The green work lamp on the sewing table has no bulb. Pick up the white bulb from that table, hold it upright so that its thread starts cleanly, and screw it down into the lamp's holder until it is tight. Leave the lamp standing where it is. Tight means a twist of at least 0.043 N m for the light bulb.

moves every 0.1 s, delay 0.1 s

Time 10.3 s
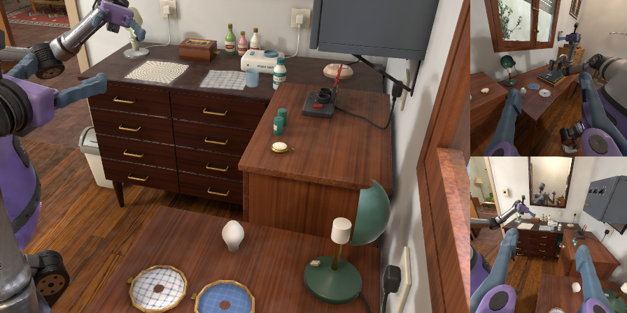C534 R435563398524507597595518476100e418639340 L426581513529507405413460470100e345624573

hold
R508508500499501500500
R521520500496503500500
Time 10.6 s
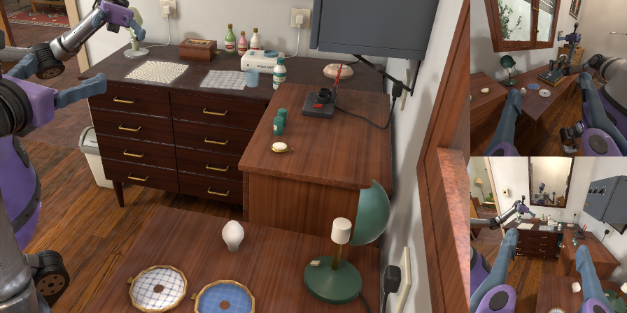C534 R436563398524507597595518475100e418639340 L426581513529507405413460470100e345624573

R534533500494505500500
R541543501493507500500
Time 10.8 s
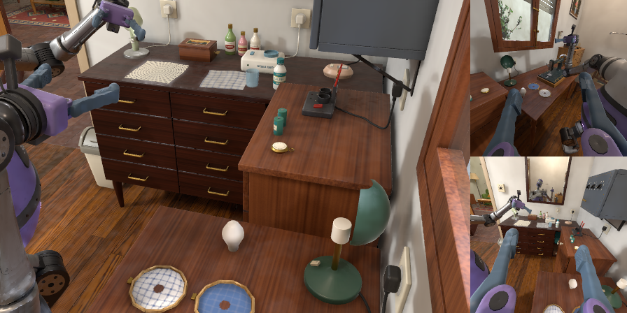C534 R444571398528512595594517471100e415644343 L426581513529507405413460470100e345624573

R543549504492508500500
R542552506491509501500
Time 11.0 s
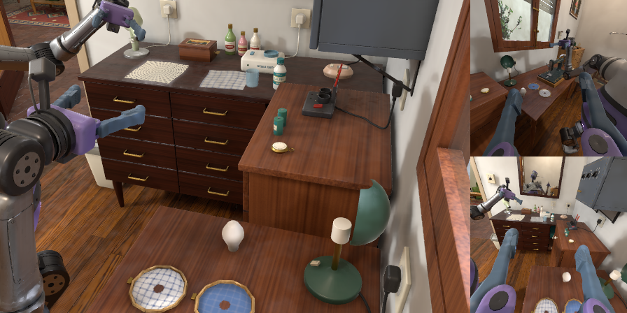C534 R451579399532515594593515466100e413646344 L426581513529507405413460470100e345624573

R540555508491510501500
R536557510491511501500
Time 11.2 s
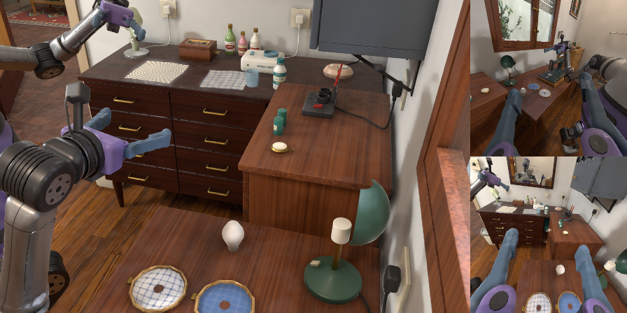C534 R462594401539523589590513457100e406653348 L426581513529507405413460470100e345624573

R531559513491512501500
R527561515491512501500
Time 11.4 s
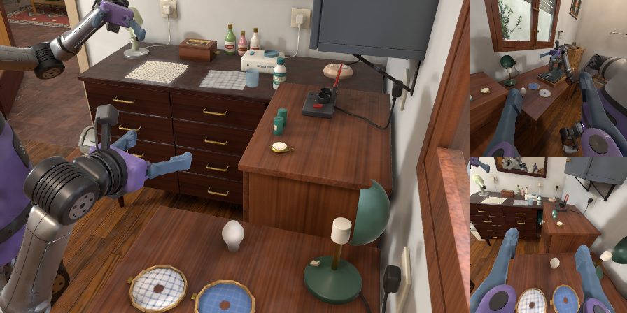C534 R468604403544528585587512451100e404656349 L426581513529507405413460470100e345624573

R523562516490513502500
R519562517490514503500e471517517
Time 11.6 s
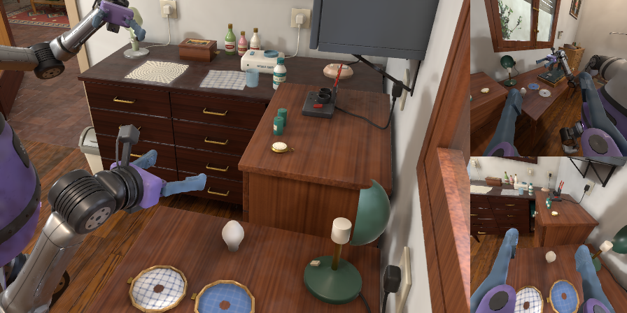C534 R473617406551534579582509443100e397660352 L426581513529507405413460470100e345624573

R514561517491515503500e470517522
R511561517492516503500e469516524
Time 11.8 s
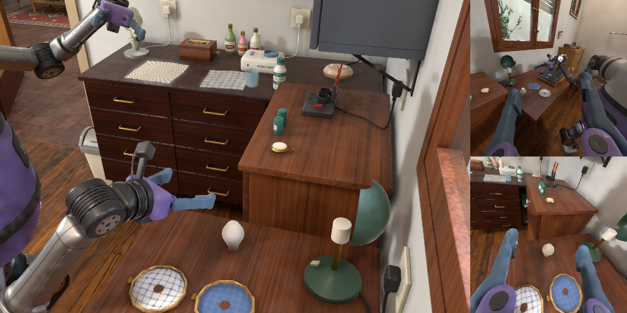C534 R477631410558541571575506435100e391663355 L426581513529507405413460470100e345623573

R508557515492516503500e472514525
R506550512493516504500
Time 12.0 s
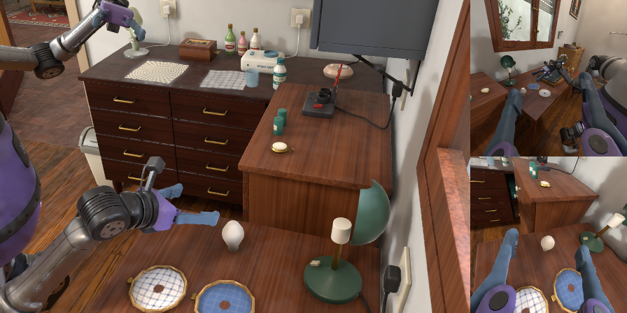C534 R480644414565546561567504426100e384667361 L426581513529507405413460470100e345624573

R505541508494514504500
R504531504495511503500
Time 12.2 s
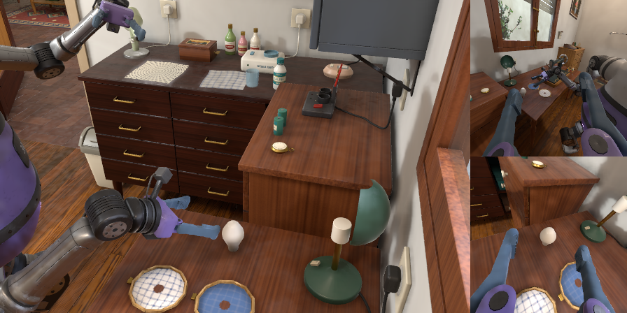C534 R481656416570552548556501417100e377670369 L426581513529507405413460470100e345624573

R502520502497507502500
R501508501499503501500
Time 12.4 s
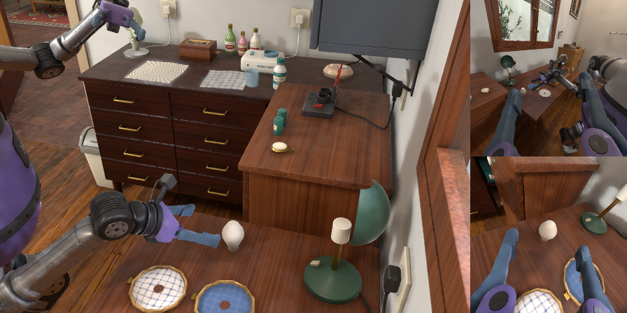C534 R482661417572554544552500414100e376671371 L426581513529507405413460470100e345624573

R500501500
hold
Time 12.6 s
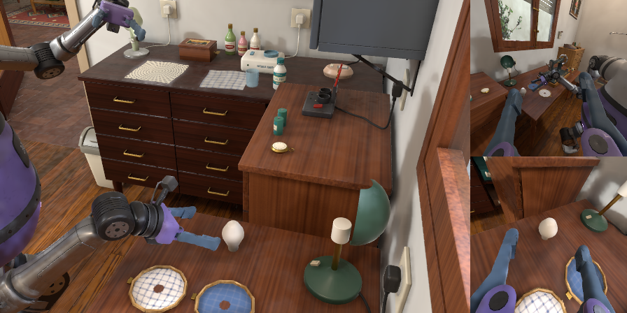C534 R482662417572554542550500414100e375671372 L426581513529507405413460470100e345624573

hold
R497500498
R493499496
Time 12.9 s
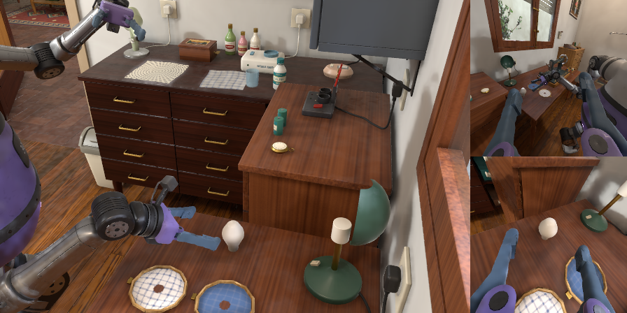C534 R481662417572554542550500414100e375671372 L426581513529507405413460470100e345624573

R500506501
R517516510500500500493
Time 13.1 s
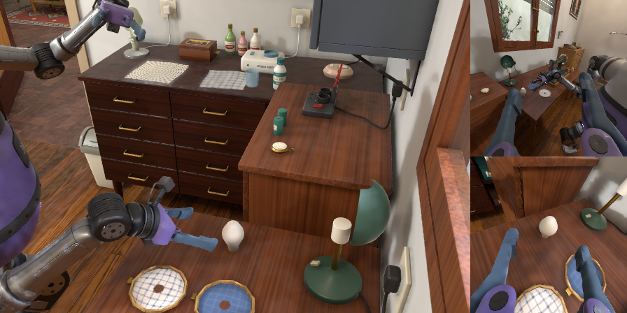C534 R480662416572554542550500414100e374671372 L426581513529507405413460470100e345624573

R527522516
R527521516500500500484
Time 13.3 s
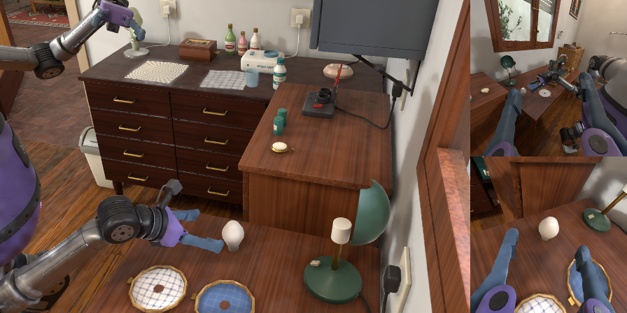C534 R485666419572554542550500414097e376671373 L426581513529507405413460470100e345624573

R524518514
R521516512500500500494
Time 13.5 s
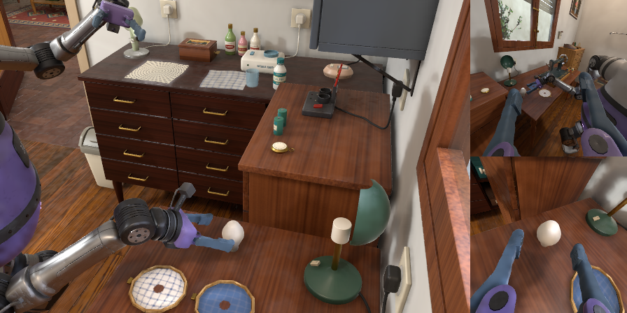C534 R491671422572554542551500414084e380672376 L426581513529507405413460470100e345624573

R517513510
R514510508
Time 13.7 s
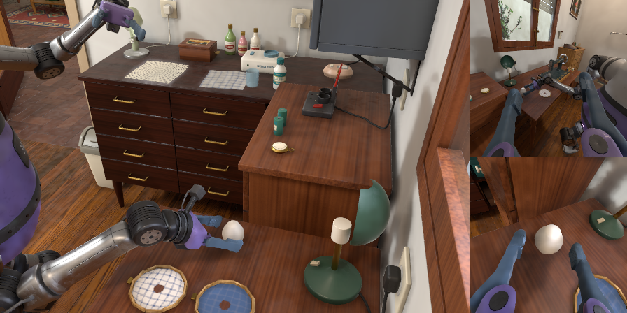C534 R496675425572555542551500414078e384672379 L426581513529507405413460470100e345624573

R511507506
R507505504
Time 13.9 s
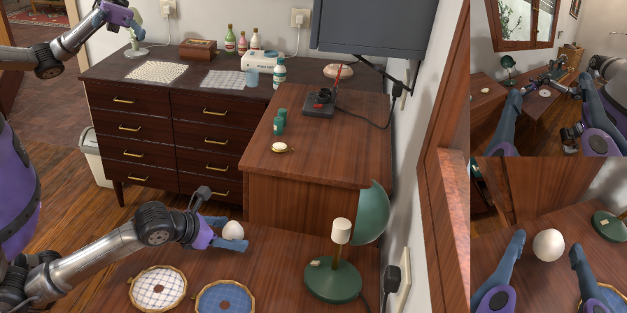C534 R498676427572555542551500414078e386672380 L426581513529507405413460470100e345624573

R504503502
R501501501500500500497
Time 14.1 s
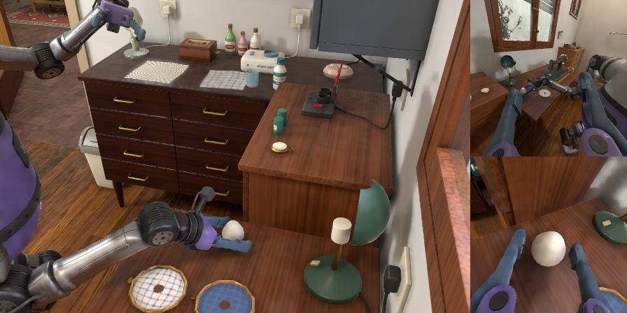C534 R500677427572554542551500414078e387672381 L426581513529507405413460470100e345624573

hold
R499500500500500500469
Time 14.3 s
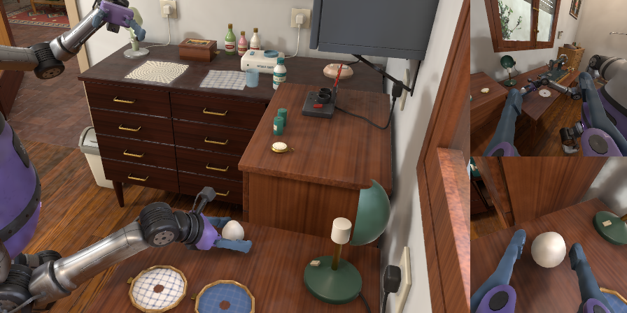C534 R500677427572555542551500414078e387672381 L426581513529507405413460470100e345624573

hold
hold
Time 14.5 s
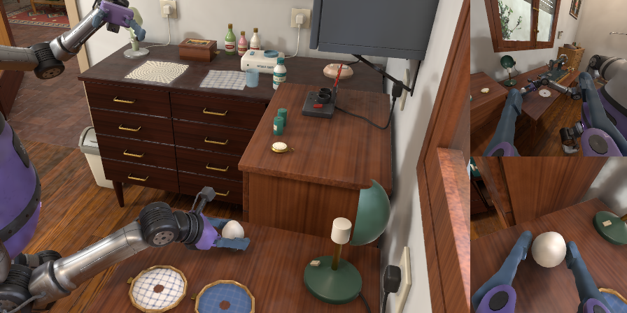C534 R500677427572554542551500414052e387672381 L426581513529507405413460470100e345624573

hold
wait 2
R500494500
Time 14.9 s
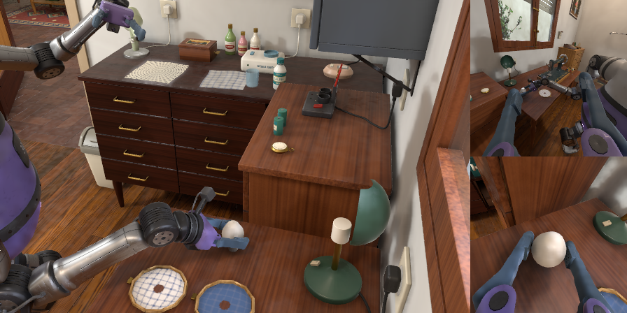C534 R500677427572554542551500414052e387672381 L426581513529507405413460470100e345624573

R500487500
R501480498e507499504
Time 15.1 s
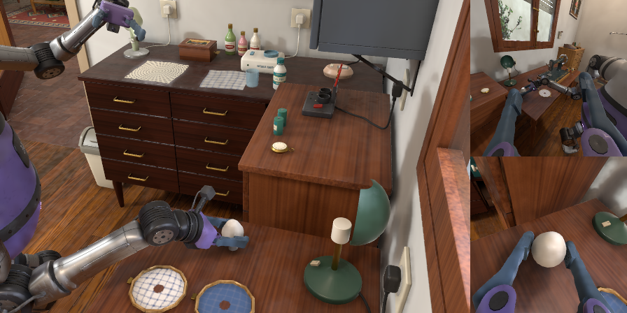C534 R499675427572555542551500414052e387672381 L426581513529507405413460470100e345624573

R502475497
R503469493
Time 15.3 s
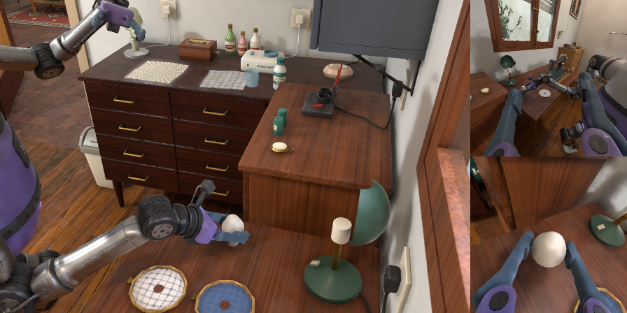C534 R500669427572554542551500414054e390671382 L426581513529507405413460470100e345624573

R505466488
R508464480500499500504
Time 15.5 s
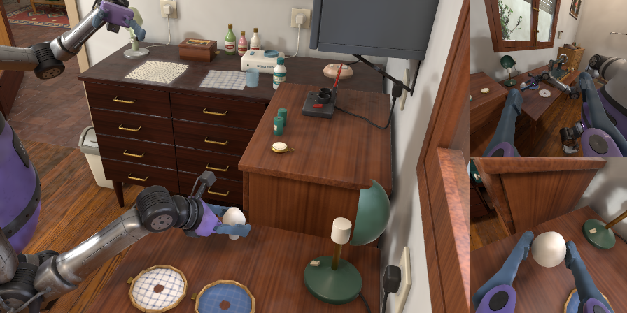C534 R500663425572555542551500414054e392671381 L426581513529507405413460470100e345624573

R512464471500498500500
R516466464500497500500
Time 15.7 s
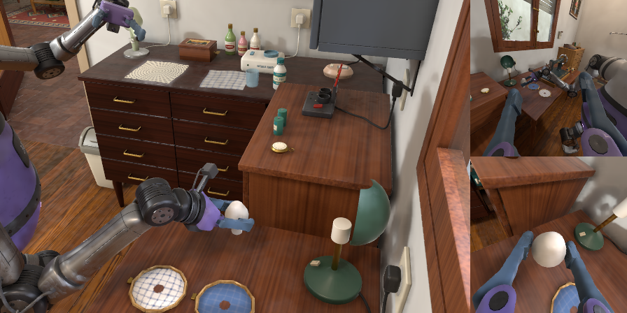C534 R503653418572555543552500414054e399668376 L426581513529507405413460470100e345624573

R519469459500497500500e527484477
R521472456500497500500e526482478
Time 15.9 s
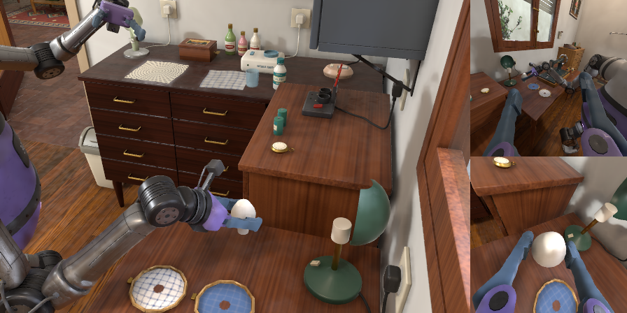C534 R506648411571555545553500415054e402666373 L426581513529507405413460470100e345624573

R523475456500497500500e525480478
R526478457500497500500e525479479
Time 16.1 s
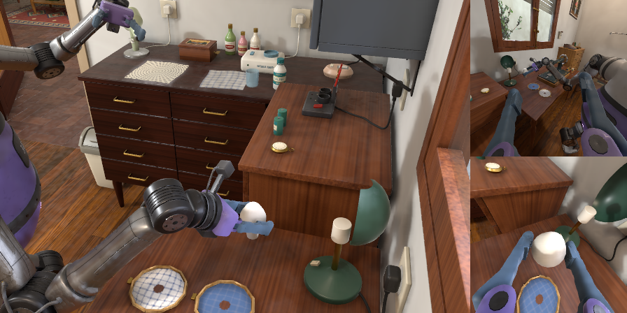C534 R512641399569555547556500417053e411660365 L426581513529507405413460470100e345623573

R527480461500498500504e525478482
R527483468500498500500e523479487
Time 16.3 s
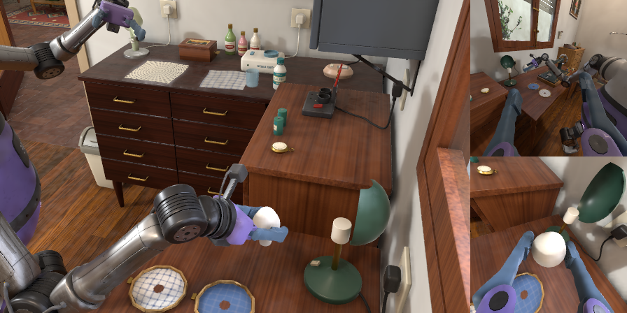C534 R518636390568555549558501418052e417655361 L426581513529507405413460470100e345624573

R526486477
R524490489
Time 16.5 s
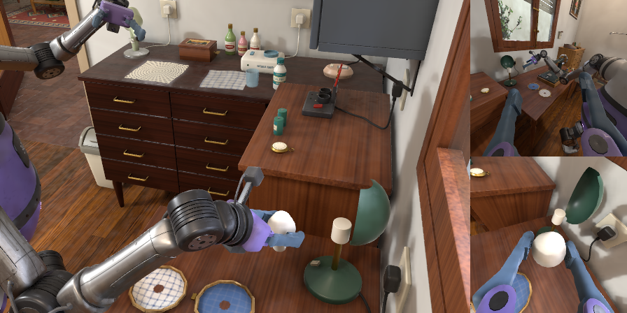C534 R523634386568555550559501419052e419652360 L426581513529507405413460470100e345624573

R520493499499500499500
R511497502
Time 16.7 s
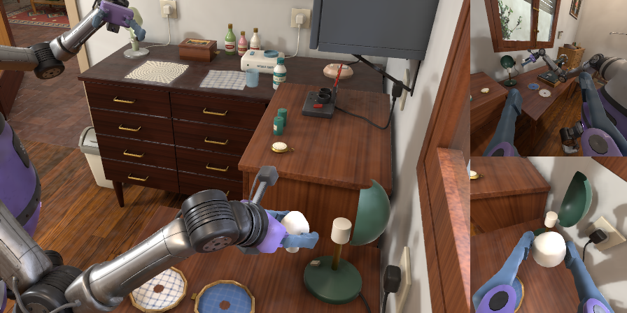C534 R528632384567555550559501419052e424648359 L426581513529507405413460470100e345624573

R503499500
R500500500
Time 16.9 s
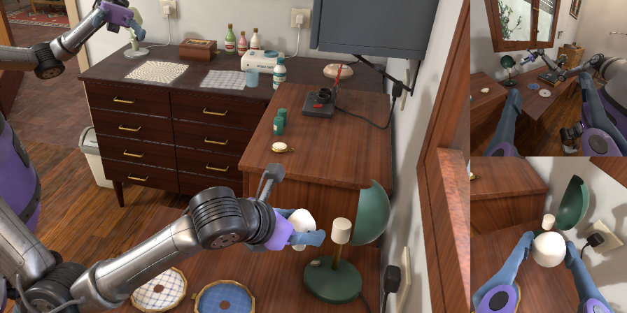C534 R530631385568555549559500419052e426646359 L426581513529507405413460470100e345624573

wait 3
R510498508500501500500
R521496516500502500500
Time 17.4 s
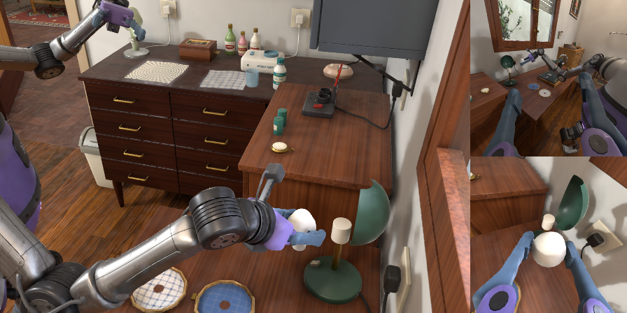C534 R530631385568555549559500419052e427646360 L426581513529507405413460470100e345624573

R528495521500505500500e520489519
R532495523501506500500e521488524
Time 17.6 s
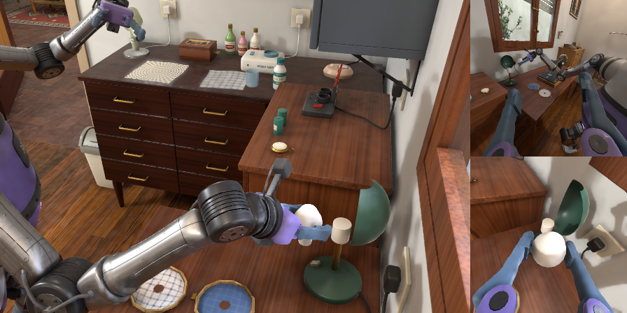C534 R536630389569555548557500418052e432643364 L426581513529507405413460470100e345624573

R532496523500506500500e520486523
R529498521500506500500e517487521
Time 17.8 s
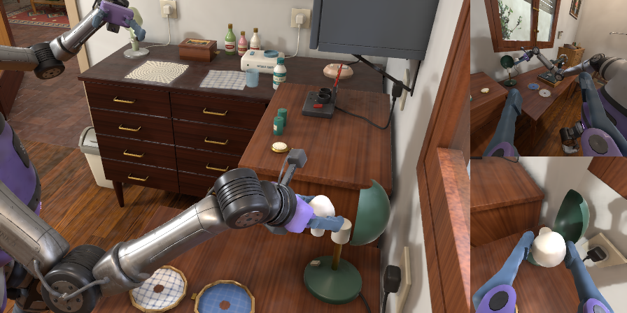C534 R541630393570555546554500416052e434642367 L426581513529507405413460470100e345624573

R524501518500504499500e513489518
R520504515500502499500e510491515
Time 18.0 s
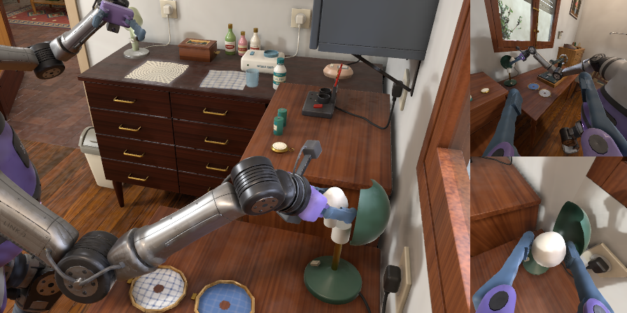C534 R549629399572555542550500414052e439637373 L426581513529507405413460470100e345624573

R512508509e505497510
R505512504
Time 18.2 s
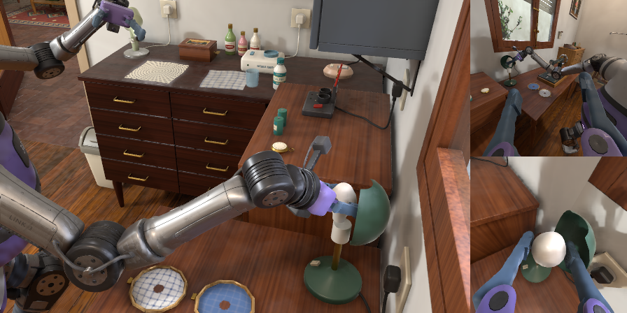C534 R553631402573555541549500413052e441636376 L426581513529507405413460470100e345624573

R502510501
R501507500500501500500
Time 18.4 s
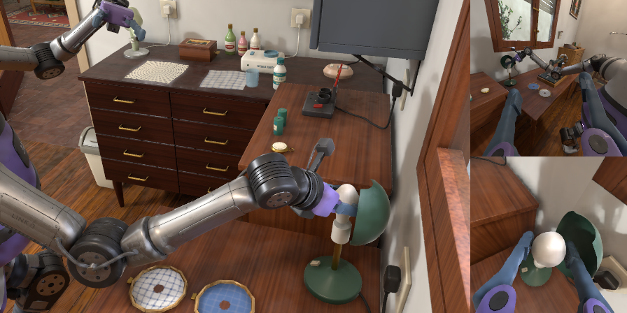C534 R553633402573554541549500413052e441637376 L426581513529507405413460470100e345624573

R500504499500505500500
R500504498500510500500
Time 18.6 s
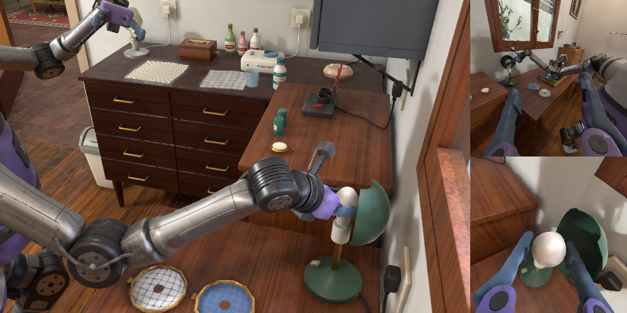C534 R554634402574554540548500412052e440637376 L426581513529507405413460470100e345624573

R500504498500516501500e494507499
R500504497499522501500e495505495
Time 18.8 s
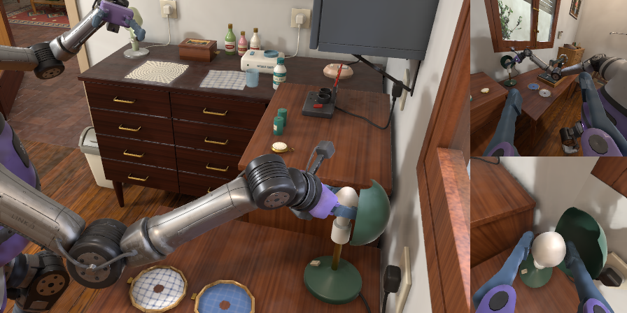C534 R554634402576554536542500409052e440638377 L426581513529507405413460470100e345624573

R500504497500522501500e497502495
R500503498500520500500e501494486
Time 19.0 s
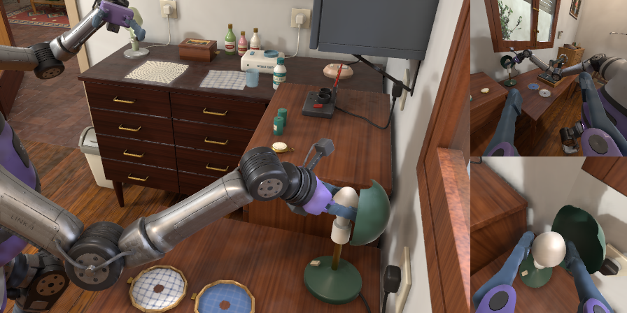C534 R554634401582554519523500403052e439639376 L426581513529507405413460470100e345624573

R500502499500519500500e506479470
R499503499500518500500e511465464
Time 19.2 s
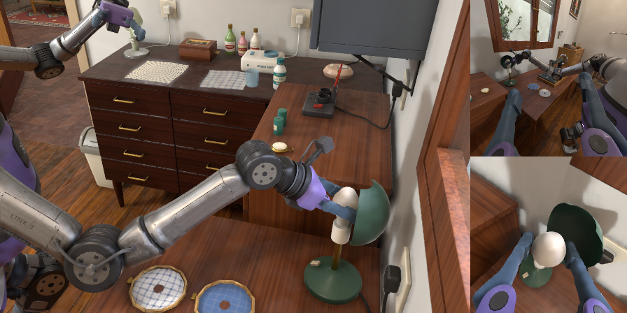C534 R554634401583554510512500401052e439638373 L426581513529507405413460471100e345624573

R499504499500519500500e514458472
R499504498500519501500e515460487
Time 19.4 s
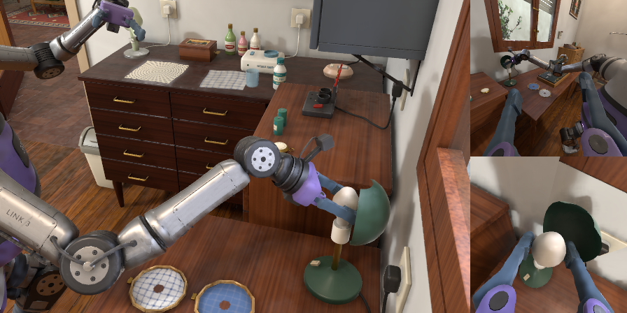C534 R554634401584554495494500400052e443625363 L426580513529507405413460470100e345624573

R499505498500520501500e516464501
R498505497500524501500e518468516
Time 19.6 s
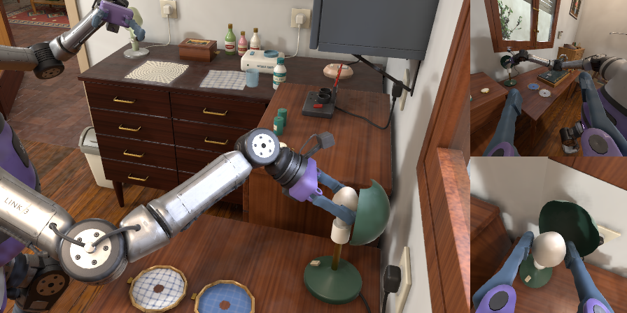C534 R554634400583554486483500401052e445621362 L426581513529507405413460470100e345624573

R498505497500527501500e517474528
R498505497500523501500e513482529
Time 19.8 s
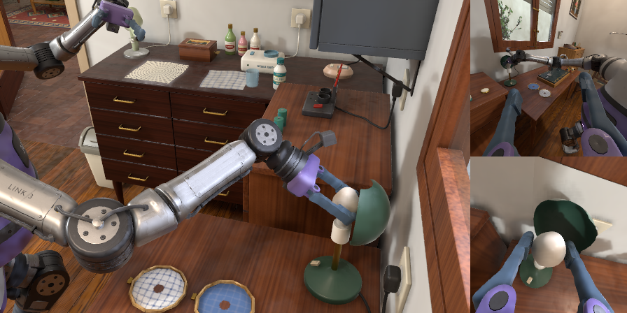C534 R554634400579554471466500406052e449614365 L426581513529507405413460470100e345624573

R498504498500517501500e508488524
hold
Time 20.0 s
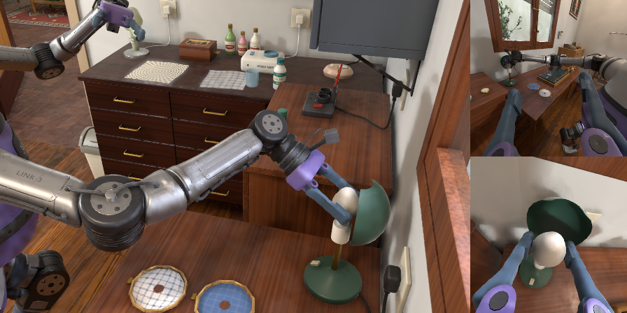C534 R554634399572554456447500415052e453608374 L426581513529507405413460470100e345624573

R499504499
hold
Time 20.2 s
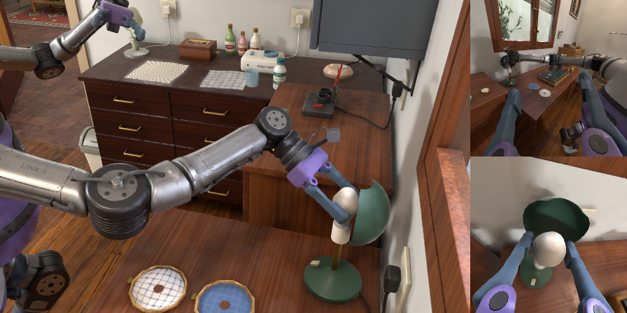C534 R554634399570554453443500418052e453608375 L426581513529507405413460470100e345624573

R499504499500501501500
hold
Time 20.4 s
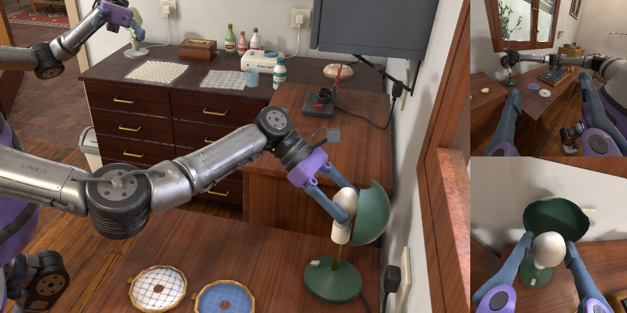C534 R554634399570554453443500418052e453608375 L426581513529507405413460470100e345624573

R499504499500500501500
R500501500500500500500
hold
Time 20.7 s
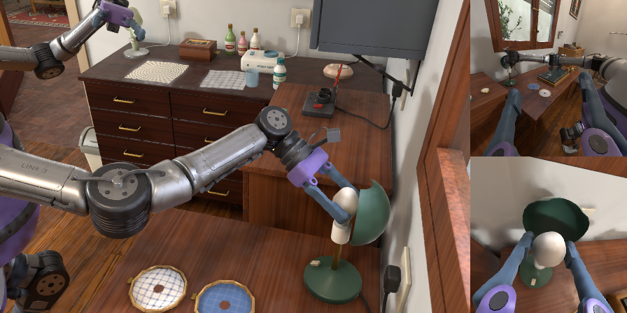C534 R554634399569554452443501418052e453608375 L426581513529507405413460470100e345624573

hold
hold
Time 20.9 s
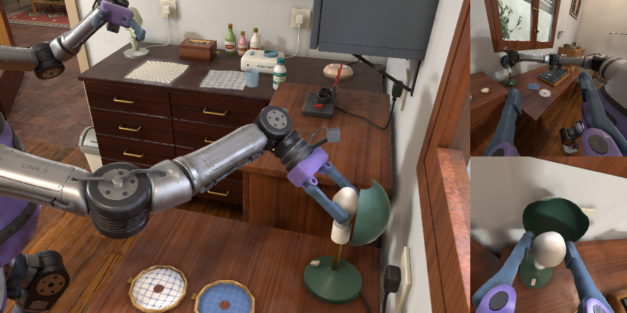C534 R554634399569554452443500418052e453608376 L426581513529507405413460470100e345624573

R500500500
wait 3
R500500500500500500514
hold
hold
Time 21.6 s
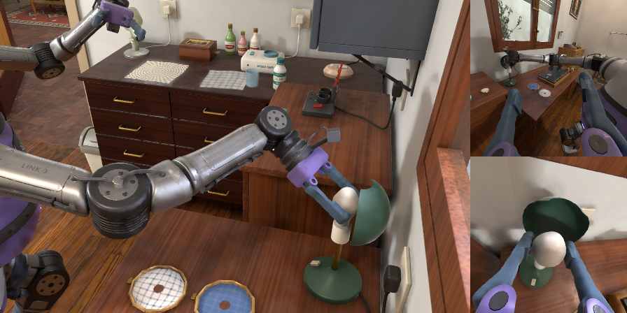C534 R554634399569554452443500418052e453608376 L426581513529507405413460470100e345624573

hold
R500500500500499501500
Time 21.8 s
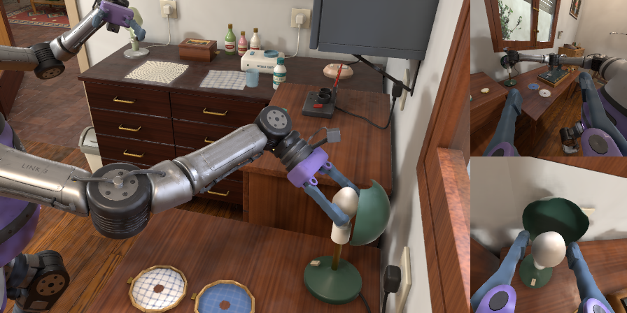C534 R554634399569554452443500418066e453608376 L426581513529507405413460470100e345624573

R500502501504488509500e499489483
R500503503509474519500
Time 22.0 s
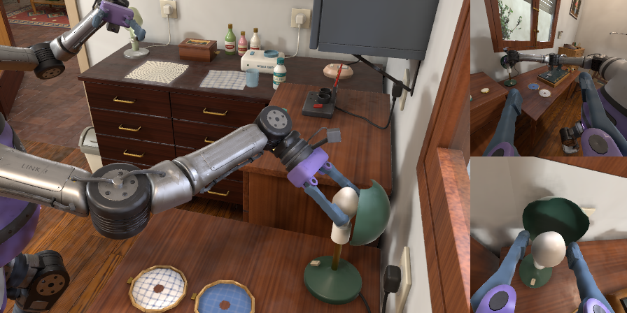C534 R554634399569559458449499414066e453606373 L426581513529507405413460471100e345624573

R498502502510467525500
R498502504508464528500
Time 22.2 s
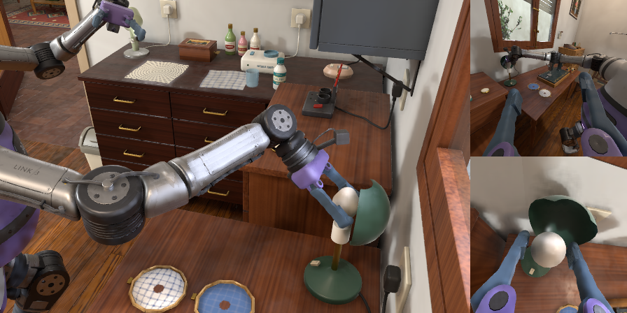C534 R553635399567570474465498406066e452605369 L426581513529507405413460470100e345624573

R498502504505466526500
R498501503502472521500
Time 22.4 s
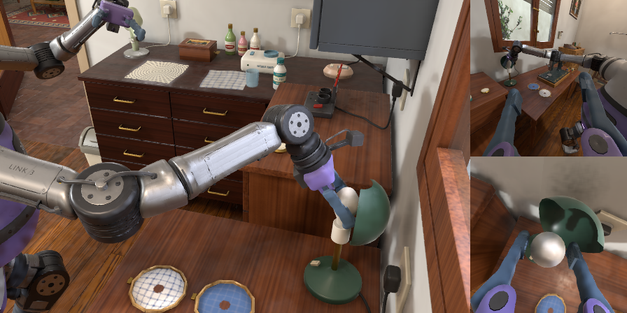C534 R553635400551586498497499400066e453600369 L426581513529507405413460470100e345624573

R498500502499478517481
R498500502499488509500
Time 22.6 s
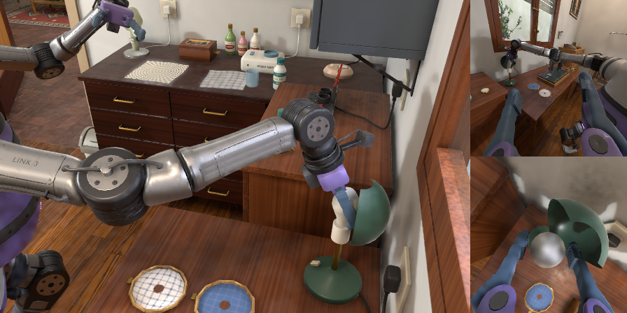C534 R553635401539592506514500401066e455596376 L426581513529507405413460470100e345624573

hold
hold
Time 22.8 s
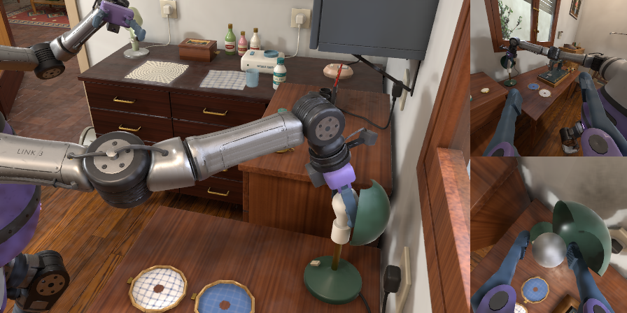C534 R552635401537593507517500402054e455595378 L426581513529507405413460470100e345624573

R500500499
hold
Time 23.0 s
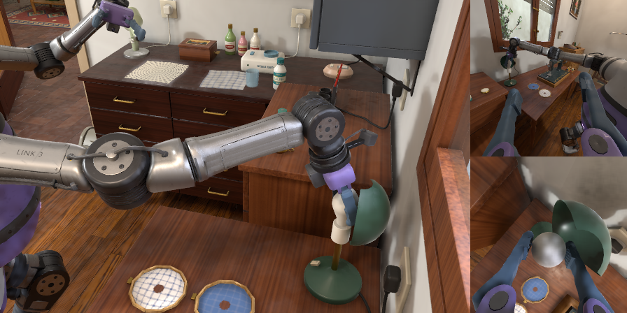C534 R552635401537593507517500402054e455595378 L426581513529507405413460470100e345624573

R500500499500503500500
R500500499500515500500
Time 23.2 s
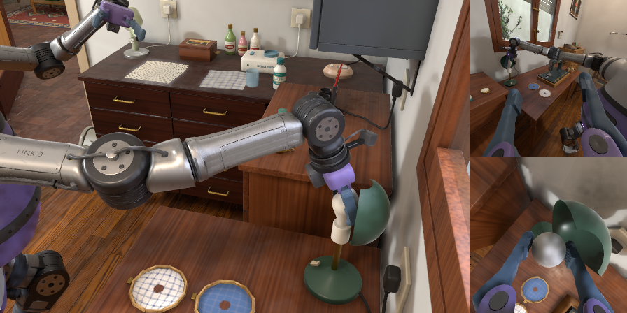C534 R552635401537593507517501401054e455595378 L426581513529507405413460470100e345624573

R500501498500525500500
R500501498500527500500
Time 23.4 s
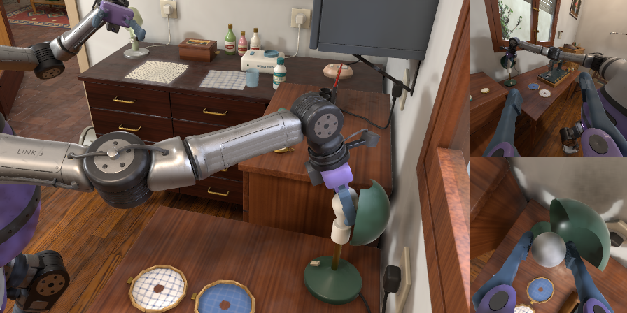C534 R552635401537593501502500400054e455595378 L426581513529507405413460470100e345624573

R500501498500522500512
R500501499500512500500
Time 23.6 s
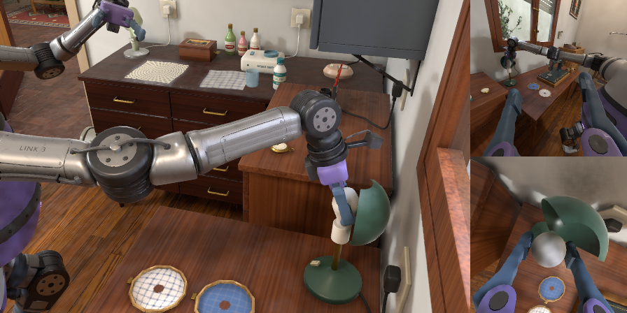C534 R552635401537593494483501402054e455595381 L426581513529507405413460470100e345624573

R500501499
R500500500500500500500
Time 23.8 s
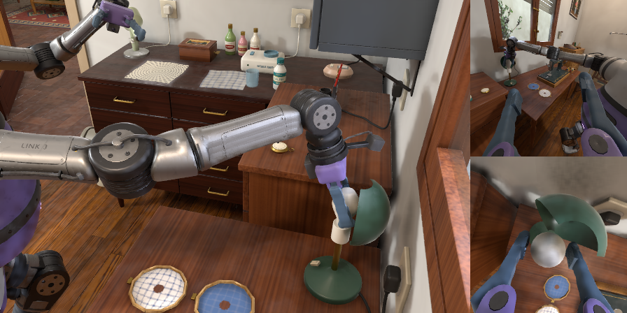C534 R552636400536593491476500403066e456594383 L426581513529507405413460470100e345624573

R500500501500496500500 L500500500
R501499501500484500500
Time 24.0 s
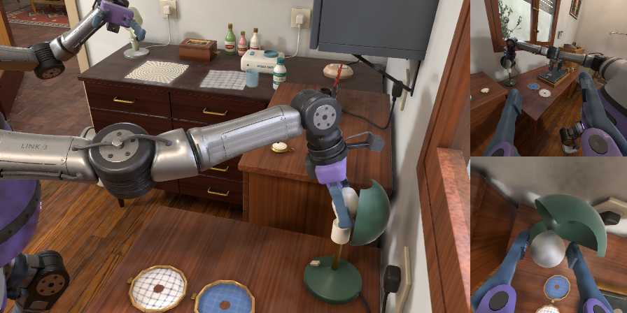C534 R552636400536593492477500403066e456594383 L426581513529507405413460470100e345624573

R501499501500474500500
R500500501500473500500
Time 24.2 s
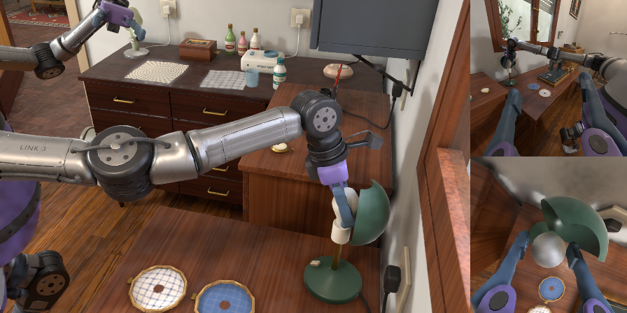C534 R553635400537593499498500400066e455595380 L426581513529507405413460470100e345624573

R499500502500478500481
R500500501500488500500
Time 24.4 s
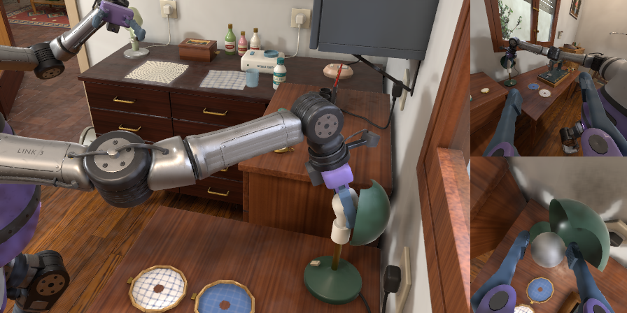C534 R552636401537593504511500401066e455595379 L426581513529507405413460470100e345624573

hold
hold
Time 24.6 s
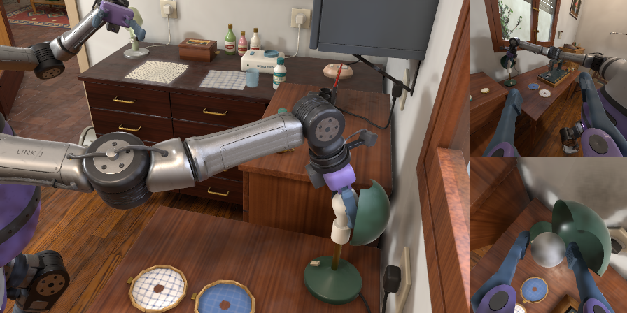C534 R552636401537593507518500402054e455595378 L426581513529507405413460470100e345624573

hold
hold
R500499499501504500500
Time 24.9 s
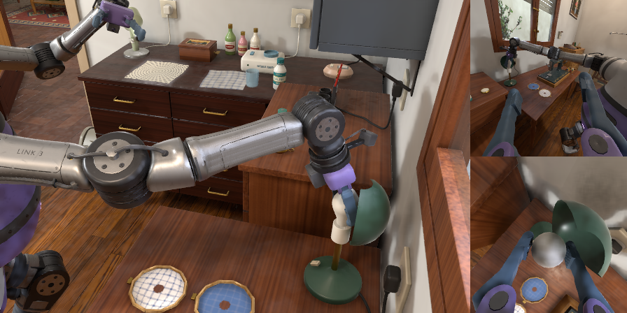C534 R552636401537593506518500402054e455595378 L426581513529507405413460470100e345624573

R500500499501515500500
R500500499500525500500
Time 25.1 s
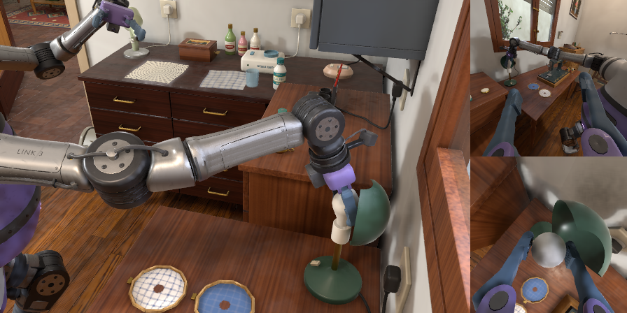C534 R552636401537593505513500401054e455595378 L426581513529507405413460470100e345624573

R500500499500527500500
R500500498501523500512
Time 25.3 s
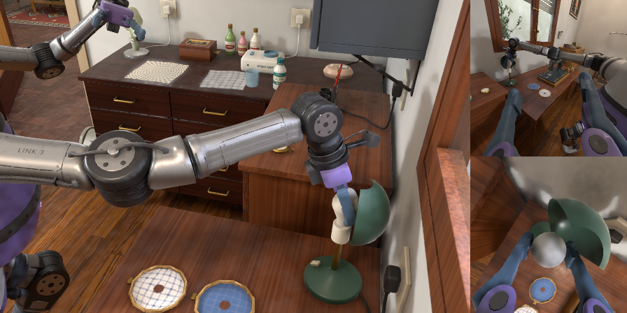C534 R552636401537593499497500400054e455595380 L426581513529507405413460470100e345624573

R500500499500512500500
hold
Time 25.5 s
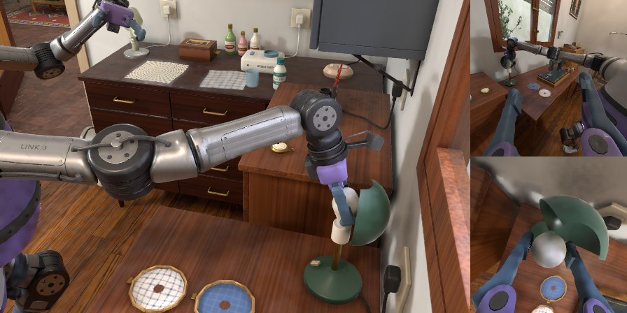C534 R552636400537593492479500402054e456594383 L426581513529507405413460470100e345624573

hold
hold
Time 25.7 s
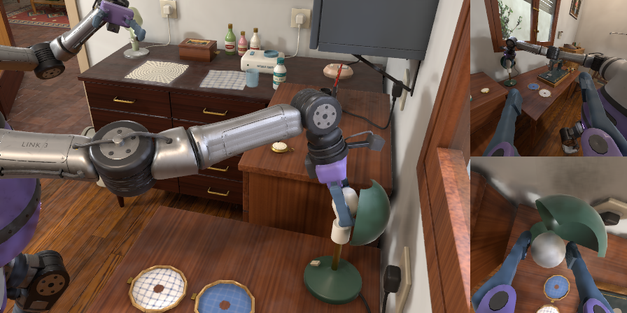C534 R552636400536593491476499403066e456594384 L426581513529507405413460470100e345624573

hold
R500500501500496500500
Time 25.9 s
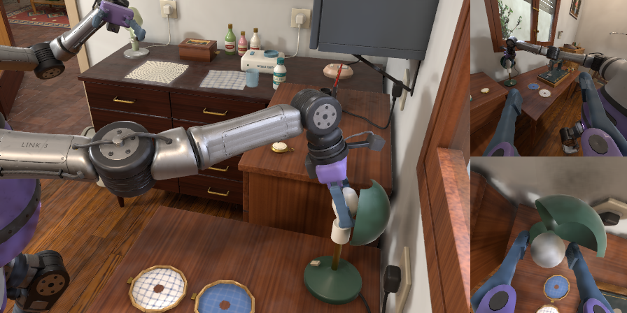C534 R552636400536593491476500403066e456594384 L426581513529507405413460470100e345624573

R500500501500485500500
R500500501501475500500
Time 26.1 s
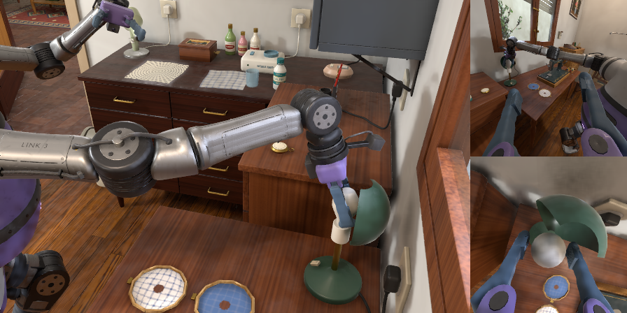C534 R552636400537593492479500402066e456594383 L426581513529507405413460470100e345624573

R500500500501473500500
R500500501500478500481
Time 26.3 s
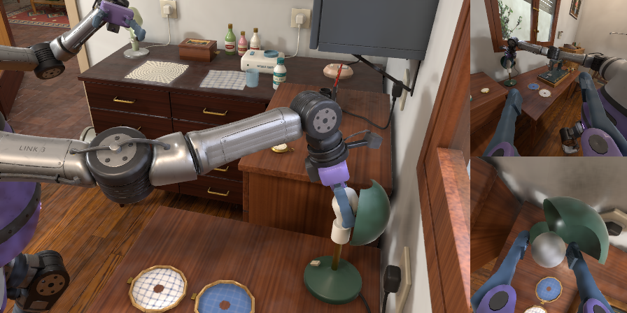C534 R552635401537593499497500400066e455595380 L426581513529507405413460470100e345624573

R500500502500488500500
hold
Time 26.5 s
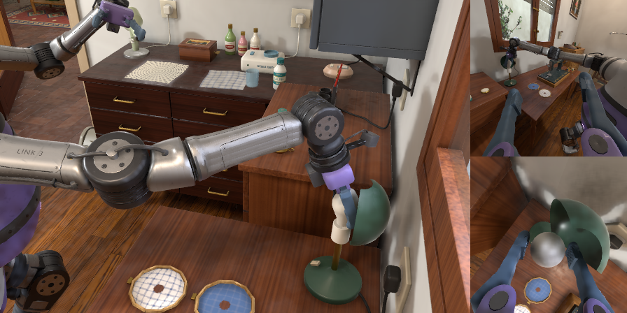C534 R552636401537593506515500401066e455595378 L426581513529507405413460470100e345624573

hold
hold
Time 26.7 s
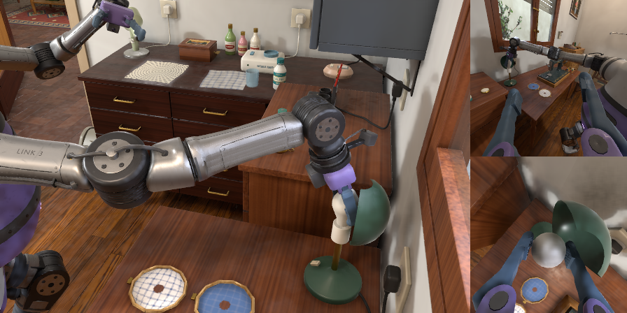C534 R552635401537593507518500402053e455595378 L426581513529507405413460470100e345624573

R500500499
R500500499500504500500
R500500498500515500500
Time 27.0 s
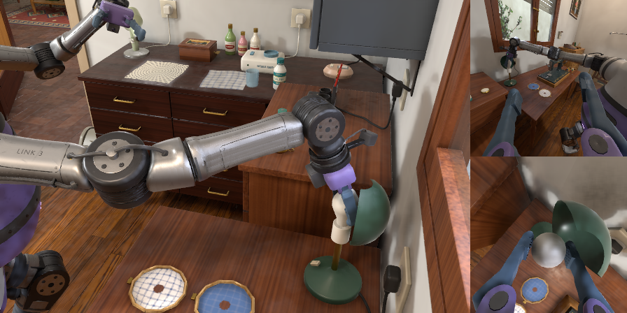C534 R552635401537593507518500402053e455595378 L426581513529507405413460470100e345624573

R500501498500525500500
R500501498500527500500
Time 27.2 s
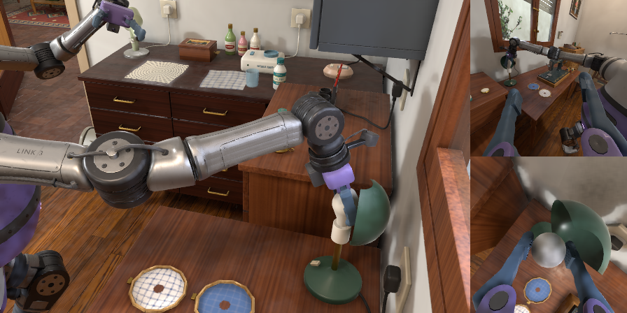C534 R552635401537593503508500400053e455595378 L426581513529507405413460470100e345624573

R499501498500522500513
R499501499500512500500
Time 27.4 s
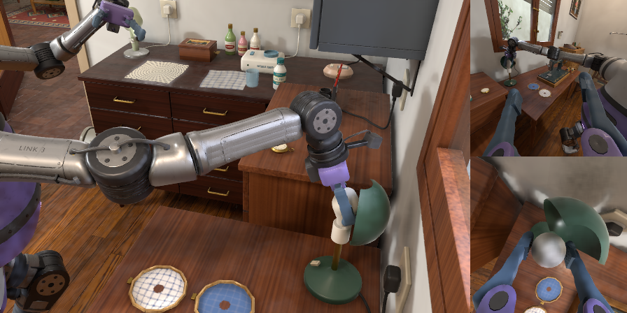C534 R552636401537593496487500401053e455594381 L426581513529507405413460470100e345624573

R500501499500504500500
hold
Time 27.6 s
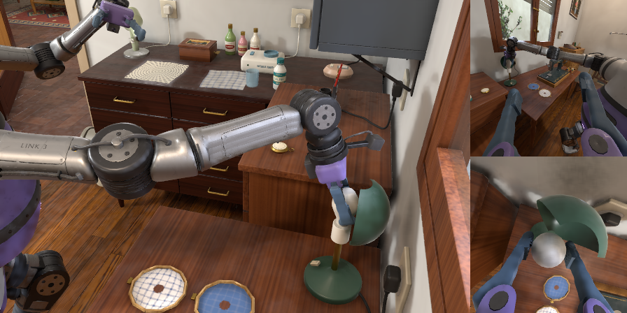C534 R552636400537593492477500403053e456594383 L426581513529507405413460470100e345624573

hold
hold
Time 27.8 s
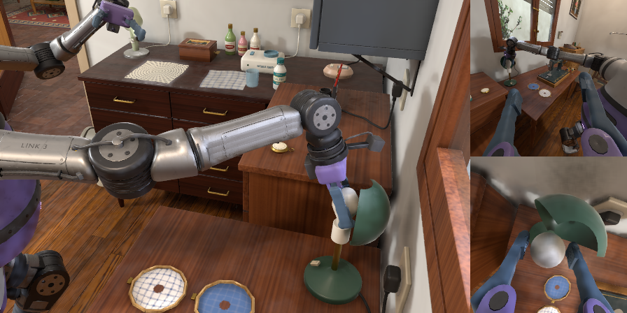C534 R552636400537593491476500403066e456594383 L426581513529507405413460470100e345624573

R500500500500496500500
R500499501500484500500
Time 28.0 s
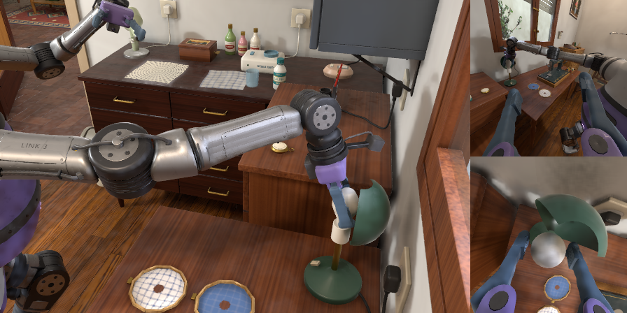C534 R552636400537593492477500403066e456594383 L426581513529507405413460470100e345624573

R500499501500474500500
R500500501500473500500
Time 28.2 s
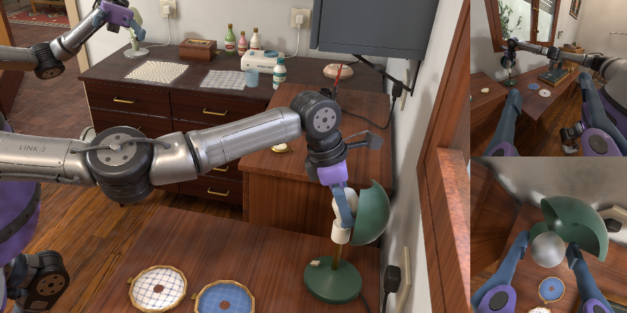C534 R552636400538593497492500400066e455594381 L426581513529507405413460470100e345624573

R500500502500478500481
R500500502500488500500
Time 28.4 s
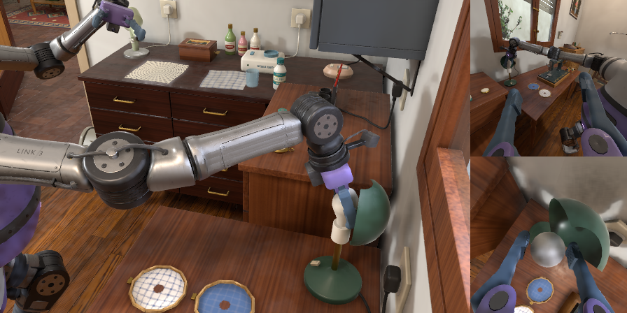C534 R552636401538593504512500401066e455595378 L426581513529507405413460470100e345624573

hold
hold
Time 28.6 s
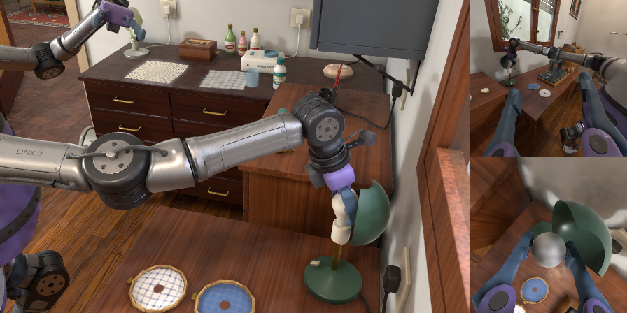C534 R552636401537593507518500402053e455595377 L426581513529507405413460470100e345624573

R500500499500504500500
R500500499500515500500
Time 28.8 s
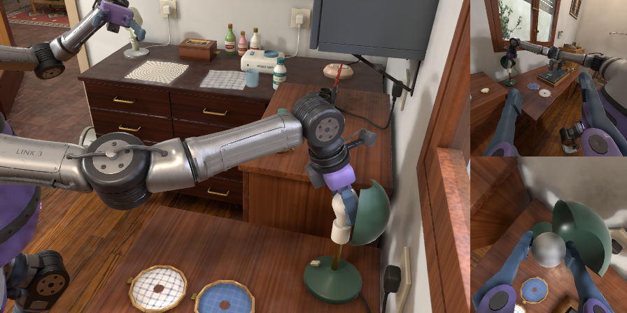C534 R552636401537593506516500401053e455595377 L426581513529507405413460470100e345624573

R500501498500525500500
R500501498500527500500
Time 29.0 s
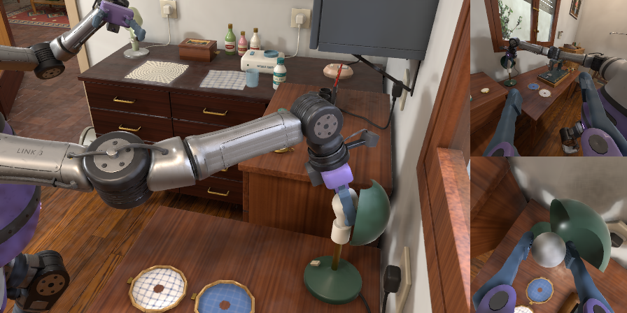C534 R552636401538593501503500400053e455595378 L426581513529507405413460470100e345624573

R500501498500523500500
R500501499500513500500
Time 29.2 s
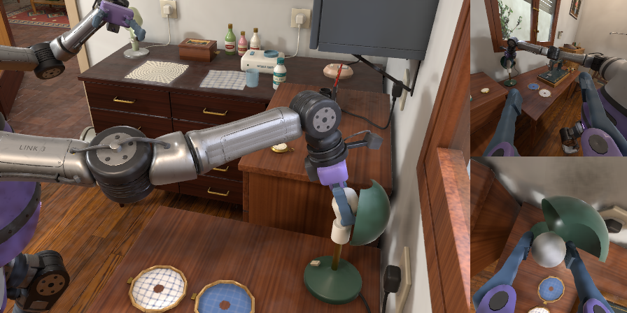C534 R552636400537593494483500401053e455594381 L426581513529507405413460470100e345624573

hold
hold
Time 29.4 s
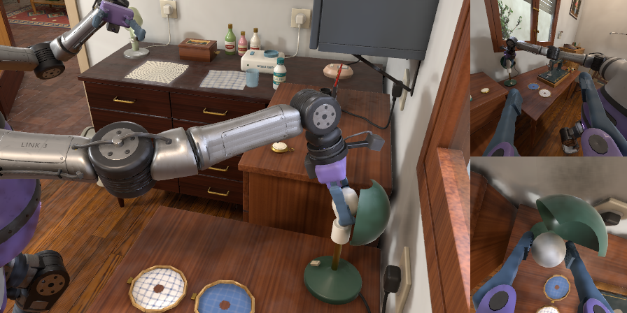C534 R552636400537593491476500403053e456594383 L426581513529507405413460470100e345624573

R500501499500500500513
hold
hold
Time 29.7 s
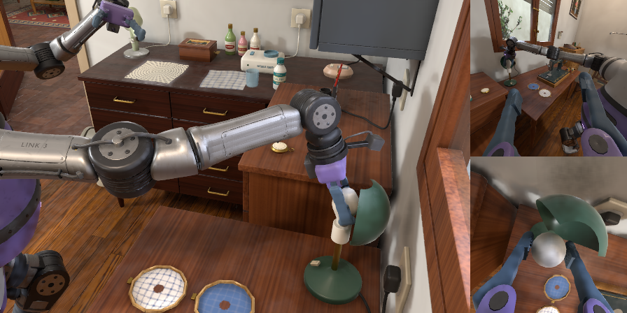C534 R552636400537593491476500403055e456594383 L426581513529507405413460470100e345624573

hold
R500499501500496500500
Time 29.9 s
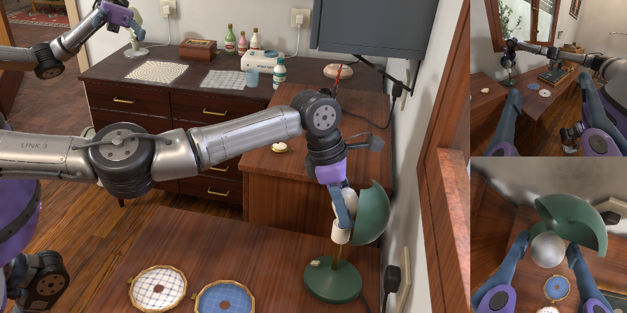C534 R552636400537593491476500403066e456594383 L426581513529507405413460470100e345624573

R500499502500485500500
R500499502500475500500
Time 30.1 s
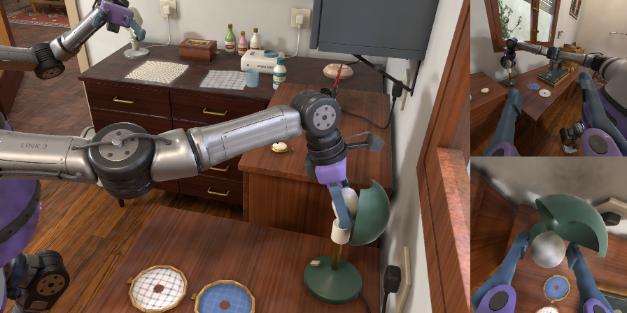C534 R552636400537593492478500402066e456594382 L426581513529507405413460470100e345624573

R500500501500474500500
R500500501500479500481
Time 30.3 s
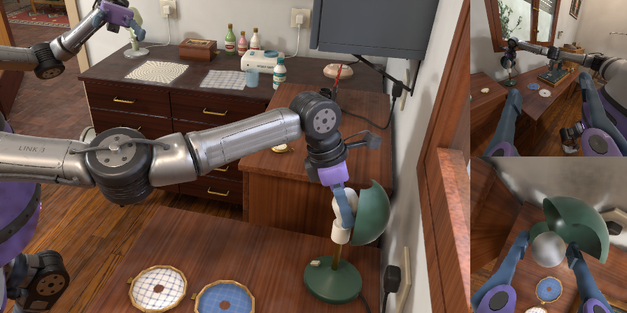C534 R552636401538593498497500400066e455595379 L426581513529507405413460470100e345624573

R500500501500489500500
R500500500501497500500
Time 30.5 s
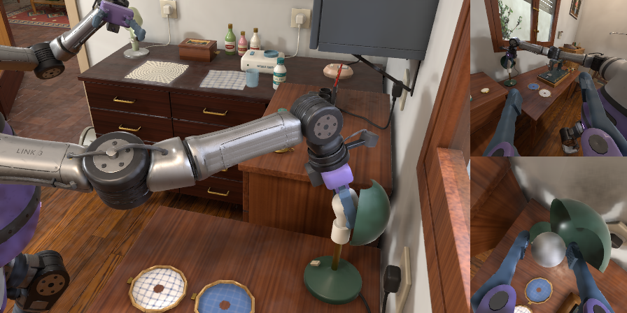C534 R552636401538593505513500401066e455595377 L426581513529507405413460470100e345624573

hold
hold
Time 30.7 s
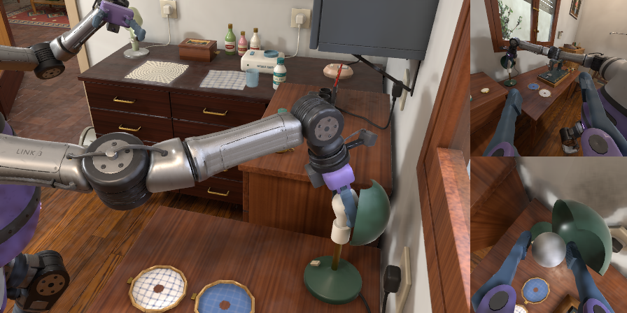C534 R552636401537593506516500401054e455595377 L426581513529507405413460470100e345624573

hold
R500500500500504501500
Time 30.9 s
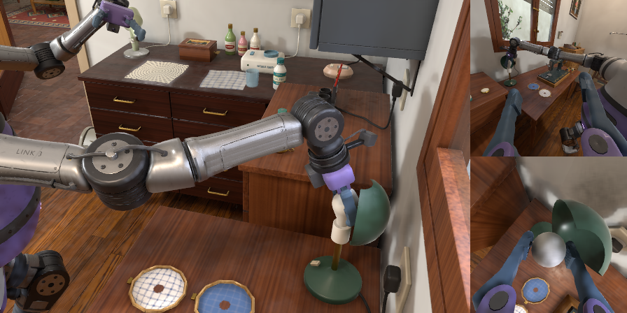C534 R552636401537593506516500401054e455595377 L426581513529507405413460470100e345624573

R500500499500515501504
R500500499500524500500
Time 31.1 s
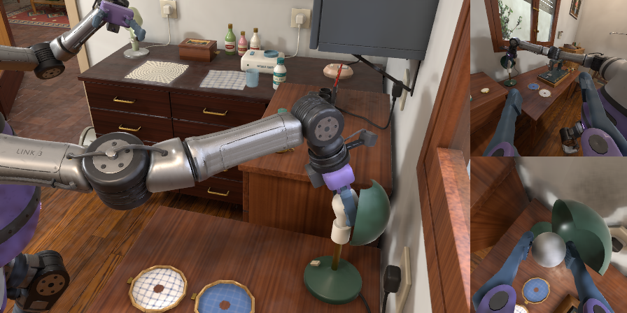C534 R552636401537593505514500401054e455595378 L426581513529507405413460470100e345624573

R500501499500527500500
R500501499500523500512
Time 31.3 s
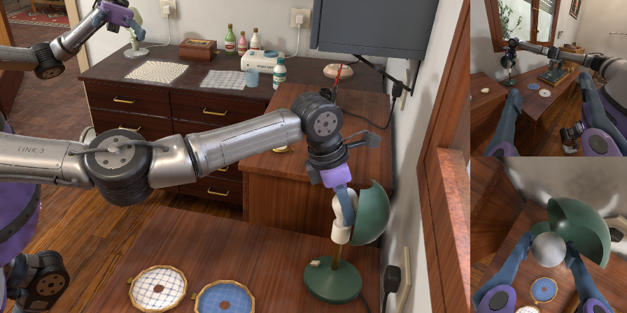C534 R552636401537593497491500400054e456594381 L426581513529507405413460470100e345624573

R500501499500512500500
hold
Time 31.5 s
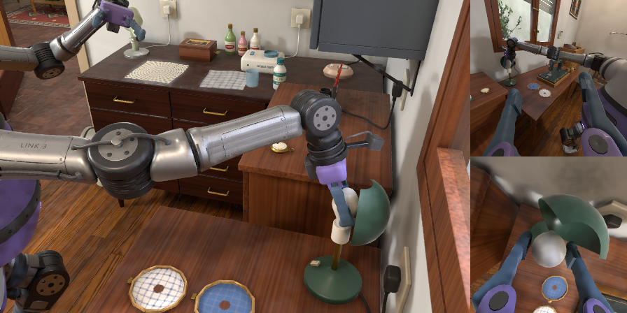C534 R552636400536593491476500403066e456593384 L426581513529507405413460470100e345624573

hold
R500499501500496500500
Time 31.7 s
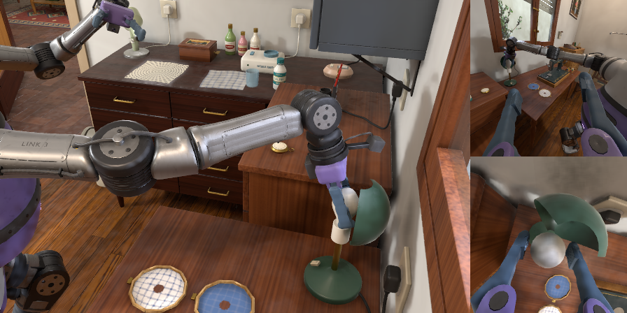C534 R552636400536593491474500403066e456593384 L426581513529507405413460470100e345624573

R500499501500484500500
R500500501500475500500
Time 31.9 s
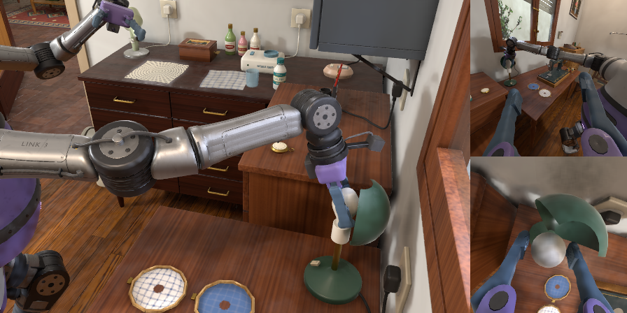C534 R552636400536593491477500403066e456593383 L426581513529507405413460470100e345624573

R500500501500474500500
R500500502500478500481
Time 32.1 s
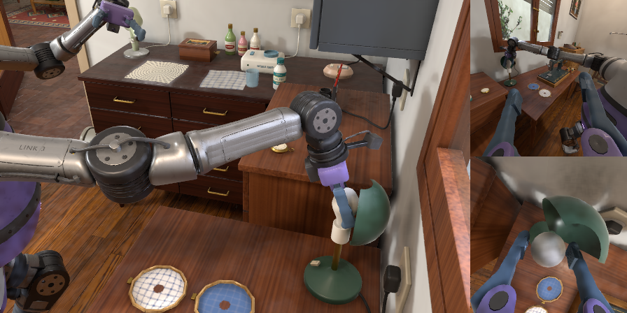C534 R552636401537593498495500400066e455594380 L426581513529507405413460470100e345624573

R500500501500488500500
R500500500500496500500
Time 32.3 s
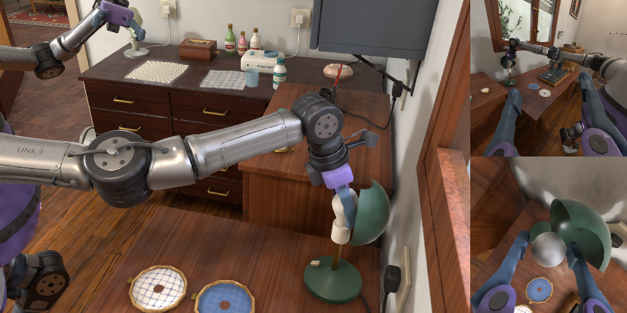C534 R552636401537593505513500401066e455595378 L426581513529507405413460470100e345624573

hold
R500500500
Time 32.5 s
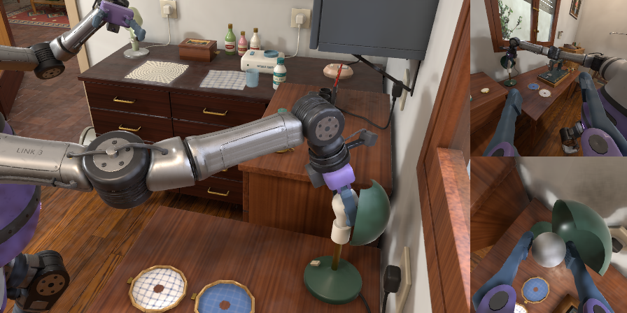C534 R552636401537593506517500401053e455595378 L426581513529507405413460470100e345624573

hold
R500500500500504500500
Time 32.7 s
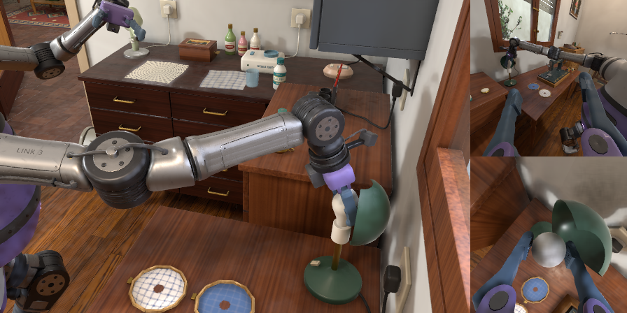C534 R552636401537593506516500401053e455595378 L426581513529507405413460470100e345624573

R500500499500515500500
R500501499500525500500
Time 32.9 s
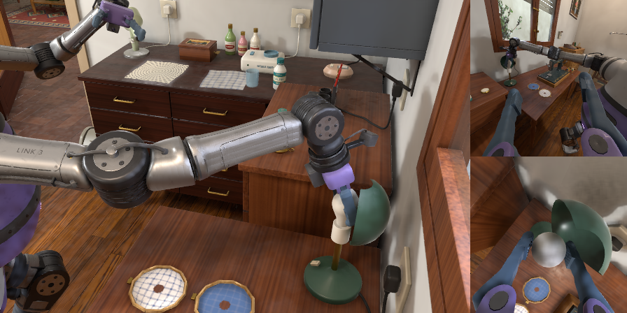C534 R552636401537593502506500400053e455594378 L426581513529507405413460470100e345624573

R500501498500527500500
R500501499500523500513
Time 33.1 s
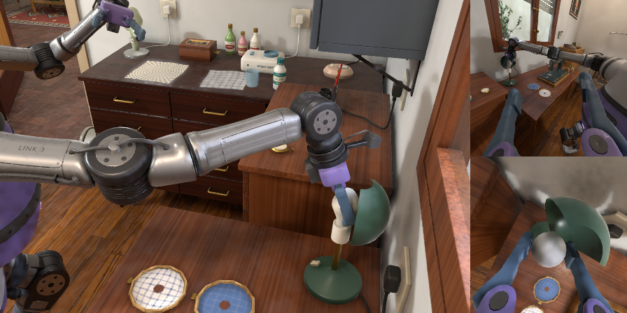C534 R552636401537593494485500401053e456594381 L426581513529507405413460470100e345624573

R500501499500512500500
hold
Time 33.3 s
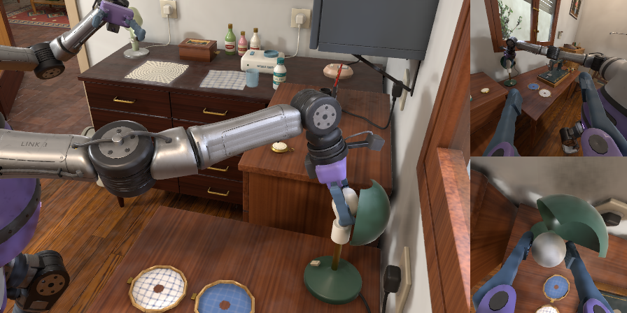C534 R552636400536593491475500403054e456593383 L426581513529507405413460470100e345624573

hold
R500500501500496500500
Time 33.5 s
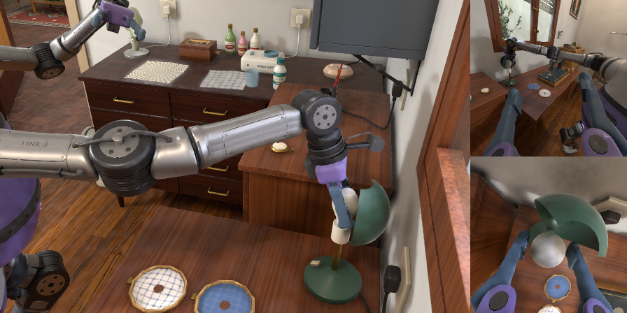C534 R552636400536593490475500403066e456593384 L426581513529507405413460470100e345624573

R500499501500485500500
R500499501500475500500
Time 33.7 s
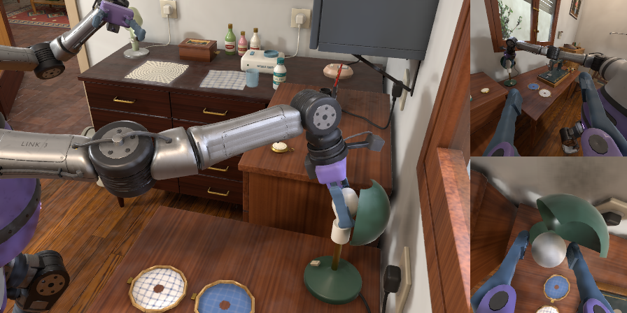C534 R552636401537593494485500401066e456594382 L426581513529507405413460470100e345624573

R500499500501473500500
R500500501501478500481
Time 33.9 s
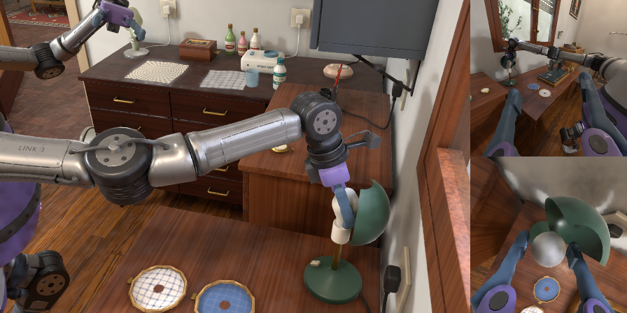C534 R552636401537593500501500400066e455594380 L426581513529507405413460470100e345624573

R500500501500488500500
hold
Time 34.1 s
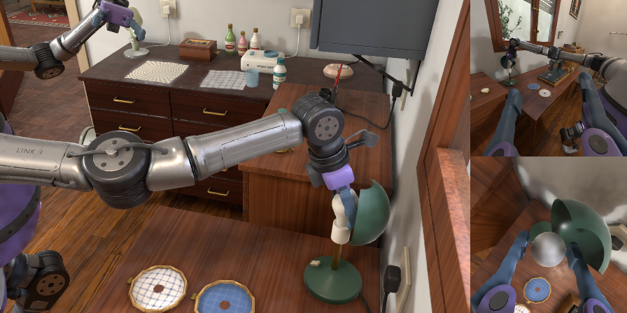C534 R552636401537593506515500401065e455595378 L426581513529507405413460470100e345624573

hold
R500500500
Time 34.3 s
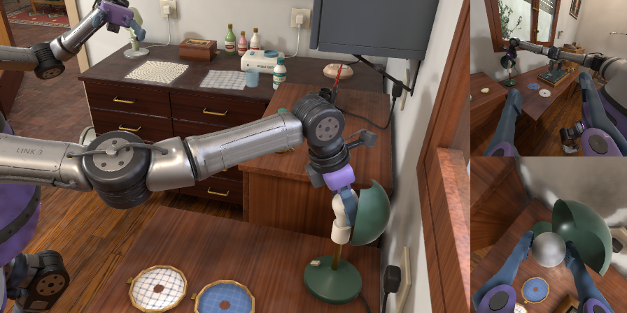C534 R552636401537593506516500401052e455595378 L426581513529507405413460470100e345624573

hold
R500500500500504500500
R500500499500515500500
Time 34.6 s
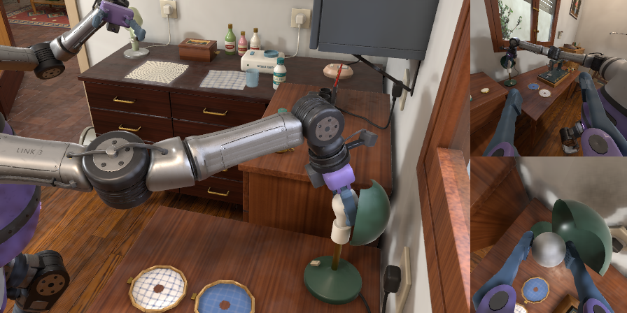C534 R552636401537593506516500401052e455595378 L426581513529507405413460470100e345624573

R500501499500524500500
R500501499500527500500
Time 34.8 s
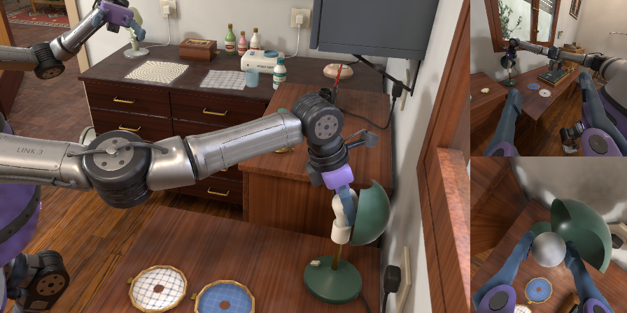C534 R552636401537593500501500400052e455594379 L426581513529507405413460470100e345624573

R500501499500523500514
R500501499500512500500
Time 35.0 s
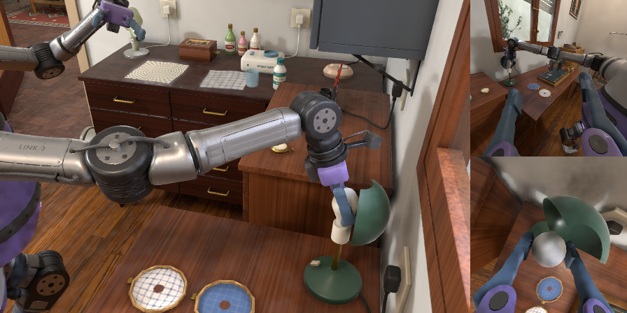C534 R552636401537593494485500401052e456594381 L426581513529507405413460470100e345624573

hold
hold
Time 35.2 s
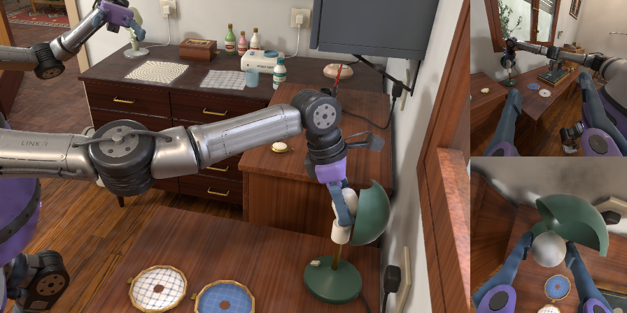C534 R552636400536593490475500403062e456593383 L426581513529507405413460470100e345624573

R500499501500496500500
R500499501500484500500
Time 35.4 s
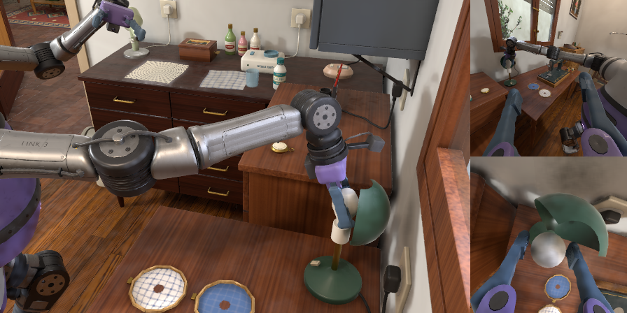C534 R552636400536593491475500403066e456593383 L426581513529507405413460470100e345624573

R500500501500475500500
R500500500501473500500
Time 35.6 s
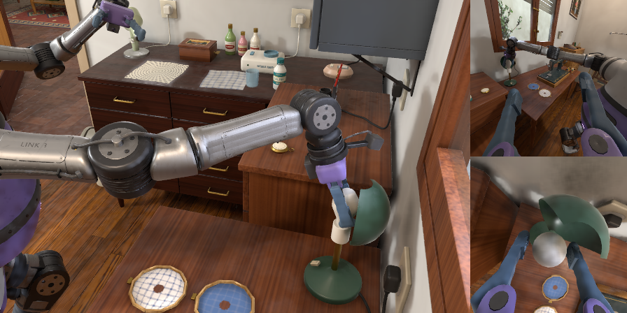C534 R552636401537593494485500401066e456594381 L426581513529507405413460471100e345624573

R500499502501478500481
R500500501500488500500
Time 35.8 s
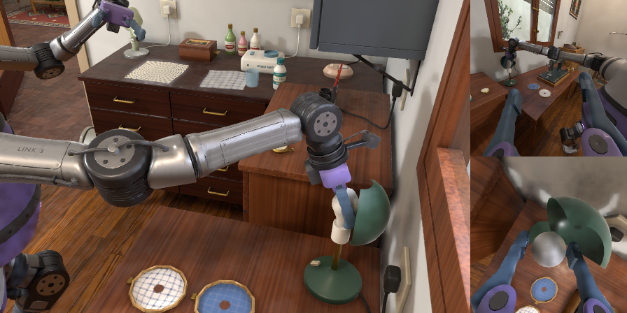C534 R552636401537593502506500400066e455594378 L426581513529507405413460470100e345624573

hold
hold
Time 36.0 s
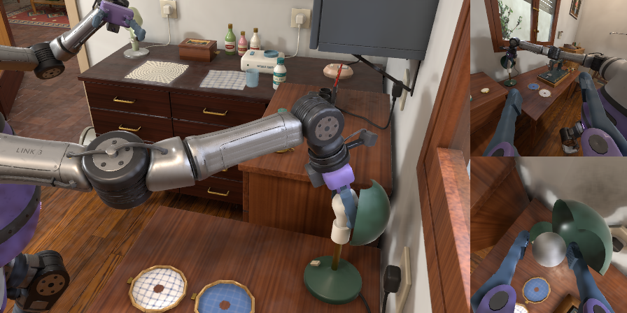C534 R552636401537593506516500401065e455594377 L426581513529507405413460470100e345624573

R500500500
hold
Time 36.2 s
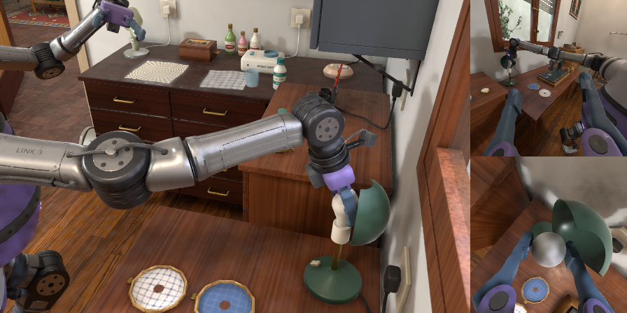C534 R552636401537593506516500401053e455594377 L426581513529507405413460470100e345624573

R500500500500504500500
R500500499500515500500
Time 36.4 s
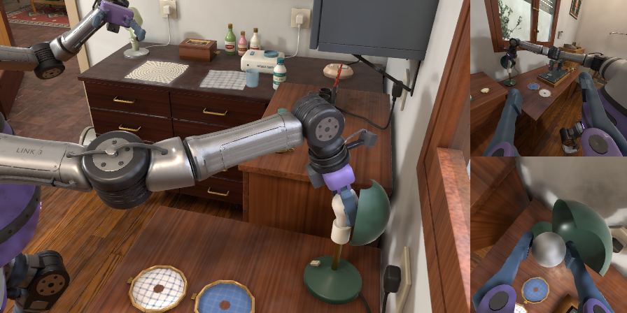C534 R552636401537593506515500401053e455594377 L426581513529507405413460470100e345624573

R500500499500525500500
R500501499500527500500
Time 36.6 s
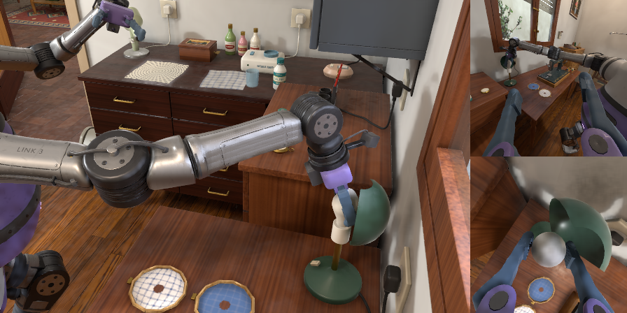C534 R552636401537593498495500400053e455594379 L426581513529507405413460470100e345624573

R500501499500522500500
R500501499500512500500
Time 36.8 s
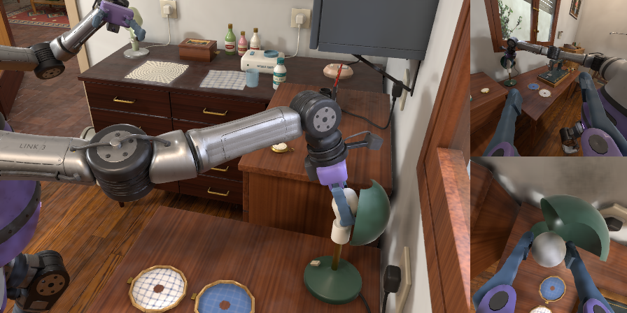C534 R552636400537593493481500402053e455594381 L426581513529507405413460470100e345624573

hold
hold
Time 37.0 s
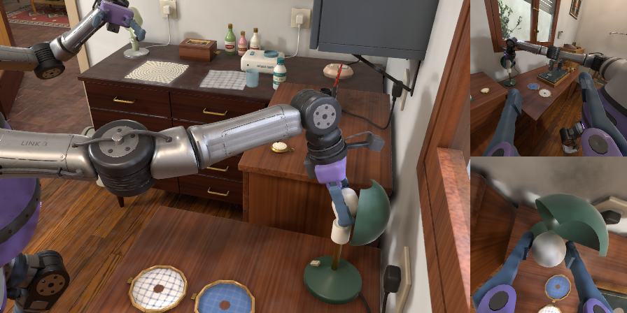C534 R552636400536593491475500403053e456593383 L426581513529507405413460470100e345624573

R500501500500500500513
hold
hold
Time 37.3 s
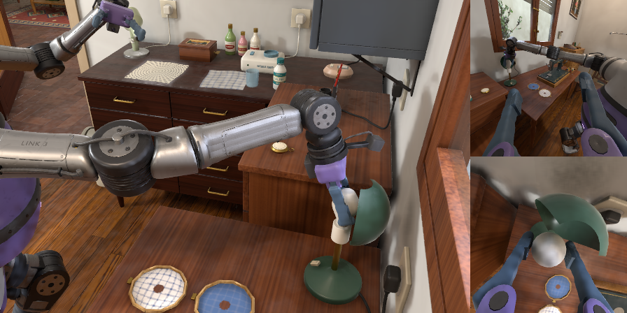C534 R552636400536593490474500403053e456593383 L426581513529507405413460470100e345624573

hold
R500499500500496500500
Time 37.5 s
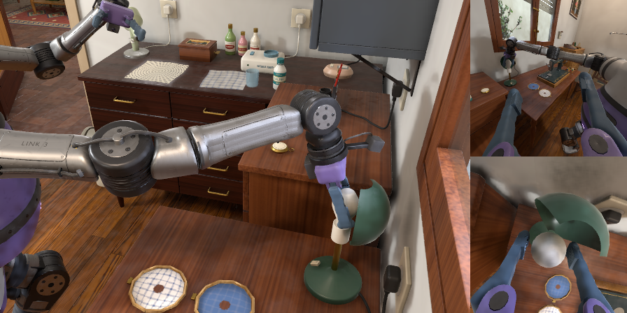C534 R552636400536593490475500403066e456593383 L426581513529507405413460470100e345624573

R500499501500484500500
R500499501500475500500
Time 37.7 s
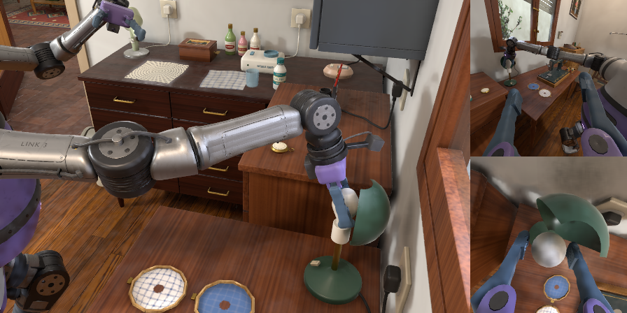C534 R552636401537593494485500401066e455594381 L426581513529507405413460470100e345624573

R501499501501473500500
R501499501501478500481
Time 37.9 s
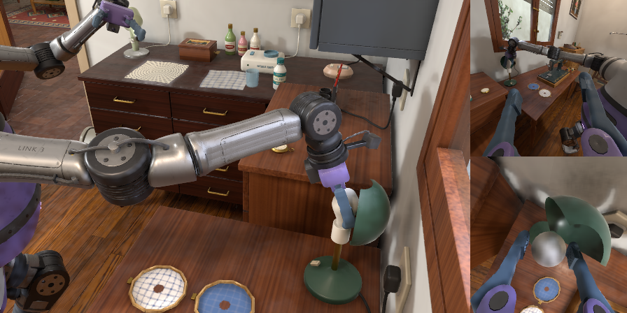C534 R552636401537593500501500400066e455594379 L426581513529507405413460470100e345624573

R500500501500488500500
hold
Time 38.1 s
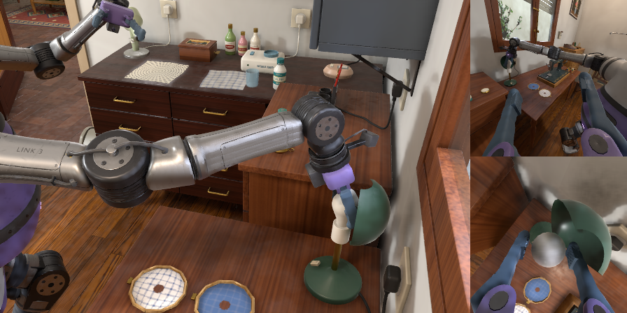C534 R552636401537593506515500401066e455594378 L426581513529507405413460470100e345624573

hold
hold
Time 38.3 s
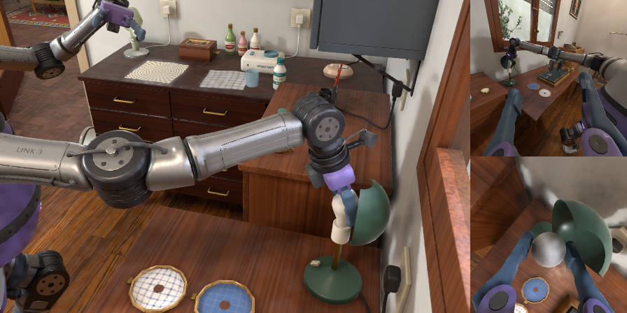C534 R552636401537593506516500401054e455594378 L426581513529507405413460470100e345624573

hold
R500500500500503500500
R500500499500513500500
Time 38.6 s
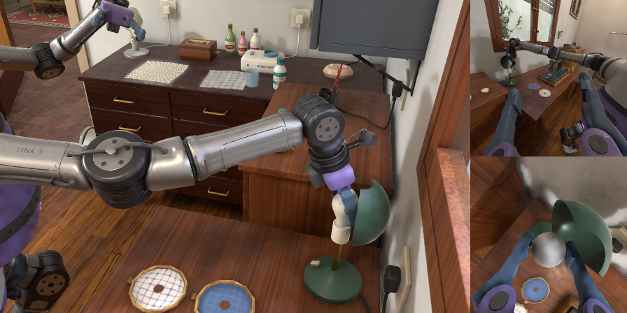C534 R552636401537593506516500401054e455594378 L426581513529507405413460470100e345624573

R500501499500521500500
R500501499500522500500
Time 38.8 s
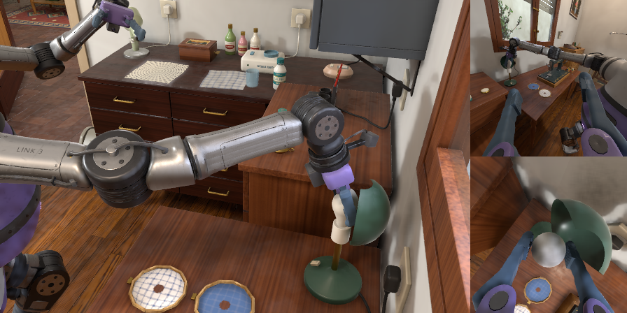C534 R552636401537593501503500400054e455594379 L426581513529507405413460470100e345624573

R500501499500519500500
R500501499500515500500
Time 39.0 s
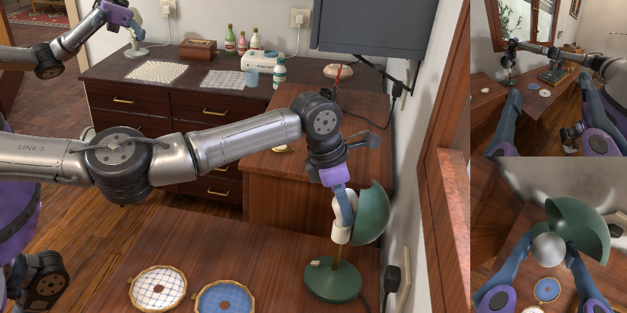C534 R552636401537593497491500400054e455594380 L426581513529507405413460470100e345624573

R500501499500510500500
R500501500500505500500
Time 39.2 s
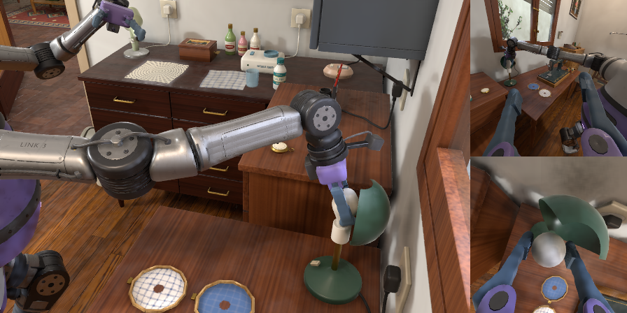C534 R552636400537593492479500402054e456593382 L426581513529507405413460470100e345624573

hold
R500501500
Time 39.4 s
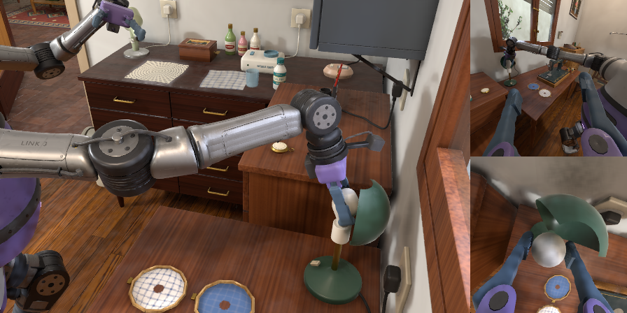C534 R552636400536593491475500403054e456593383 L426581513529507405413460470100e345624573

hold
R500501500500502500500
R500501500500504500500
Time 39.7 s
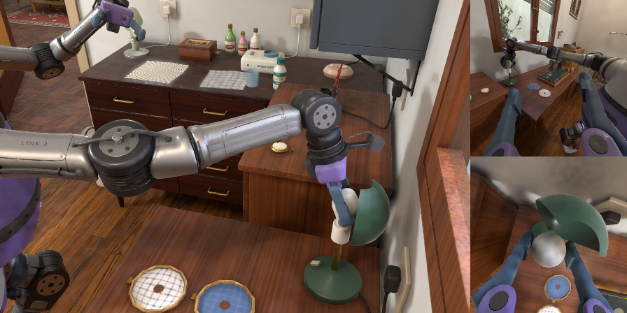C534 R552636400536593491475500403054e456593383 L426581513529507405413460470100e345624573

R500501500500506500500
R500501500500507500500
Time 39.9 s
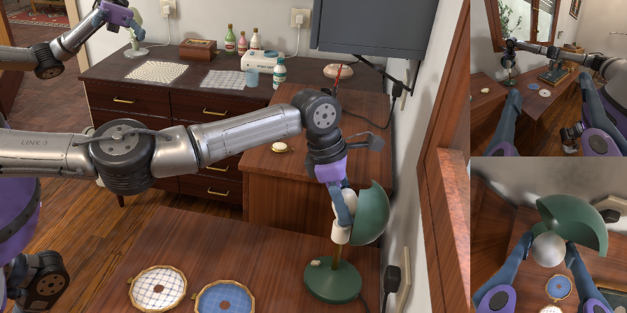C534 R552636400536593490472500404054e456593384 L426581513529507405413460470100e345624573

R500501500500507500500
R500501499500507500500
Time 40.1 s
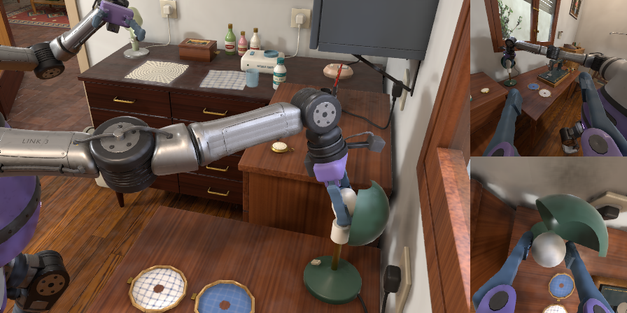C534 R552636400535593487466500406054e456592386 L426581513529507405413460470100e345624573

R500501499500505500500
hold
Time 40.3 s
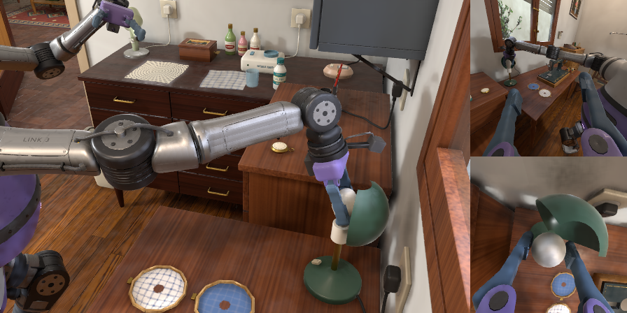C534 R552636400535593486463500407054e456592386 L426581513529507405413460470100e345624573

hold
R500501500500501500514
hold
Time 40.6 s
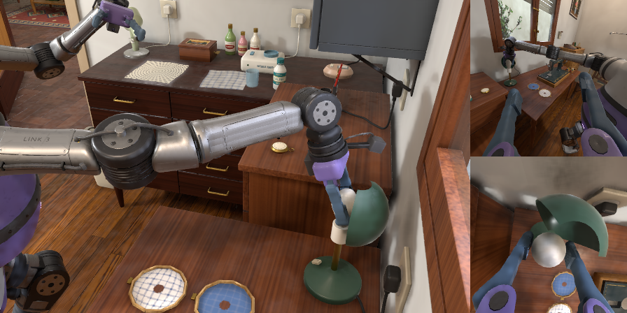C534 R552636400535593486462500407054e456592387 L426581513529507405413460470100e345624573

hold
hold
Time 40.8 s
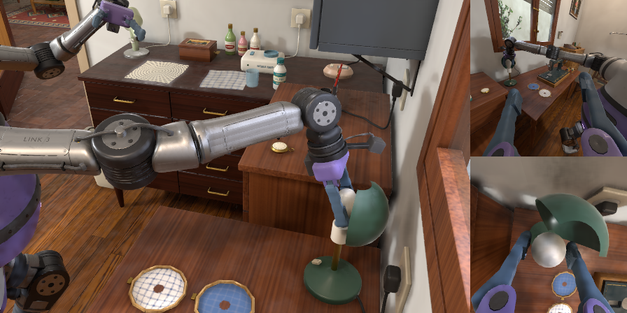C534 R552636400535593486462500408067e456592387 L426581513529507405413460470100e345624573

R497498502
R487492506
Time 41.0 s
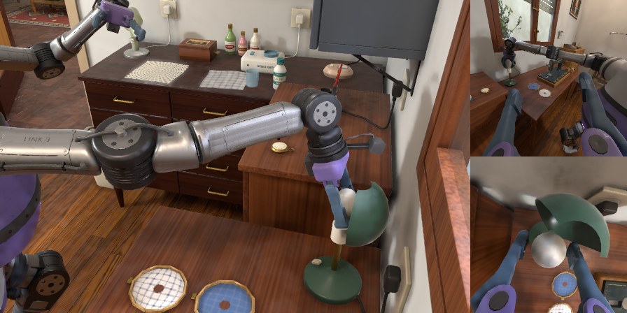C534 R552636401535593486462500408068e456592386 L426581513529507405413460470100e345624573

R479486507500499499500
R476484505498496495500e492510457
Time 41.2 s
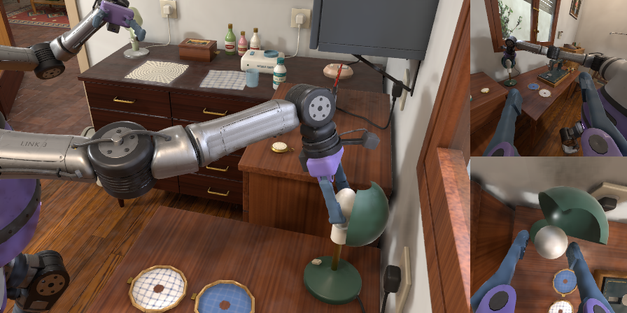C534 R548634402535592486462500408068e456593382 L426581513529507405413460470100e345624573

R475483504497493492500e489511456
R475483503497491490509
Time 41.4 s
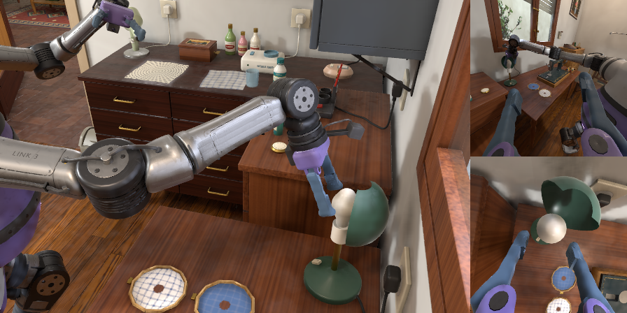C534 R543630403541590485465500406068e454595373 L426581513529507405413460471100e345624573

R477482500496487485500
R478481497495483479522
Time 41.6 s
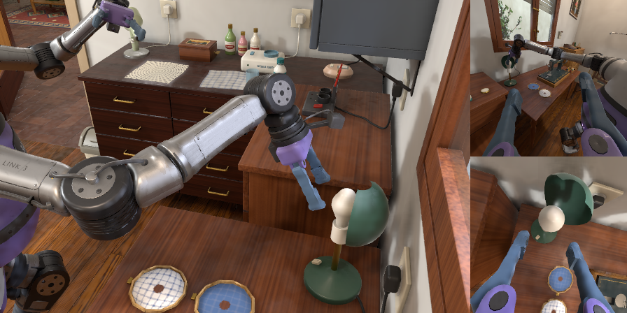C534 R538626404550586486473501404071e451597364 L426581513529507405413460471100e345624573

R479482495496482478500
R481482493498483480510
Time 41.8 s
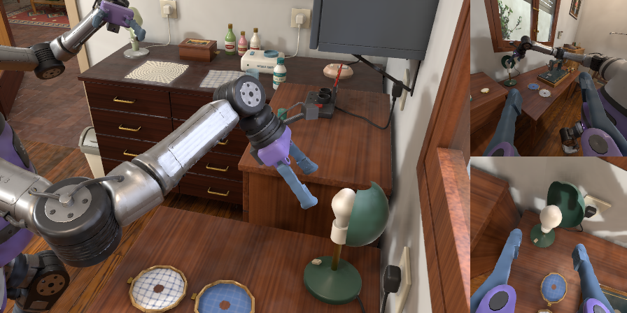C534 R533622403565575491486500401090e446598352 L426581513529507405413460471100e345624573

R483483492500486483500
R485485492500489487500
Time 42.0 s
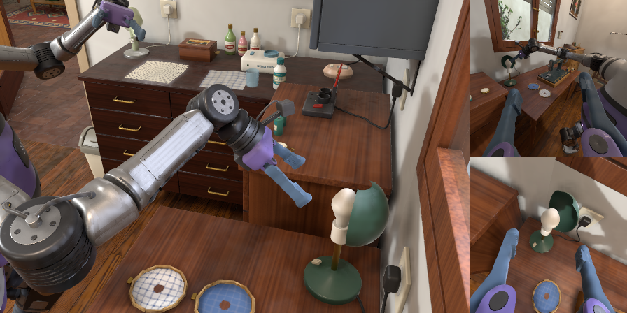C534 R528617401578563500500500400100e437597338 L426581513529507405413460471100e345624573

R490490495500494493500
R496496498500498498500
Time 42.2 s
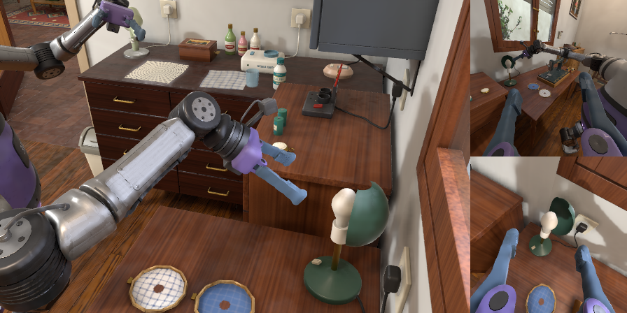C534 R526615399581558504505500400100e434597335 L426581513529507405413460471100e345624573

hold
R501500500500500500500
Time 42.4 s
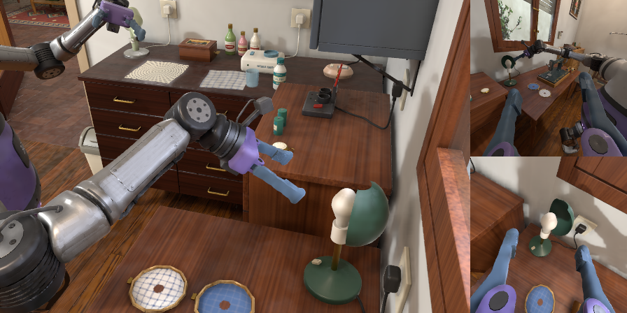C534 R525615399582558504506500400100e433596333 L426581513529507405413460471100e345624573

hold
R500500500
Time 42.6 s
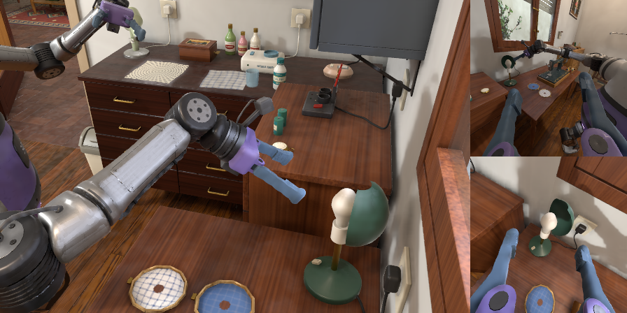C534 R525615399582557505506500400100e433596333 L426581513529507405413460470100e345624573

hold
hold
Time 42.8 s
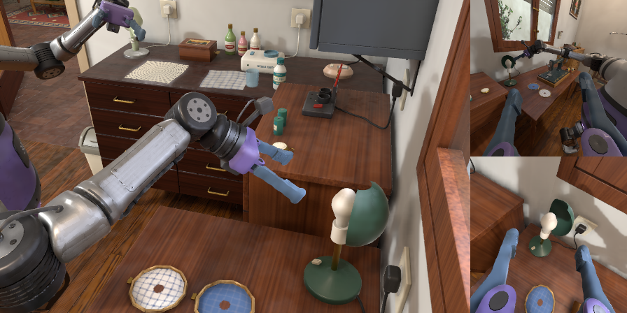C534 R525615399582557505506500400100e433596333 L426581513529507405413460470100e345624573

hold
hold
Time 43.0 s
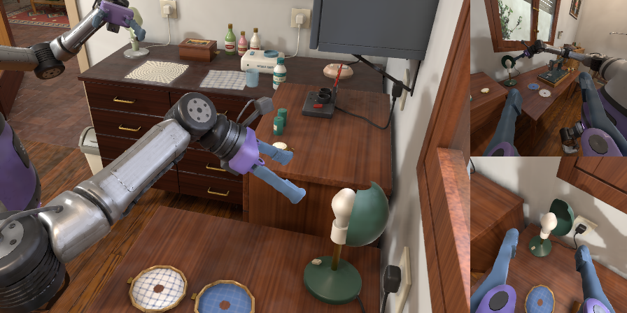C534 R525615399582557505506500400100e433596333 L426581513529507405413460470100e345624573

done
